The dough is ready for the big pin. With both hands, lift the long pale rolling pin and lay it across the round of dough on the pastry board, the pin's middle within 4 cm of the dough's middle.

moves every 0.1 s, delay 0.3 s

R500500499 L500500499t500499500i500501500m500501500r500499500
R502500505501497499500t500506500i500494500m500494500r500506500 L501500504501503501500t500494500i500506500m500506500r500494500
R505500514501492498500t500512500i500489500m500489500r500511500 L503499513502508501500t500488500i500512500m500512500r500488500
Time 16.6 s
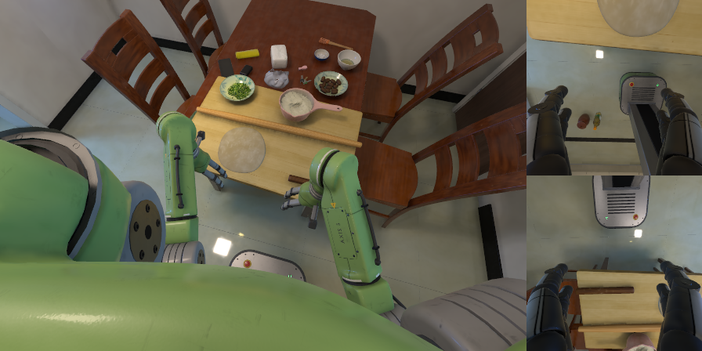C565 R535662298500600500404500526126t518426647i518574647m482574647r482426647e554618226 L449673331500600500596500473126t518574647i518426647m482426647r482574647e457628256

R508501524502487497500t500511500i500489500m500489500r500511500 L504499522503513502500t500489500i500512500m500512500r500488500
R511502532503484496500t500509499i500490499m500490499r500510499 L505500530505516502500t500491500i500511500m500511500r500489500
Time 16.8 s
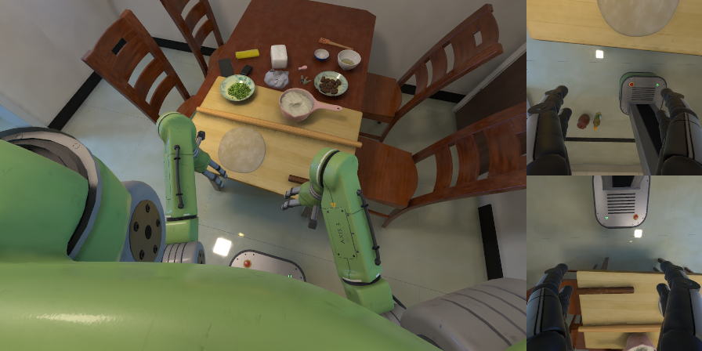C565 R536662298500600500403500526126t518426647i518573647m482573647r482427647e554618226 L449673331500600500596500473126t518573647i518427647m482427647r482573647e457628256

R512502536503483495500t500506500i500489500m500489500r500511500 L506501534505517503500t500494500i500511500m500511500r500489500
R512501538503482495500t500505500i500489500m500489500r500511500 L507500535505518503500t500495500i500511500m500511500r500489500
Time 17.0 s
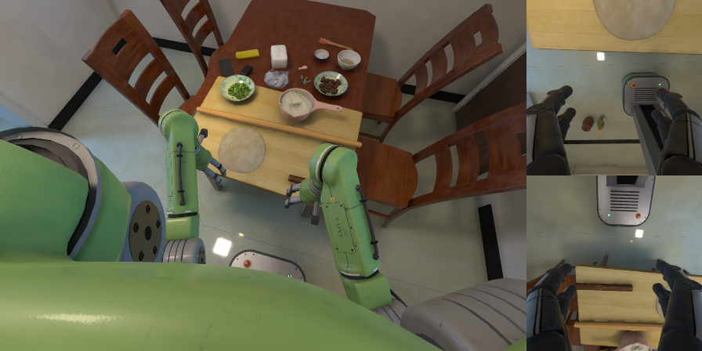C565 R537662303502600501402502518114t518435647i518565647m482565647r482435647e554618229 L450673335499600502594502466114t518565647i518435647m482435647r482565647e457628258

R512501537504482495500t500505500i500488500m500488500r500512500 L507500534506518503500t500495500i500511500m500511500r500489500
R513502536504482495500t500507500i500489500m500489500r500511500 L507499533506518502500t500493500i500511500m500511500r500489500
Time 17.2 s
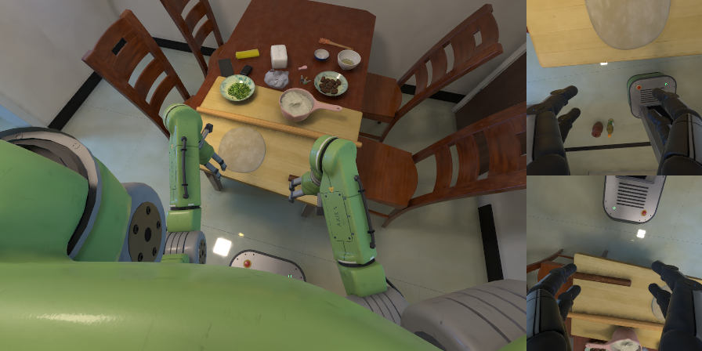C565 R539663310505600503400504506103t518440647i518559647m482559647r482441647e552618233 L451673342497600506589505454102t518560647i518441647m482441647r482559647e457630262

R513502535504481495500t500508500i500490500m500490500r500510500 L506499532506519502500t500492500i500510500m500510500r500490500
R512502536504481495500t500508500i500495500m500495500r500505500 L506499533506519503500t500491500i500505500m500505500r500495500
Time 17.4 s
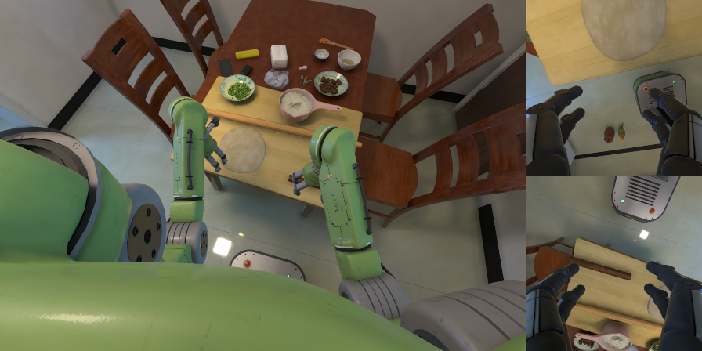C565 R542663318508600506401508492093t518443647i518552647m482552647r482448647e551618239 L453674349496599509582509443092t518556647i518448647m482448647r482552647e457631268

R512503536504482495500t500509500i500496500m500496500r500504500 L506500533506518503500t500491500i500504500m500504500r500496500
R513504536504482495500t500504500i500499500m500499500r500501500 L506500533506518503500t500501500i500501500m500501500r500499500
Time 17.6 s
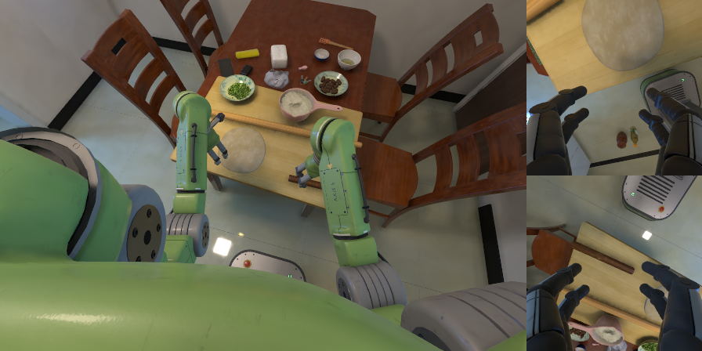C565 R545664326510599509403512479082t518448647i518545647m482545647r482455647e550618245 L454674357496599514573512433081t518552647i518455647m482455647r482545647e457631272

R513504536505482495500t500506500i500484498m500484498r500516498e500497521 L506501533506518503500t500494500i500517498m500517498r500484498
R513504536505481495500t500502500i500499500m500499500r500501500 L506500533506518502500t500498500i500501500m500501500r500499500
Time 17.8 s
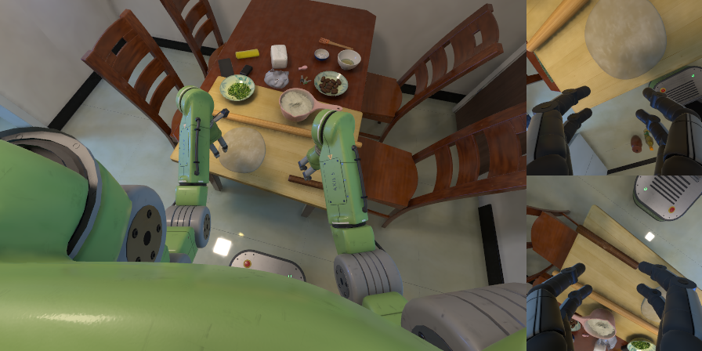C565 R548664334512598513407516466073t518453647i518542647m482542647r482458647e550618250 L455674365496598518562517423072t518546647i518458647m482458647r482542647e457632278

R513505535504481495500t500507499i500493499m500493499r500507499 L506500533506518502500t500496500
R513505536504482495500t500501500i500507501m500507501r500493501 L506500533506518503500t500498499
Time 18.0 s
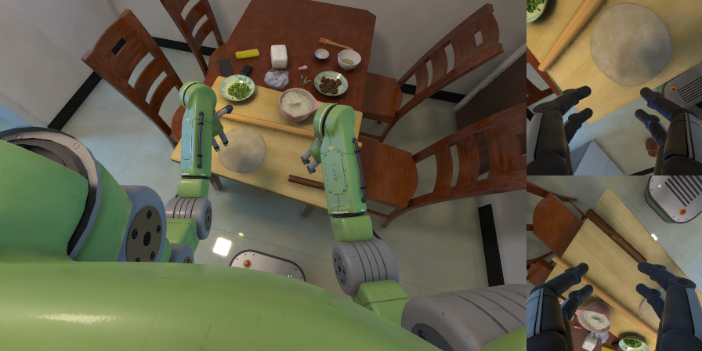C565 R551665342514598517413520454069t518456647i518541647m482541647r482459647e550618255 L457674372496597522551521416070t518545647i518460647m482460647r482540647e457632282

R512506536504482495500 L506501533506518503500
R513507536505482495500 L506501534506518503500t500499500
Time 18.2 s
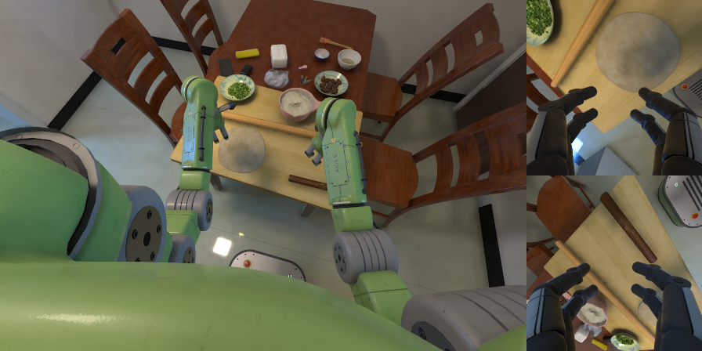C565 R553666351515597521422524443060t518459647i518535646m482535646r482465646e550617260 L458674380498596526539525411060t518542647i518466646m482466646r482535646e458631287

R513508535505481495500i500502500m500502500r500498500 L506501533506518503500
R513509535504481495500 L506500533506519502500
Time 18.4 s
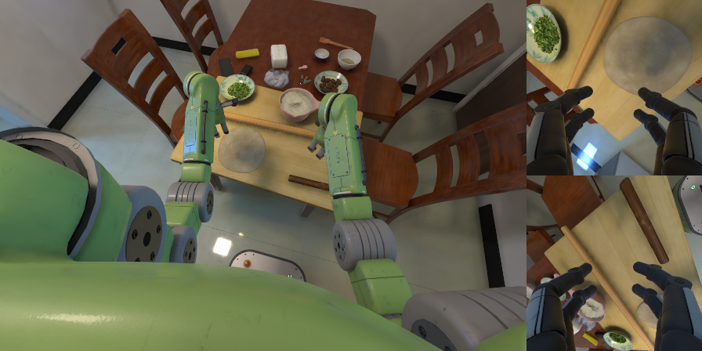C565 R556667359515596525431528433059t518461646i518536647m482536647r482463647e550617265 L459674387500595530526529408064t518541647i518461647m482461647r482539647e458631292

R512510534504482495500 L505501532505518502500
R512510532504482495500 L505501532506518503500
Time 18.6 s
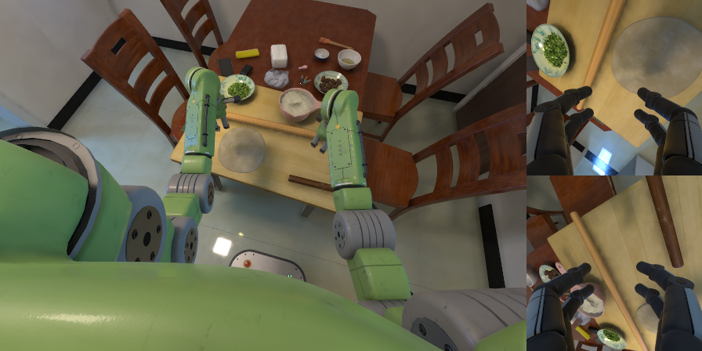C565 R559669367515594529442533425064t518460647i518540647m482540647r482460647e551616270 L461674395502594533512533406064t518540646i518461647m482461647r482539647e458629297

R510510526504484496500 L504501526505516502500
R507508519504487497500 L503501518504512501500
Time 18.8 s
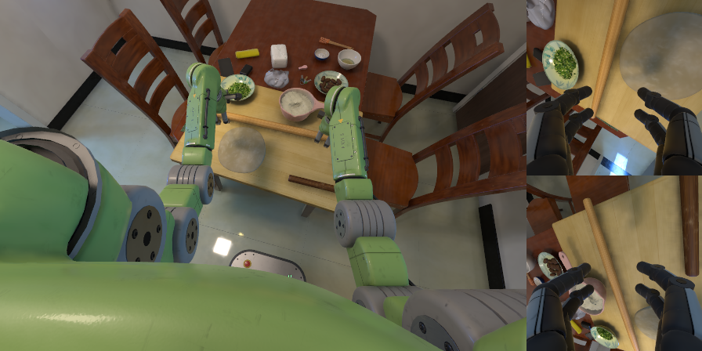C565 R561671375514593533454536419064t518460647i518540647m482540647r482460647e552616275 L462675403505593536498536407064t518540647i518460647m482460647r482540647e458628302

R504504510503492498500 L502500509503508501500
R502501502 L501499502
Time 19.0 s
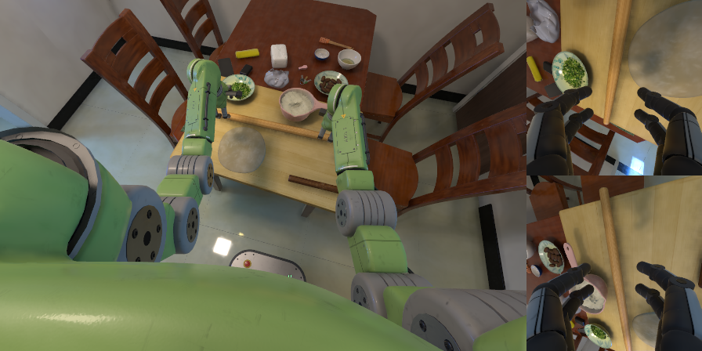C565 R564674382513592537466539414064t518460647i518540647m482540647r482460647e553615280 L463675410508592539485540409064t518540647i518460647m482460647r482540647e457625307

R501500498501499500500
hold
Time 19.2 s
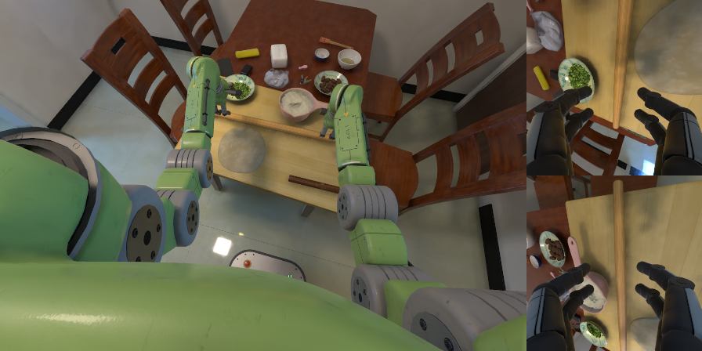C565 R565676385511591540475541412064t518460647i518540647m482540647r482460647e554614282 L464676413511591540478541412064t518540647i518460647m482460647r482540647e457623310

hold
hold
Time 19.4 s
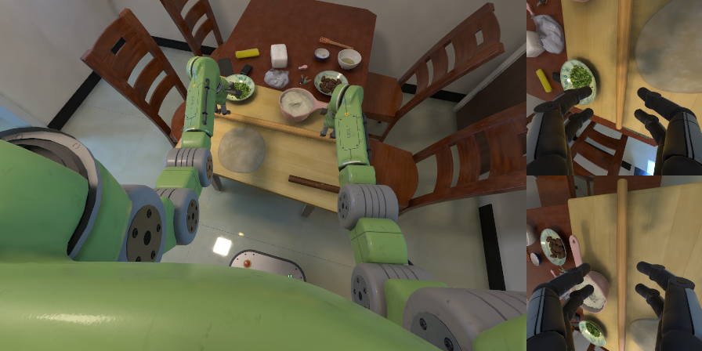C565 R565676386511591540476542412064t518460647i518540647m482540647r482460647e555614283 L464676414511591540476542412064t518540647i518460647m482460647r482540647e457623311

R500499499
L501499498
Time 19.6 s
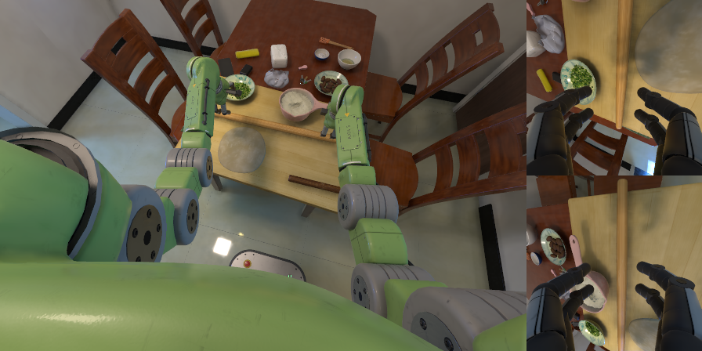C565 R566676386511591541476542412064t518460647i518540647m482540647r482460647e555615283 L464676414511591540476542412064t518540647i518460647m482460647r482540647e457623311

hold
hold
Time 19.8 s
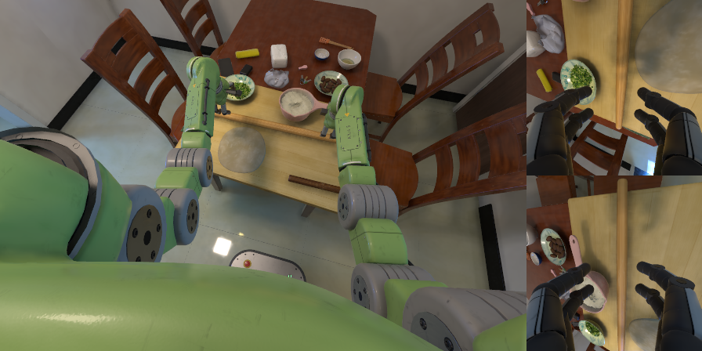C565 R565676386511591541476542412064t518460647i518540647m482540647r482460647e555615283 L464676414511591540476542412064t518540647i518460647m482460647r482540647e457623311

hold
hold
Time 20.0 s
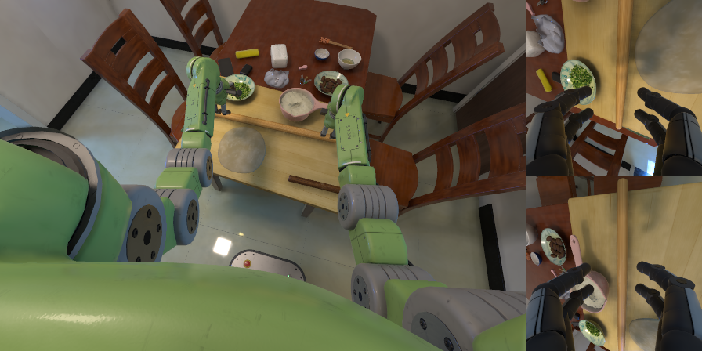C565 R565676386511591541476542412064t518460647i518540647m482540647r482460647e555615283 L464676413511591540476542412064t518540647i518460647m482460647r482540647e457623310

R500501499
R500505499e500503502 L500504499e501506501
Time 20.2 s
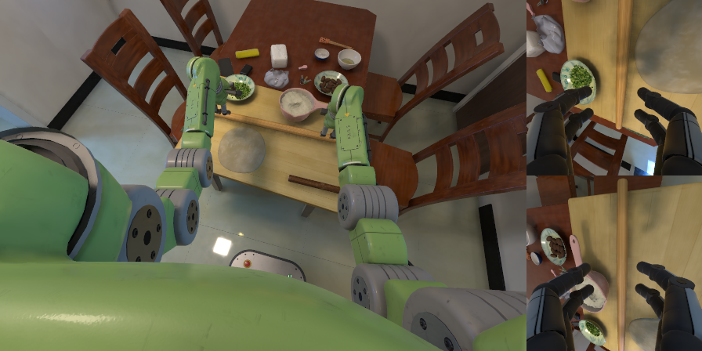C565 R565676386511591541476542413064t518460647i518540647m482540647r482460647e555615283 L464676414511591540476542412064t518540647i518460647m482460647r482540647e457623311

R500513499e500511502 L500513499e501515501
R500521498e500520502 L500521498e500523501
R501524499e500524502 L501523499e500524502
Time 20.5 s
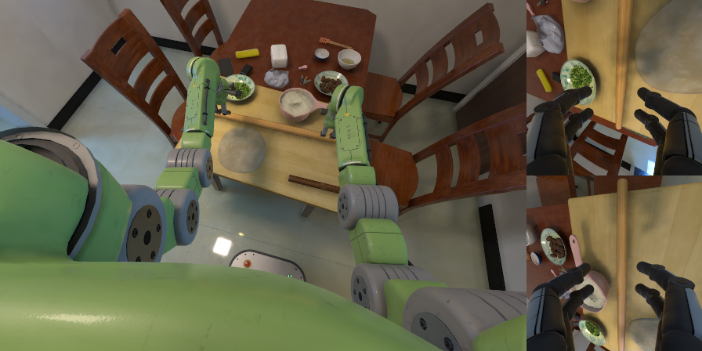C565 R565676386511591541476542412064t518460647i518540647m482540647r482460647e555615283 L464676414511591540476542412064t518540647i518460647m482460647r482540647e457623311

R501524499e500524502 L501523499e500523502
R500520499e500522502 L500519499e500521502
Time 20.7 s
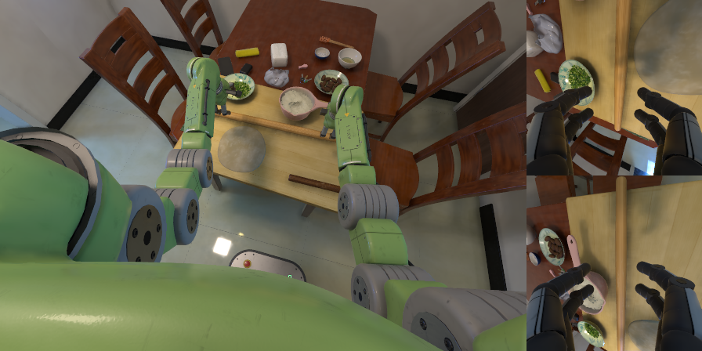C565 R565676386511591541476542412064t518460647i518540647m482540647r482460647e555614283 L464676413511591540476542412064t518540647i518460647m482460647r482540647e457624311

R500513498e500516502 L500513499e500515502
hold
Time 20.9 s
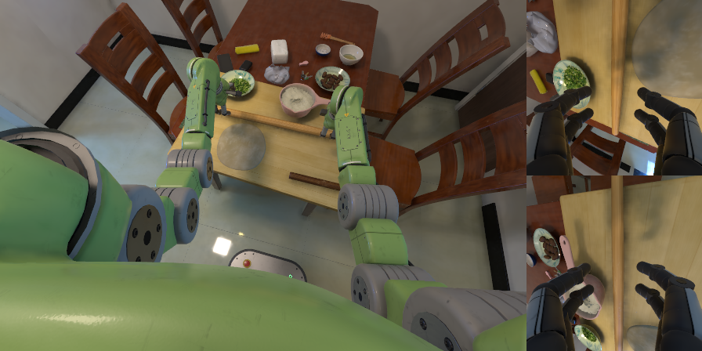C565 R565676386511591541476542412064t518460647i518540647m482540647r482460647e555614283 L464676413511591540476542412064t518540647i518460647m482460647r482540647e457624311

hold
hold
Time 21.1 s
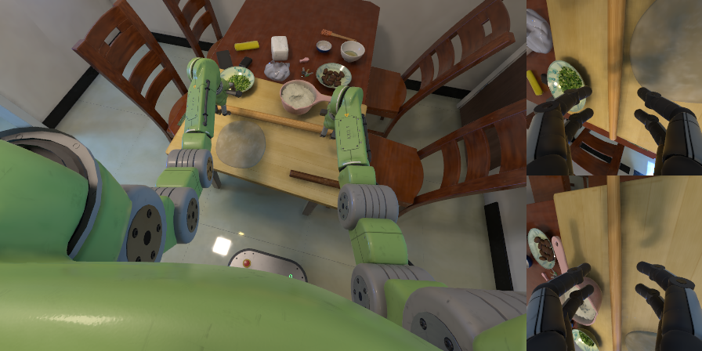C565 R565676386511591541476542412064t518460647i518540647m482540647r482460647e555614283 L464676413511591540476542412064t518540647i518460647m482460647r482540647e457624310

hold
hold
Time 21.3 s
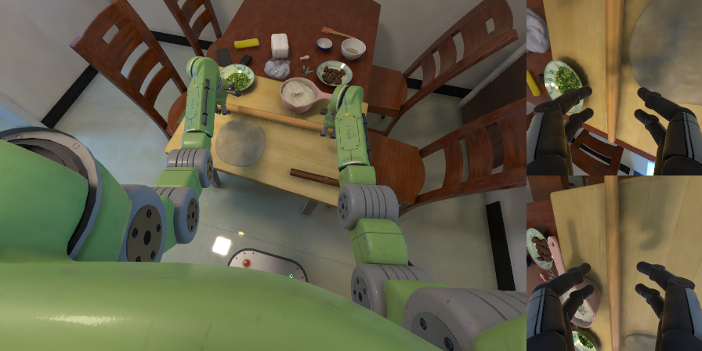C565 R565676386511591541476542412064t518460647i518540647m482540647r482460647e555614283 L464676413511591540476542412064t518540647i518460647m482460647r482540647e457624310

R501511503t500503500i500497500m500497500r500503500 L502510503501500500500t500497500i500503500m500503500r500497500
R503522507501500500500t500509500i500491500m500491500r500509500 L503521508t500491500i500509500m500509500r500491500
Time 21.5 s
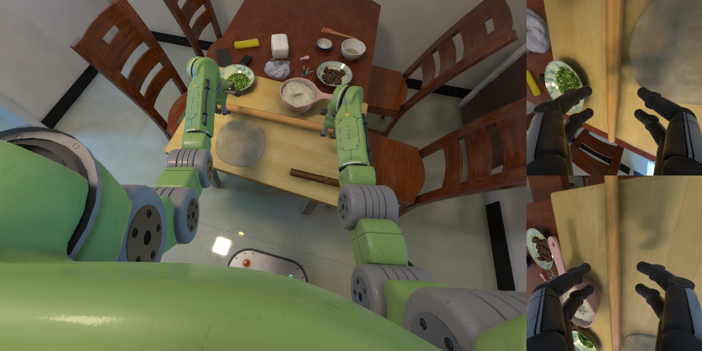C565 R565676386511591541476542412064t518460647i518540647m482540647r482460647e555614283 L464676414511591540476542412064t518540647i518460647m482460647r482540647e457624311

R504530512t500502500i500497500m500497500r500503500 L504530512501500500500t500498500i500503500m500503500r500497500
R505533515502500499500t500507499i500490498m500490498r500510498 L505533516502500500500t500493498i500510498m500510498r500490498
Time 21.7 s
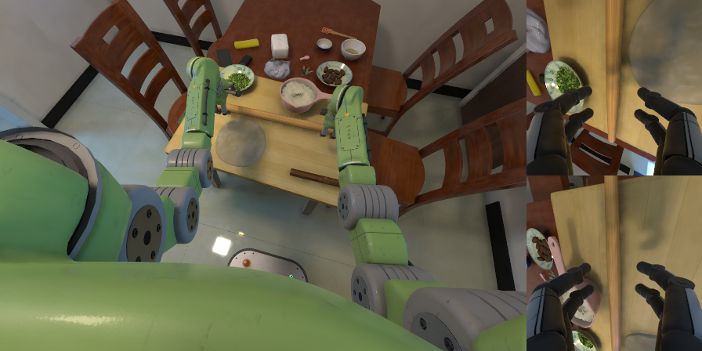C565 R565676386511591541476542412064t518460647i518540647m482540647r482460647e555614283 L464676414511591540476542412064t518540647i518460647m482460647r482540647e457624311

R505532514t500504500i500497500m500497500r500504500 L505532515t500496500i500504500m500504500r500496500
R504527512502500500500t500505500i500495500m500495500r500505500 L504527512502500500500t500495500i500504500m500504500r500496500
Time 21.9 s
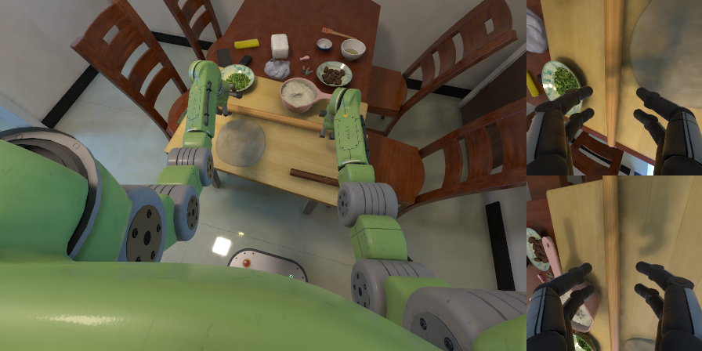C565 R566681388511591541476542413058t518463647i518537647m482537647r482463647e555615286 L465680416511591541476542413058t518537647i518463647m482463647r482537647e457623313

R503519508503501500500i500496500m500496500r500504500 L503519507503500499500t500499500i500503500m500503500r500497500
R502511504t500508498i500487497m500487497r500513497 L502511503t500493498i500512497m500512497r500488497
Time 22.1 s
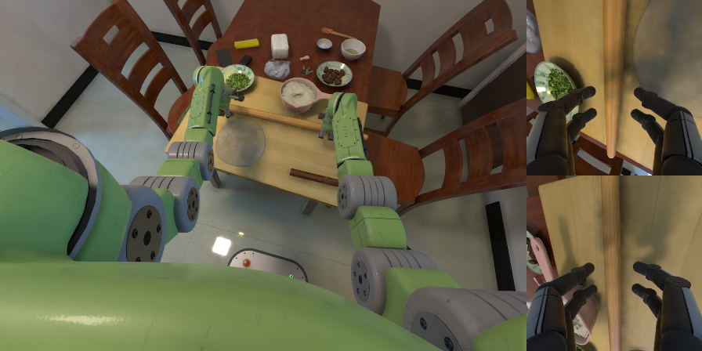C565 R567688391511590541476543413053t518465647i518534647m482534647r482466647e555615290 L466688419511590542476543413052t518535646i518467647m482467647r482533647e458621316

R501504500t500503500i500497500m500497500r500504500 L501505500t500498500i500504499m500504499r500496499
R501502499t500499500i500504501m500504501r500497501 Lt500502502i500498501m500498501r500503501
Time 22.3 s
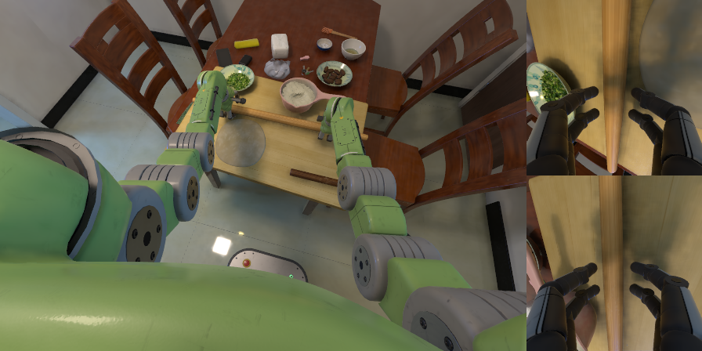C565 R567694394512590542477544413045t518469647i518531646m482531646r482470646e556613294 L466694422511590542476544413045t518531646i518470646m482470646r482530646e458618320

Ri500507502m500507502r500495501 Lt500505503i500494502m500494502
Rt500502500i500500501m500503501r500499500 Lt500504502i500497501m500500501r500500501
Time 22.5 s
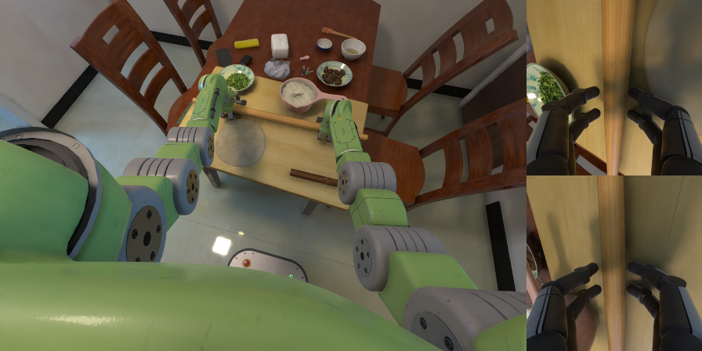C565 R568697396512589543476545414038t518472646i518525645m482525645r482474646e556612296 L467697424512589544477545414038t518527645i518473646m482473646r482526646e458616322

Rt500504500i500497501m500502501r500500501 Lm500504500r500496500
Rr500500501 Lm500505500
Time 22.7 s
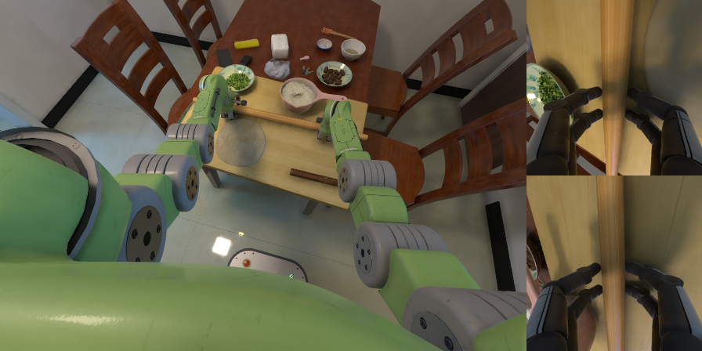C565 R568697397512589544476546414034t518473646i518524645m482524645r482474646e556612298 L467697424512589544477546414035t518525645i518474646m482475646r482525646e458616324

Rt500504501i500496501r500499500 Lm500505500r500495500
Rt500504500i500496500 Lm500505500r500496500
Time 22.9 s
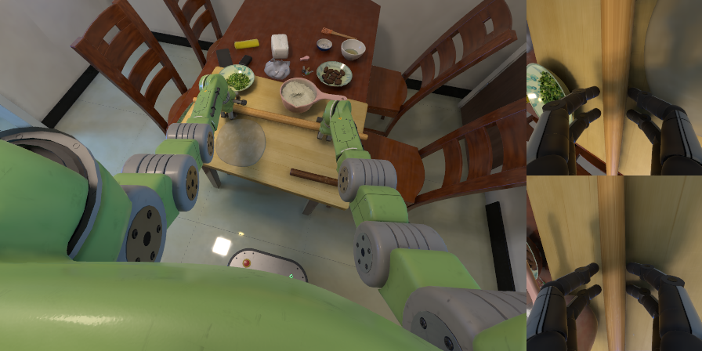C565 R568697397512589544476546414037t518472646i518525646m482525646r482472646e556612298 L467697425512589544477546414039t518526646i518471647m482472647r482527646e458615324

Rt500501500i500499500m500500501r500503499 Lt500499500i500504499m500503499r500498499
Rt500505498i500492498m500492499r500511498 Lt500494499i500511497m500511497r500490497
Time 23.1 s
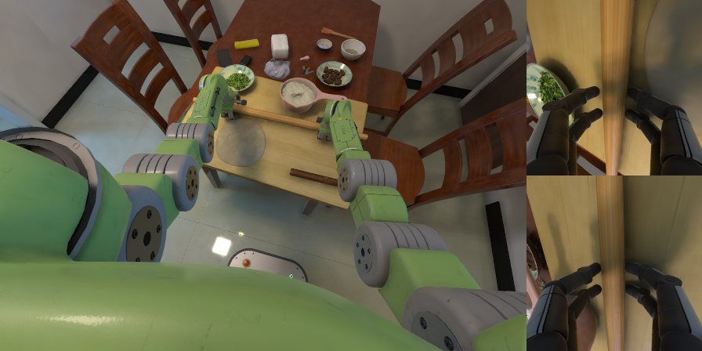C565 R568697397512589544476545414031t518475646i518522646m482524646r482472647e556612298 L467697425512589544477546414038t518526646i518471647m482476647r482524646e458615324

Rt500511496i500485494m500485496r500518495 Lt500489497i500518495m500518494r500483494
R501500499t500514495i500481492m500483494r500520493 L500501498t500489496i500518494m500521492r500481493
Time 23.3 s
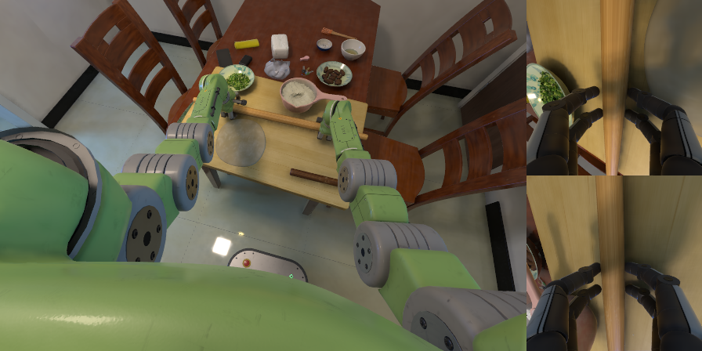C565 R568697397512589544476545414030t518476647i518521647m482524646r482472647e556612298 L467697425512589544477546414038t518526646i518471647m482477647r482523647e458615324

R501495498r500519494 L500496498t500489497i500517495r500482494
R500488498i500482493 L500489497
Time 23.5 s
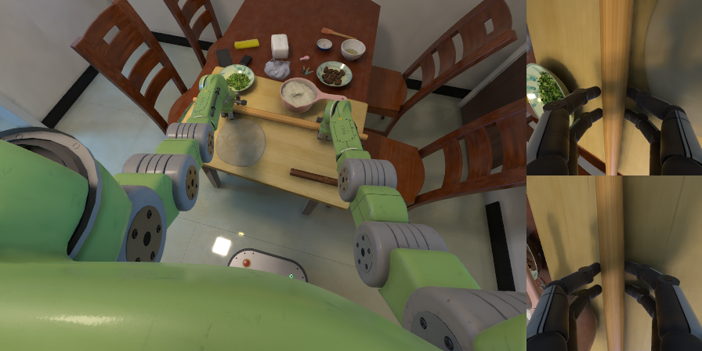C565 R568697397512589544476545414029t518476647i518521647m482522646r482474646e556612298 L467697425512589544477546414033t518524646i518475646m482477647r482522646e458615324

R500478498 L499479498i500516495
R499471497 L498472497
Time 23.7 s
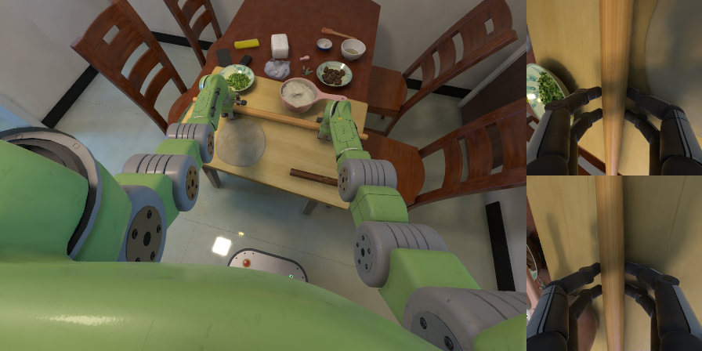C565 R568697396512589544476545414027t518477646i518520646m482521645r482476646e556612297 L467697424512589544477546414031t518523645i518476646m482478646r482521646e458616323

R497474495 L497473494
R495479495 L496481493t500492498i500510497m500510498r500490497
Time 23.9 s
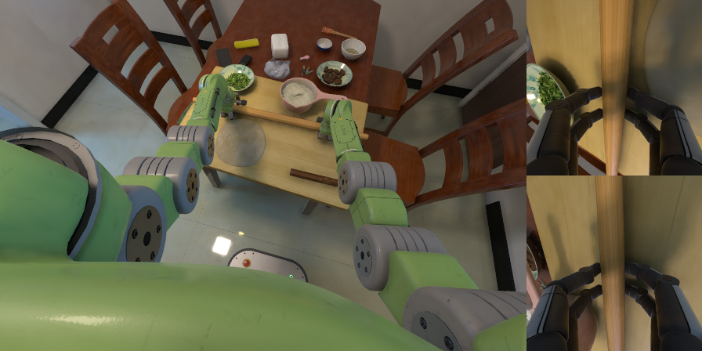C565 R568696395512589543476545414027t518477646i518520646m482521645r482476646e556613295 L467696423512589544477545414031t518523646i518476645m482478646r482522646e458617321

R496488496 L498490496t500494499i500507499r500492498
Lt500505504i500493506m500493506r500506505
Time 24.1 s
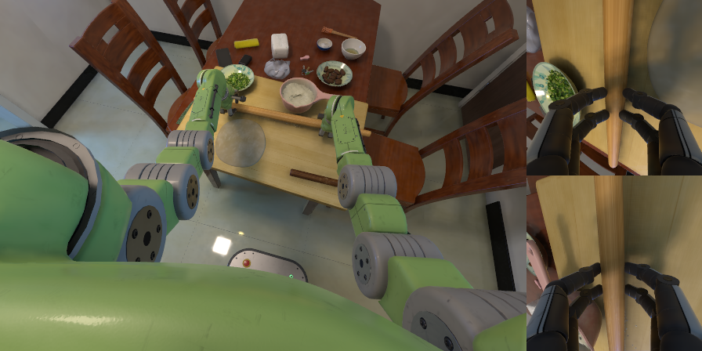C565 R568690395512589544476545414027t518477646i518520646m482521646r482477646e556613292 L466690423512589544477546414012t518515643i518487642m482491641r482510642e458618319

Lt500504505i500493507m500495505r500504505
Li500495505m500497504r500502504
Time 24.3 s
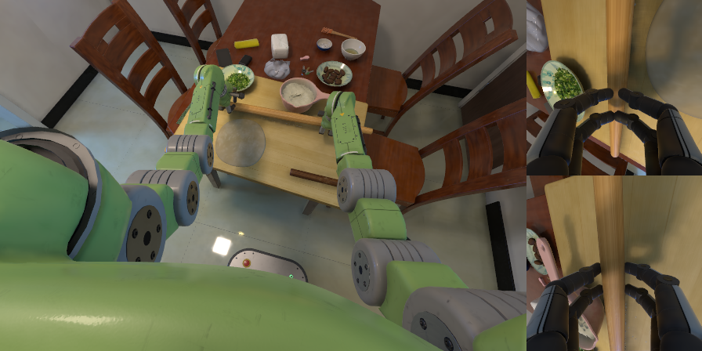C565 R567686395513589544476546414027t518477646i518520646m482522646r482477646e555613292 L466686423512589544477546414003t518511642i518492641m482494641r482507641e457620318

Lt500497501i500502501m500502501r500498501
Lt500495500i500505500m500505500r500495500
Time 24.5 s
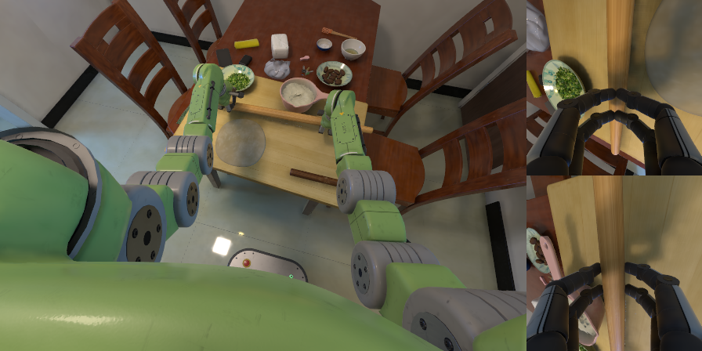C565 R566685395513589544476545414027t518477646i518520646m482522646r482477646e555613291 L465685422512589544477546414000t518510643i518494642m482494643r482508643e457620318

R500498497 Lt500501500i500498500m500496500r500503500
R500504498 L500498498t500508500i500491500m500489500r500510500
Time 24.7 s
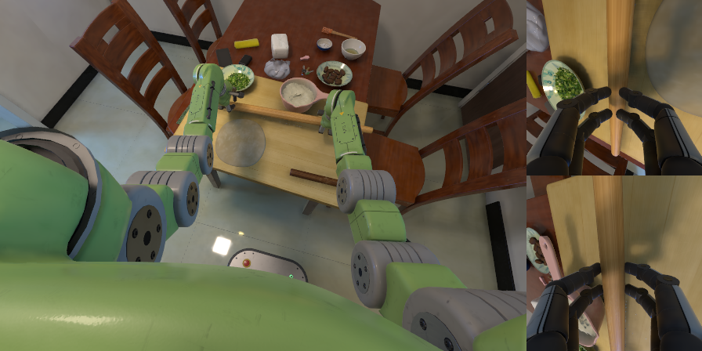C565 R566686394513589543476545414027t518477646i518520646m482522646r482477646e555613291 L465685422512589544477546414010t518513647i518488647m482490646r482511647e457620317

R500512499 Lt500515500i500485500m500483500r500516500
R500518499 L501498499t500517500i500482500m500481500r500519500
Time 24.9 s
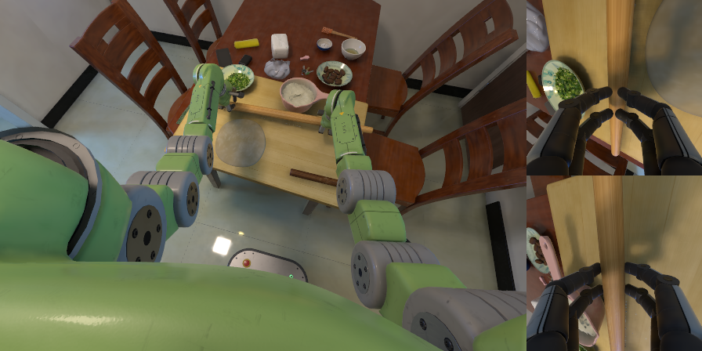C565 R566685394513589543476545414027t518477646i518520646m482522646r482477646e555613291 L465685422512589544477546414005t518511647i518490647m482492647r482509647e457620317

R501520498 L501497499t500518500i500481500m500481500r500519500
R501516498 Lr500514500
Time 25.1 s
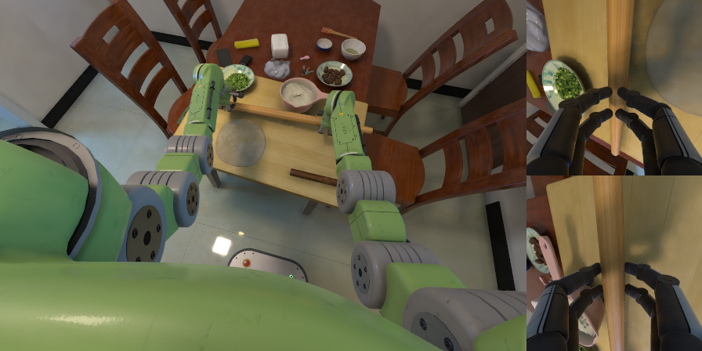C565 R566686394513589544476545414027t518477646i518520646m482522646r482477646e555614291 L465685422512589544477546414010t518513647i518488647m482488647r482512647e457620318

R500511497
L500498498
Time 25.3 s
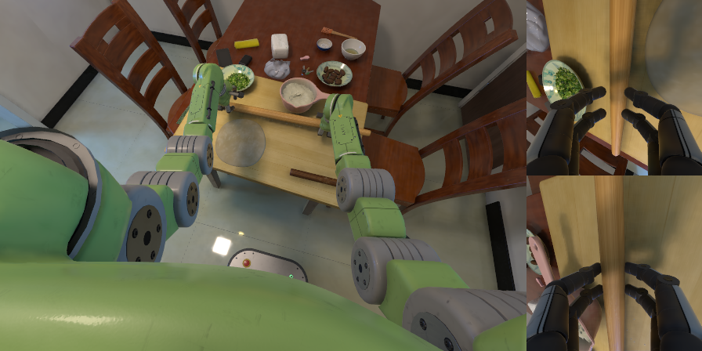C565 R566691395513589543476545414027t518477646i518520646m482521646r482477646e555614292 L465685422512589544477546414030t518524647i518478647m482477647r482522647e457620317

R500501497
hold
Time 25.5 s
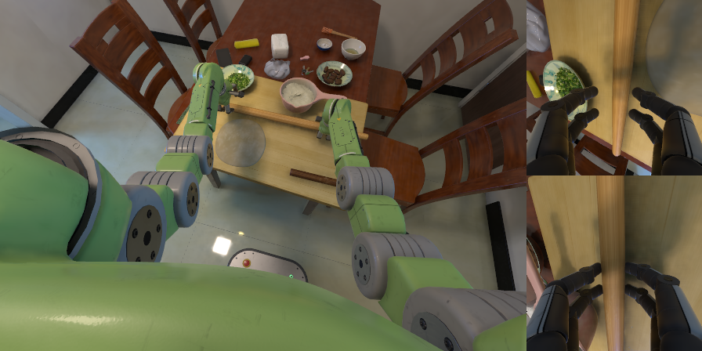C565 R566695394512589544476545414027t518477646i518520646m482521646r482477646e555614293 L466685422512589544477546414051t518534647i518467647m482467647r482533647e457620317

hold
hold
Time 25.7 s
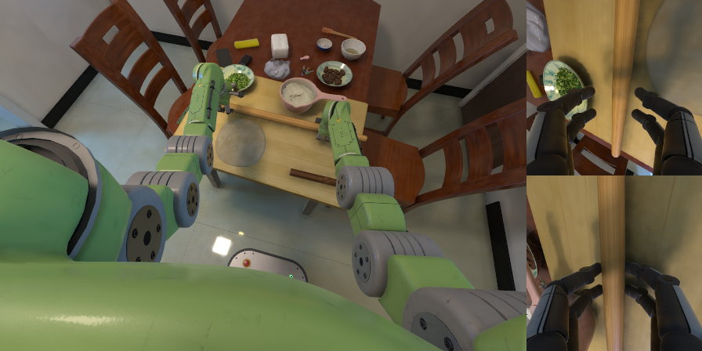C565 R566696394512589544475545414027t519477646i518520646m482521645r482476646e555614293 L465684422512589544477546414056t518536647i518465647m482465647r482536647e457620317

hold
R500498498500499498500
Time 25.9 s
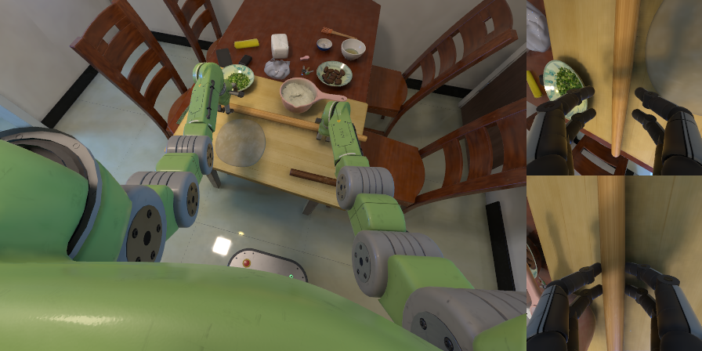C565 R566697394512589544475545414027t519477646i518520646m482521645r482476646e555614294 L465684422512589544477546414056t518536647i518464647m482464647r482536647e457620317

R500497497 L500498497
hold
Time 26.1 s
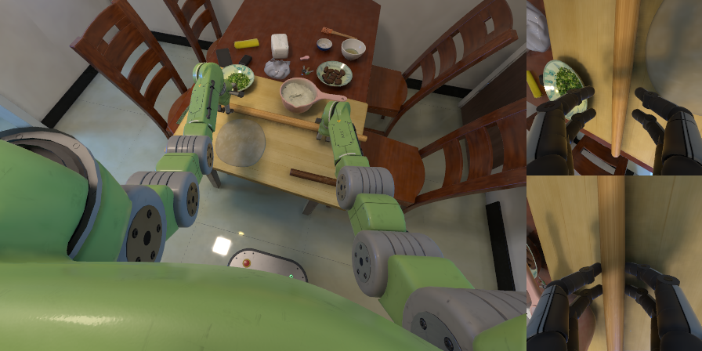C565 R566697394512589544475545414027t519477646i518520646m482521645r482476646e555614294 L465684422512589544477546414056t518536647i518464647m482464647r482536647e457620317

L500498498
hold
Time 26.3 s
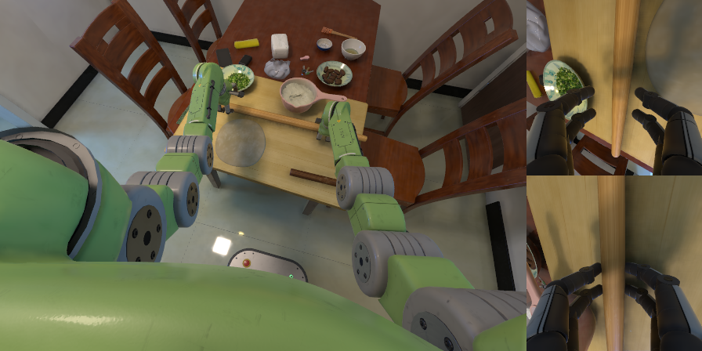C565 R566696394512589544476546414027t519477646i518520646m482521645r482476646e555614293 L465684422512589544477546414056t518536647i518464647m482464647r482536647e457620317

hold
hold
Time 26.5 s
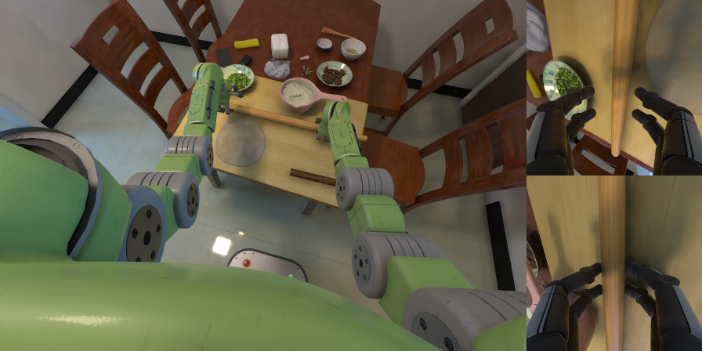C565 R566696394513589544476546414027t519477646i518520646m482521645r482476646e555615293 L465684422512589544477546414056t518536647i518464647m482464647r482536647e457620317

hold
hold
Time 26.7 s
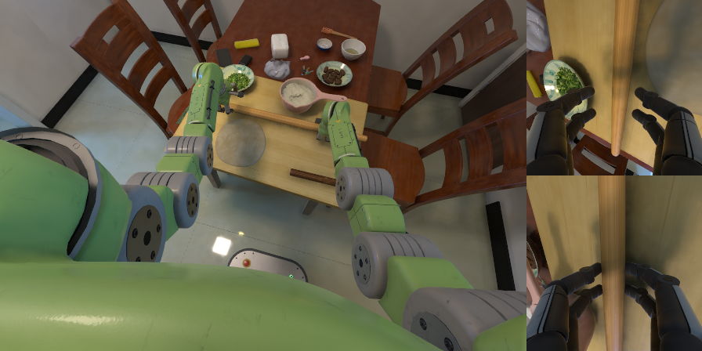C565 R566696394513589544476546414027t519478646i518520646m482521645r482476646e555615293 L465684422512589544477546414056t518536647i518464647m482464647r482536647e457620317

L500505496t500495500i500505500m500505500r500495500
R500499497500500499500 L499511495501501500500
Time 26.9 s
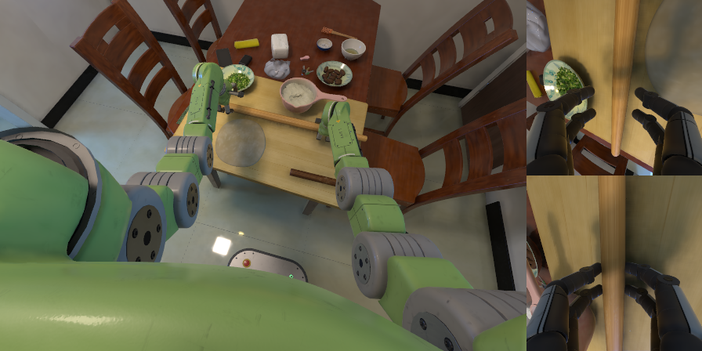C565 R566696394513589544476546414027t519477646i518520646m482521645r482476646e555615293 L465684422512589544477546414056t518536647i518464647m482464647r482536647e457620317

R500500497 L500517498t500495500i500505500m500505500r500495500
R500500498501500499500 L501519502501501500500r500497499
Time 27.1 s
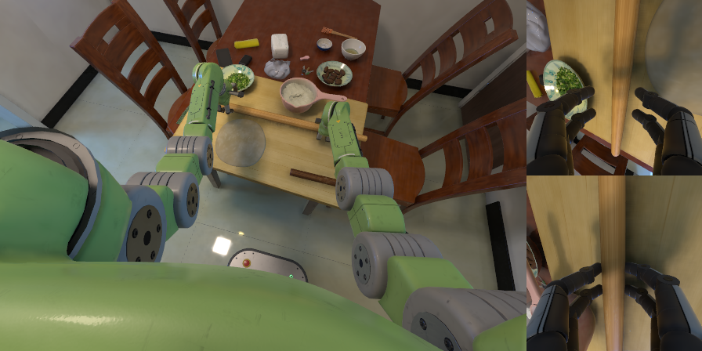C565 R566696394513589544476546414027t519478646i518520646m482521645r482476646e555615293 L465684422512589544477546414056t518536647i518464647m482464647r482536647e457620317

L502518504501501500500t500493498i500510498m500510498r500490498
R500500498501501499500 L502515505501501500500t500497499i500503499m500503499r500497499
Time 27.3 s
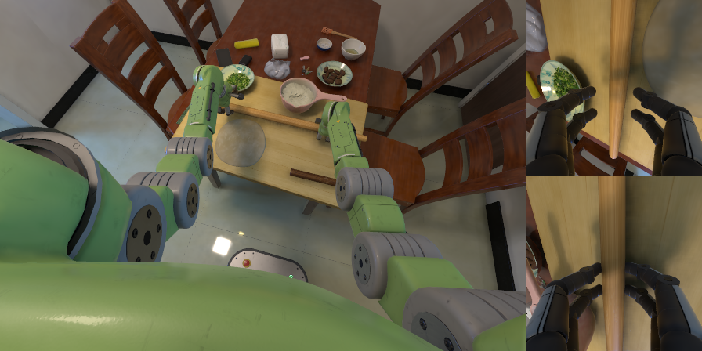C565 R566696394513589544476546414027t519477646i518520646m482521645r482476646e555615293 L465687421512589544476546414050t518533647i518467647m482467647r482533647e457621316

L502510504502501500500t500493498i500510498m500510498r500490498
R500499498501500499500 L502505502t500502501i500497501m500497501r500503501
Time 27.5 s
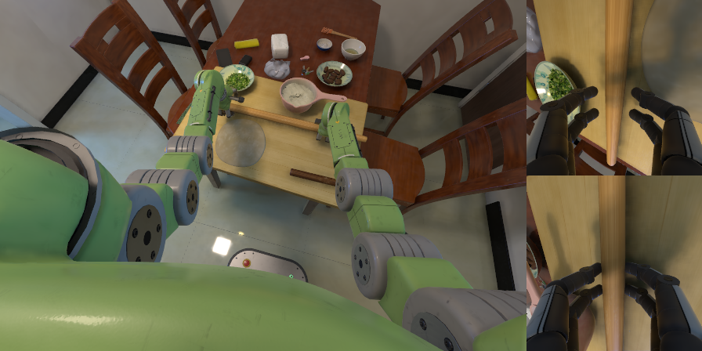C565 R566697394513589545476546415027t519477646i518520646m482521645r482476646e555615293 L465691422513589545476546415046t518531647i518469647m482469647r482531647e457620318

L501501499i500496501m500496501
Lt500505501i500495501m500494501r500506501
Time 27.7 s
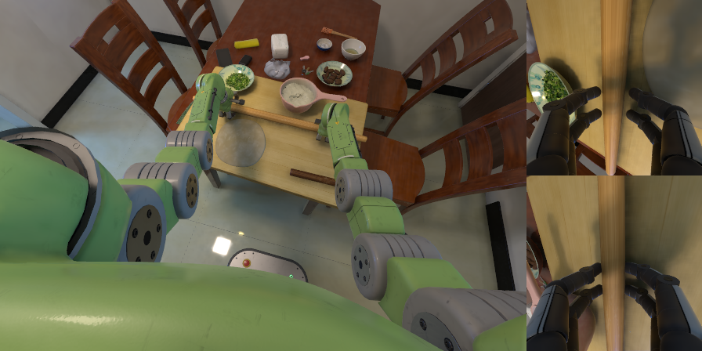C565 R566697394514588545475547415027t519477646i518520646m482521645r482477646e555616292 L466695424513588545475547415037t518527646i518474646m482474646r482526646e457618321

Lt500505502m500497501r500503501
Lt500500501i500503500m500503500r500498500
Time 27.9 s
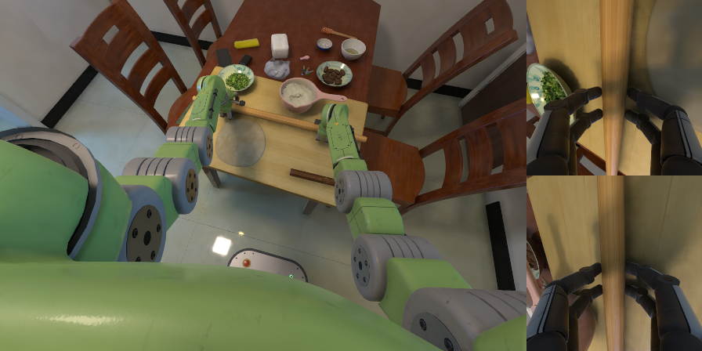C565 R566697394514588546475548416027t519477646i518520646m482521645r482477646e555616292 L466697425513588546475548416034t518525645i518475646m482476645r482524645e457616322

Lt500497501i500505500m500505500r500496500
Lt500496500m500505500r500495500
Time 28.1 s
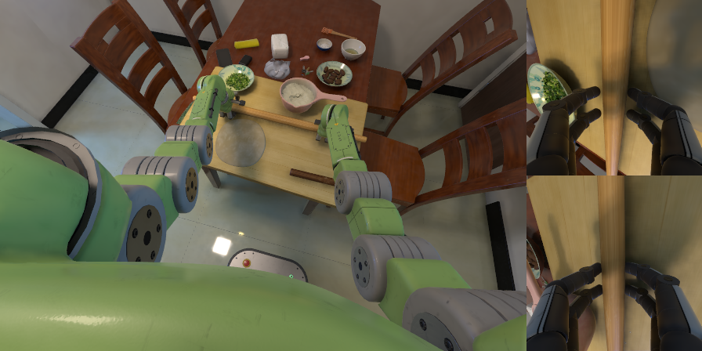C565 R566697394514588546475548416027t519477646i518520646m482521645r482477646e555616292 L466696425514588546475548416038t518526646i518472646m482472646r482527646e457616323

Lt500501500i500505500m500505500r500496500
Li500499500m500505500r500496500
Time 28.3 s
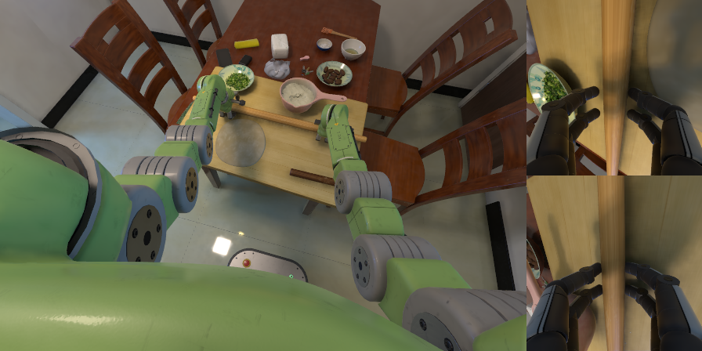C565 R566697394514588546475548416027t519477646i518520646m482521645r482477646e555616292 L466696425514588546475548416039t518526646i518471646m482471647r482528646e457616323

Li500499500m500499500r500496500
Lt500498500i500504499m500504499r500496499
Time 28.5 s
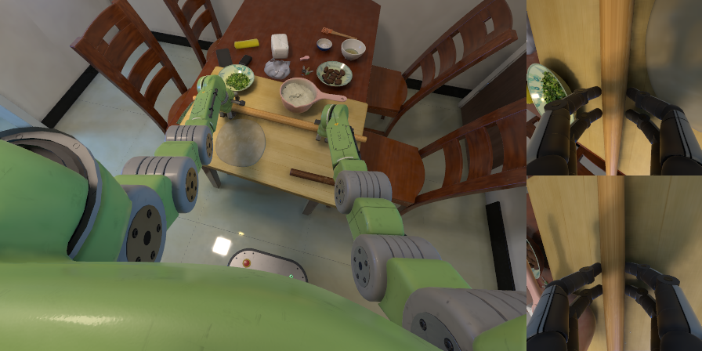C565 R566697394514588546475548416027t519477646i518520646m482521645r482477646e555616292 L466697425514588546475548416033t518524646i518474647m482475647r482525646e457616323

Lt500493498i500513496m500512496r500489496
Lt500488497i500520494m500520493r500483494
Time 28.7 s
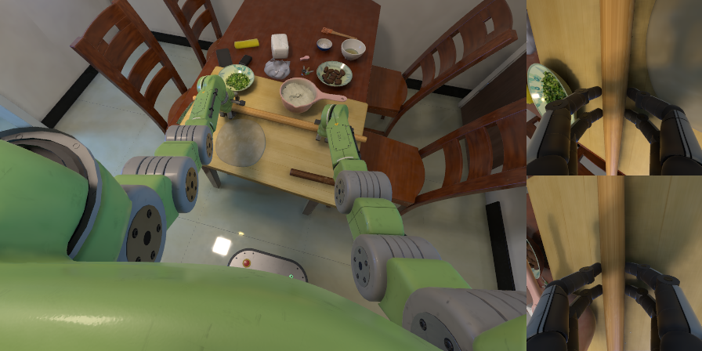C565 R566697394514588546475548416027t519477646i518520646m482521645r482477646e555616292 L466697425514588546475548416034t518524646i518475647m482476647r482523646e457616323

Lt500487496i500521493m500521492r500481493
Li500520494m500520493
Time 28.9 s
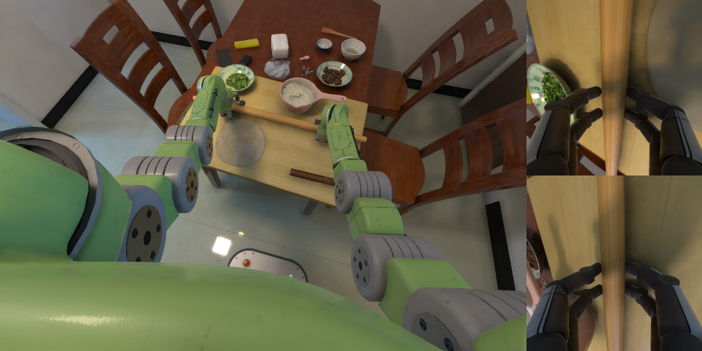C565 R566697394514588546475548416027t519477646i518520646m482521645r482477646e555616292 L466697425514588546475548416034t518524646i518474647m482476647r482522647e457616322

R500493498 L500494498
R500486498 L500487498
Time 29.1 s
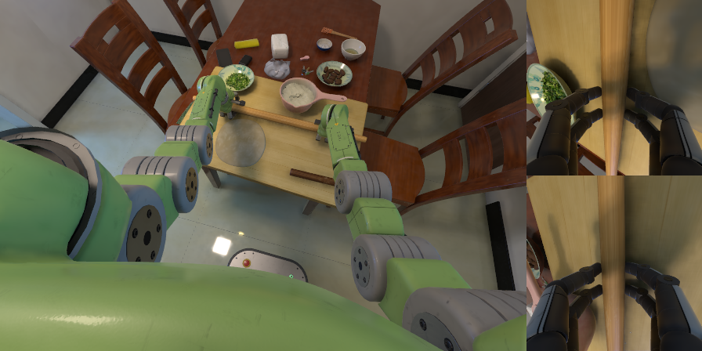C565 R566697394514588546475548416027t519477646i518520646m482521645r482477646e555616292 L466697425514588546475548416031t518523646i518476646m482477646r482521646e457616322

R500478498 L500477499
R499473497 L499471497
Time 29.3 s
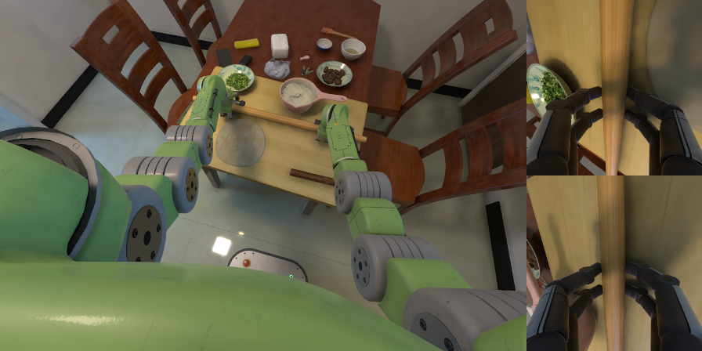C565 R566697394514588546475548416027t519477646i518520646m482521645r482477646e555616292 L466697425514588546475548416030t518523646i518476646m482478646r482521646e457616322

R497475495 L497473495
R496481494 L496479495
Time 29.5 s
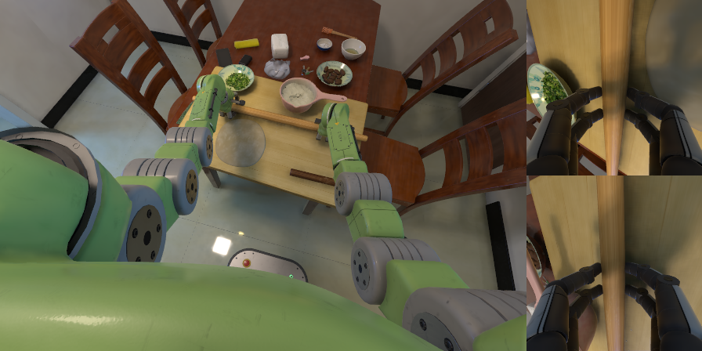C565 R566695394514588546475548416027t519477646i518520646m482521645r482477646e555616290 L466695424514588546475548416030t518523646i518477646m482478646r482522646e457617321

R497489496 L497488497
hold
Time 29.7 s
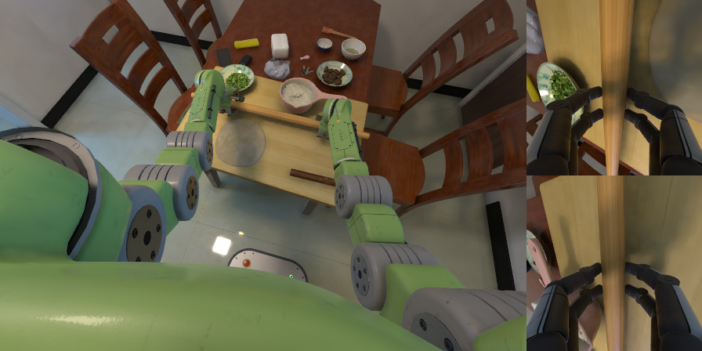C565 R566689393514588546475548416027t519477646i518520646m482521645r482477646e554616288 L466690424514588546475548416030t518523646i518477646m482478646r482522646e457619319

hold
L501498498
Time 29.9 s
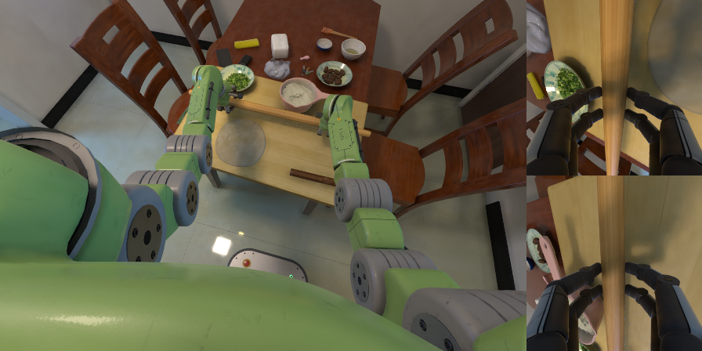C565 R565685393514588546475548416027t519477646i518520646m482521645r482477646e554617287 L465685423514588546475548416030t518523646i518477646m482478646r482522646e457620318

hold
hold
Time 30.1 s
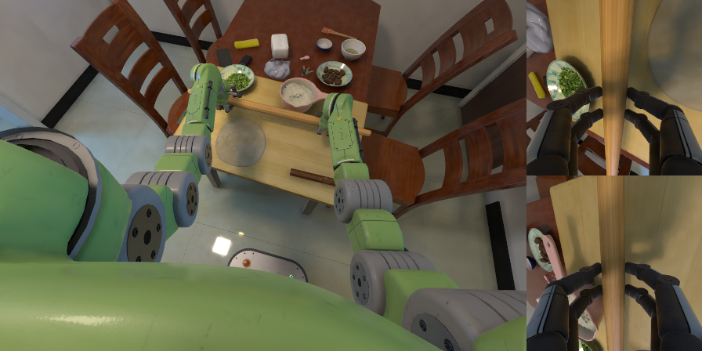C565 R565684393514588546475548416027t519477646i518520646m482521645r482477646e554616287 L465684424514588546475548416030t518523646i518477646m482478646r482522646e457620318

hold
hold
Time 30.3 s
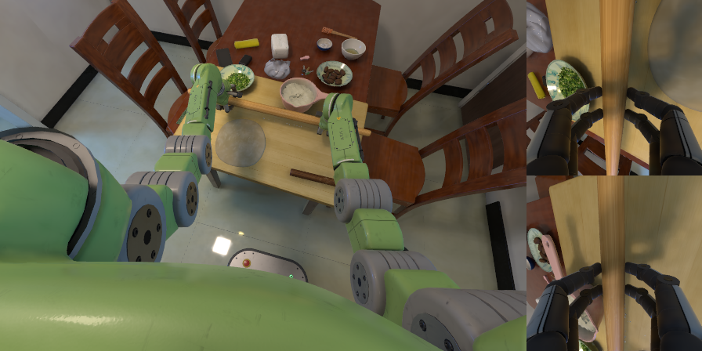C565 R565684392514588546475548416027t519477646i518520646m482521645r482477646e554616287 L465685423514588546475548416030t518523646i518477646m482478646r482522646e456620317

R491497491 L491496491
R479494482 L480493483
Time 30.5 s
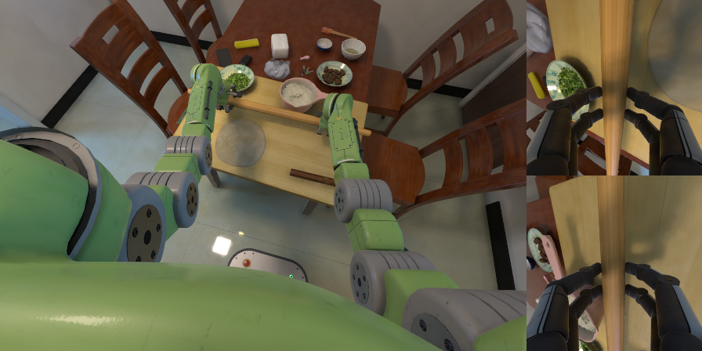C565 R565684392514588546475548416027t519477646i518520646m482521645r482477646e554616287 L465684423514588546475548416030t518523646i518477646m482478646r482522646e456620317

R468492473 L468492474
R461492468 L461491468
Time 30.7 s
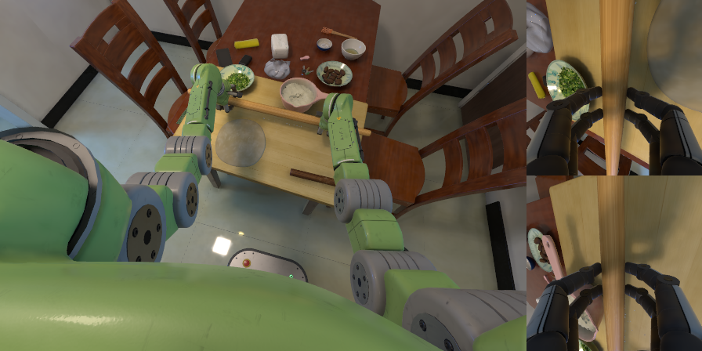C565 R565684393514588546475548416027t519477646i518520646m482521645r482477646e554616287 L465684423514588546475548416030t518523646i518477646m482478646r482522646e456620317

R458496465 L458495465
R459500466m500483494 L459499466
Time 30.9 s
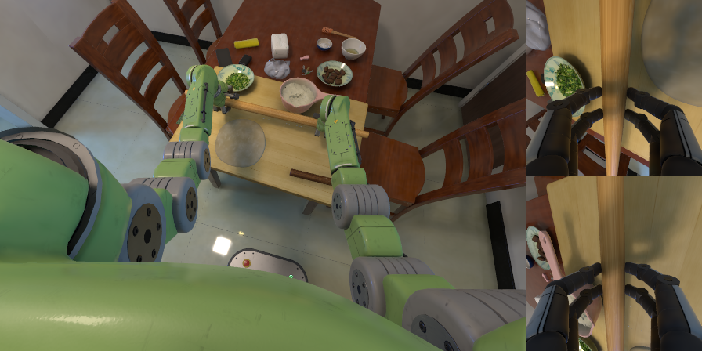C565 R560684389514588546475548416027t519477646i518520646m482521645r482477646e552618282 L460684419513588546475548416030t518523646i518477646m482478646r482522646e454622313

R460507468499500500500 L460506468
R463513470 L463511470
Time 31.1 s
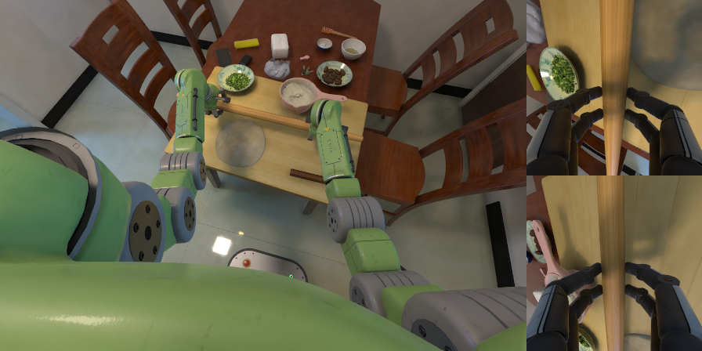C565 R552682383514588546475548416027t519477646i518520646m482521645r482477646e549621276 L452682413514588546475548416030t518523646i518477646m482478646r482522646e452626307

R471519476 L471518476
R479523482 L480522482
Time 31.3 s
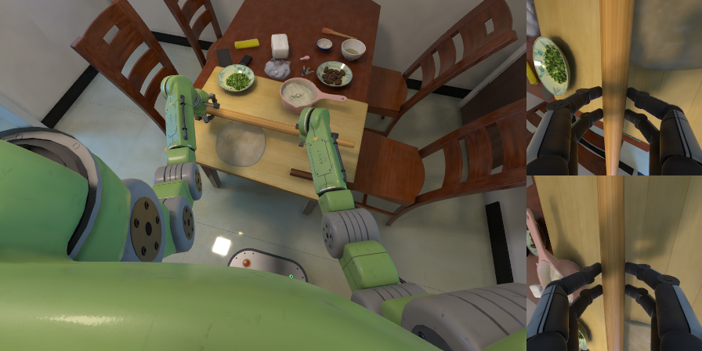C565 R544682376514587546475549416027t519477646i518520646m482521645r482477646e547624270 L443682407514588546475548416030t518523646i518477646m482478646r482522646e449629302

R489520489 L489519489
R496515495500500501500t500509497i500485495m500487496r500513496 L496514495t500490497i500514495m500514495r500486495
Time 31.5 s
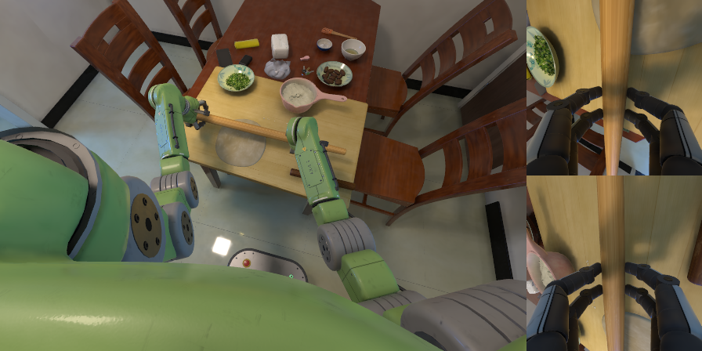C565 R535685370514588546475548416027t519477646i518520646m482521645r482477646e545626265 L435685400514588546475548416030t518523646i518477646m482478646r482522646e447632297

R499507498t500503499i500495499m500495499r500505499 L500506498t500497499i500505499m500505499r500495499
Rt500499500i500501500m500501500r500499500 L501502498t500501500i500499500m500499500r500501500
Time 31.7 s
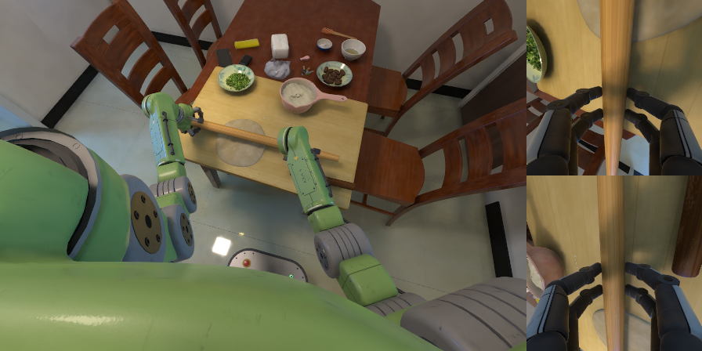C565 R531690366514588546475548416027t519477646i518520646m482521645r482477646e544628263 L430690397514588546475548416030t518523646i518477646m482478646r482522646e446633294

Rt500499500i500501500m500501500r500499500 Lt500501500i500499500m500499500r500501500
Rt500498500i500502500m500501500r500498500 Lt500501500i500498500m500498500r500501500
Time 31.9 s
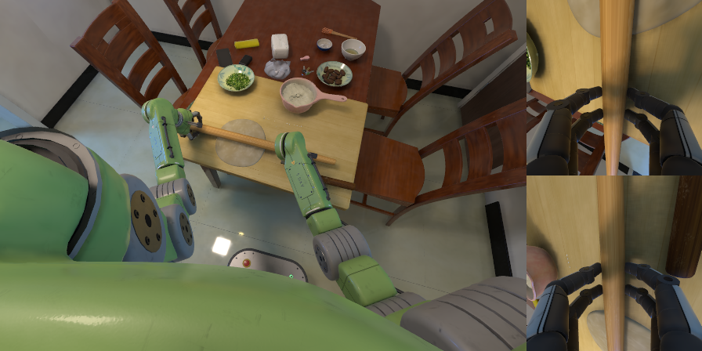C565 R529693365514588546474548416027t519477646i518520646m482521645r482477646e544629263 L429693396514588546475548416030t518523646i518477646m482478646r482522646e446634294

Rt500498500m500502500r500498500 Lt500502500i500498500m500498500r500502500
Rt500497500i500502500m500503500r500497500 Lt500503500i500498500m500498500
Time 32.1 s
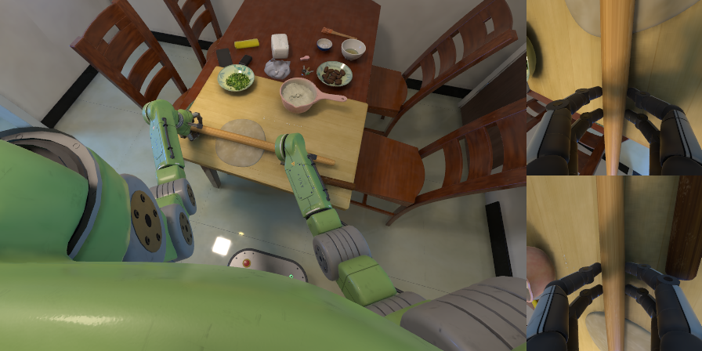C565 R529694365513588546474548416029t519476646i518522647m482522646r482476646e543629262 L429694395514588546475548416032t518524646i518476646m482477646r482523646e445634293

R501500499t500498500i500503500m500502500r500498500 Lt500501500i500498500m500498500r500502500
Ri500504500m500502500 Lt500501500m500497500r500503500
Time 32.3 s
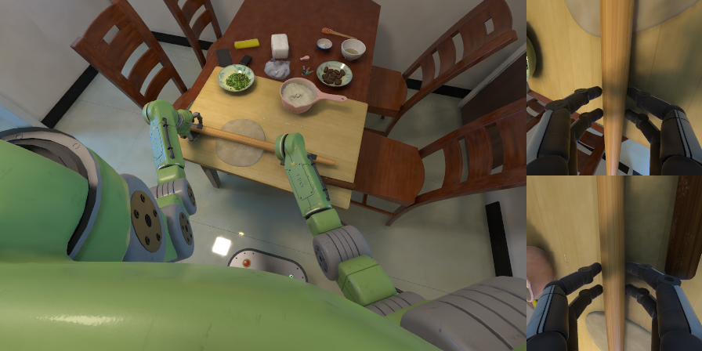C565 R529694365513588546474548416031t519475646i518523647m482524646r482475646e543629263 L429694396514588546475548416035t518525646i518475647m482476647r482524647e445634294

Rt500499500i500504500m500502500
Lr500502500
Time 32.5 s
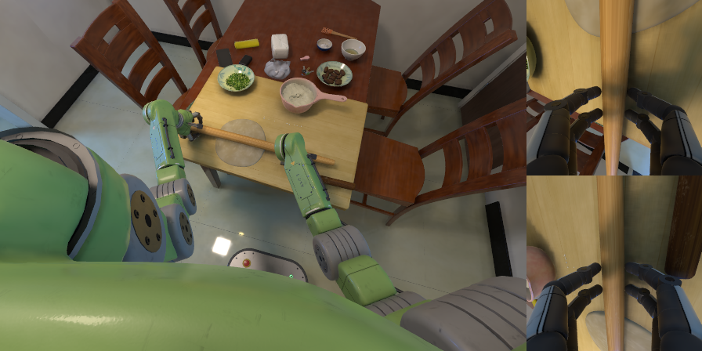C565 R529694365514588546474548416035t519473646i518524647m482525646r482473646e543629263 L429694396514588546475548416038t518527646i518473647m482474647r482525647e445634294

Lt500501500
Lr500501500
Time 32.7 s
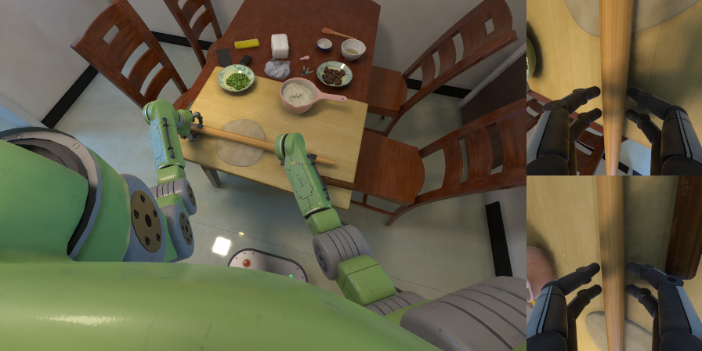C565 R529694365514588546474548416038t519473646i518526647m482526646r482472646e543629263 L429694396514588546475548416039t518527646i518472647m482473647r482527647e445634294

Rm500501500
Rm500501501
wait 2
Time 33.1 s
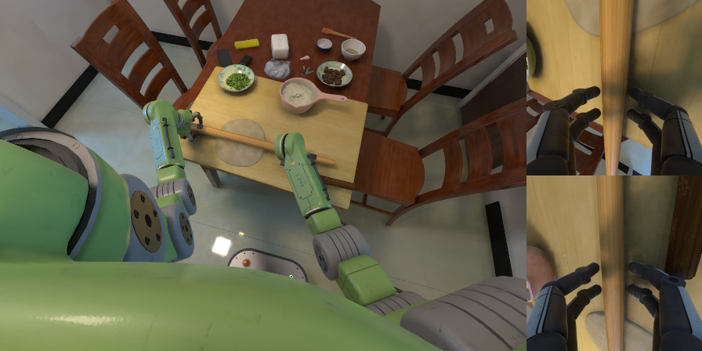C565 R529694365514588546474548416040t519472646i518528647m482529647r482472646e543629263 L429694396514588546475548416040t518528646i518472647m482472647r482528647e445634294

hold
R501500500
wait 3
R499489494t500494500i500506500m500505500r500494500 L499489494t500506501i500494500m500494500r500506500
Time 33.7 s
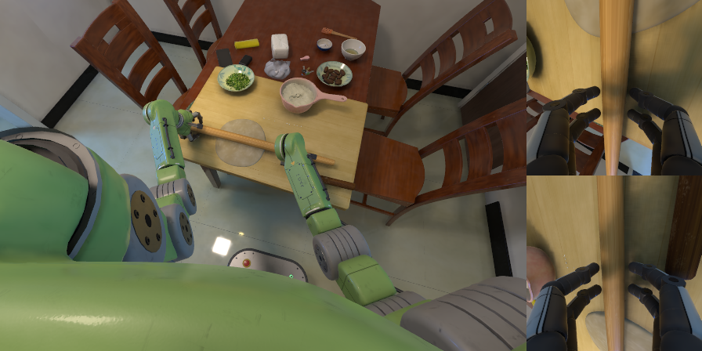C565 R529694365514588546474548416040t519472646i518528647m482529647r482472646e543629263 L429694396514588546475548416040t518528646i518472647m482472647r482528647e445634294

R497479488t500491500i500509500m500508500r500491500 L497478488t500509501i500491500m500491500r500509500
R496468481e502492485 L496467482e500501494
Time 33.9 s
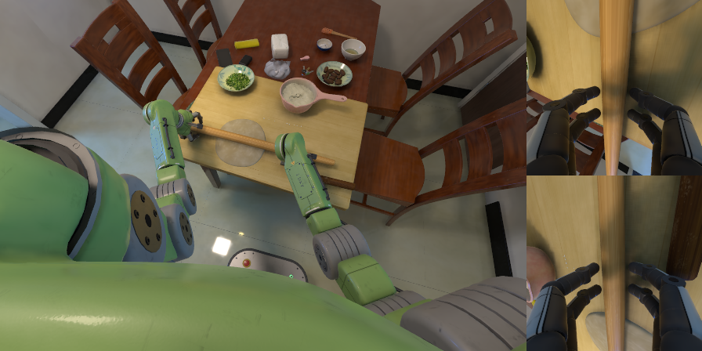C565 R529694365514588546474548416040t519472646i518528647m482529647r482472646e543629263 L429694396514588546475548416040t518528646i518472647m482472647r482528647e445634294

R495459477 L495459477t500504500r500504500e500503488
R494455476 L493454475
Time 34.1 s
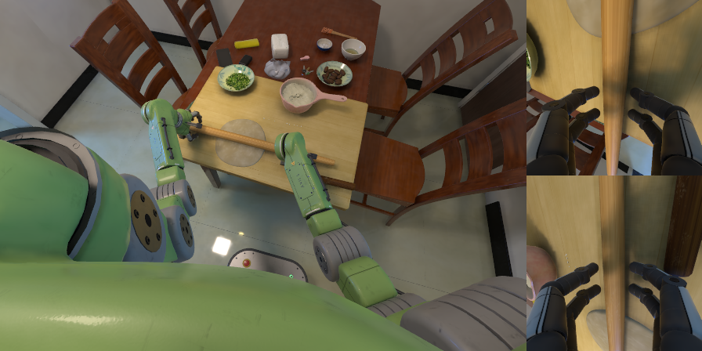C565 R529691363514588546474548416046t519469646i518531647m482531647r482470646e543629262 L428691394513588546475548416046t518531647i518470647m482469647r482531647e446634292

R493458476 L493457476
R495466481 L495465481
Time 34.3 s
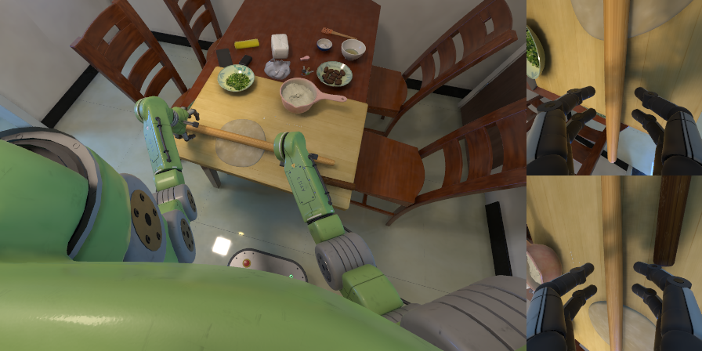C565 R528684359513588546474548416056t519464646i518536647m482535647r482464646e544628258 L427684390513588546475548416056t518537647i518464647m482464647r482536647e446635290

R496476487 L497476487
R498488493 L499488494
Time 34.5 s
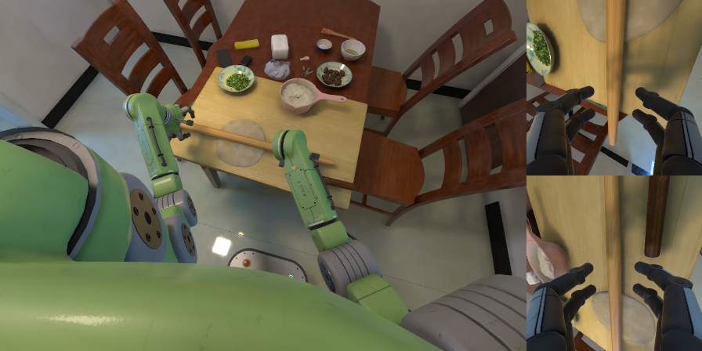C565 R526675355513588546474548416058t519463646i518537647m482536647r482464646e545626254 L426675385513587547475549416058t518537647i518464647m482463647r482536647e446636287

L500496498
hold
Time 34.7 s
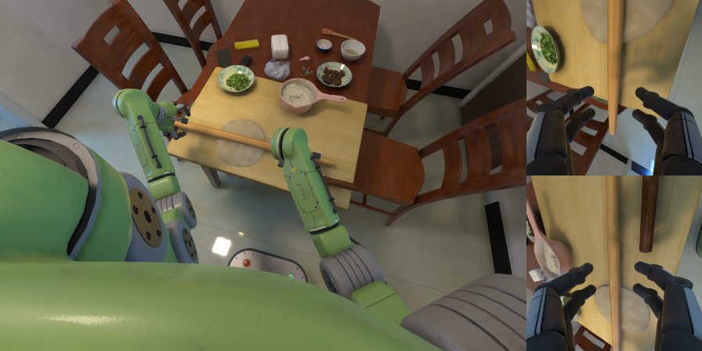C565 R525668351513588546474548416058t519463646i518537647m482536647r482463646e545624252 L425668382513587547475548416058t518537647i518463647m482463647r482536647e446635285

hold
hold
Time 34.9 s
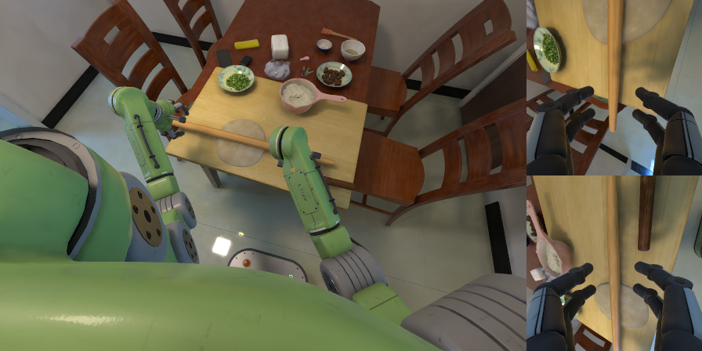C565 R525666350513588546474548416058t519463646i518537647m482536647r482463646e545624251 L424666381513588546475548416058t518537647i518463647m482463647r482536647e446635285

R501499498
hold
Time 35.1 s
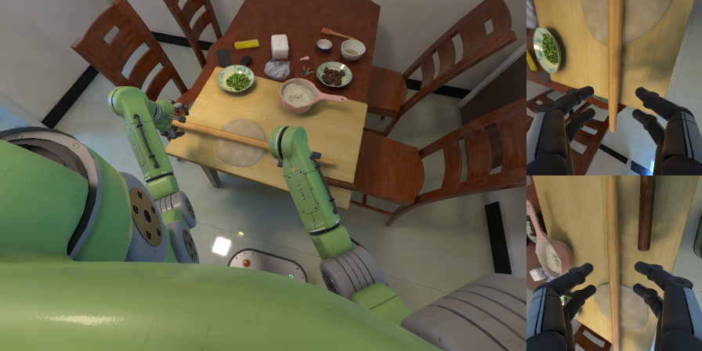C565 R525666350514588546474548416058t519463646i518537647m482536647r482463646e545624251 L424666381513588546475548416058t518537647i518463647m482463647r482536647e446635284

hold
hold
hold
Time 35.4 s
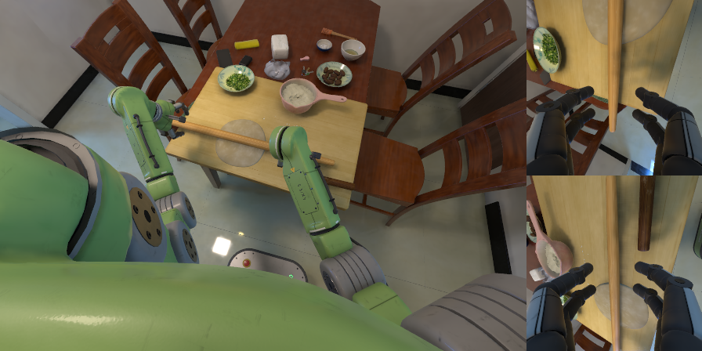C565 R525666350514588546474548416058t519463646i518537647m482536647r482463646e545624251 L424666381514588546475548416058t518537647i518463647m482463647r482536647e446635285

hold
hold
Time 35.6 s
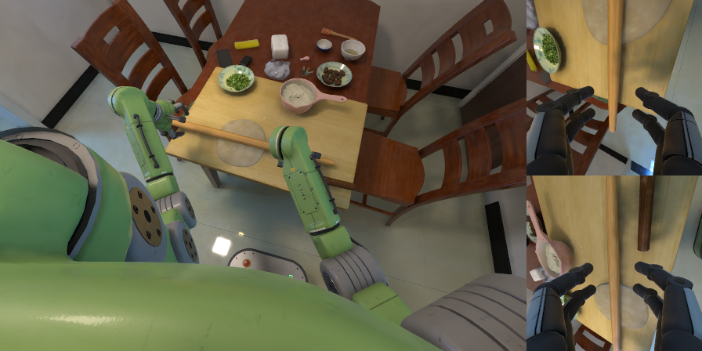C565 R525666350514588546474548416058t519463646i518537647m482536647r482463646e545624251 L424666381514588546475548416058t518537647i518463647m482463647r482536647e446635285

hold
hold
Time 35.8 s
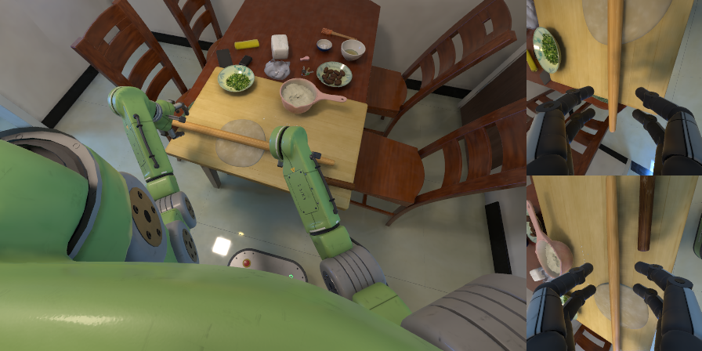C565 R525666350514588546474548416058t519463646i518537647m482536647r482463646e545623251 L424666381514588546475548416058t518537647i518463647m482463647r482536647e446635285

hold
hold
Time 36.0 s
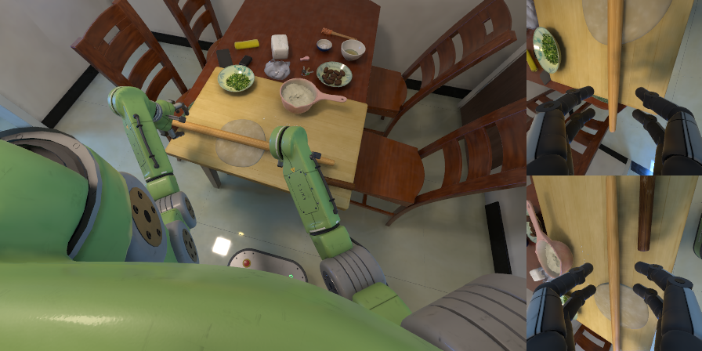C565 R525666350514588546474548416058t519463646i518537647m482536647r482463646e545623251 L424666381514588546475548416058t518537647i518463647m482463647r482536647e446635285

done
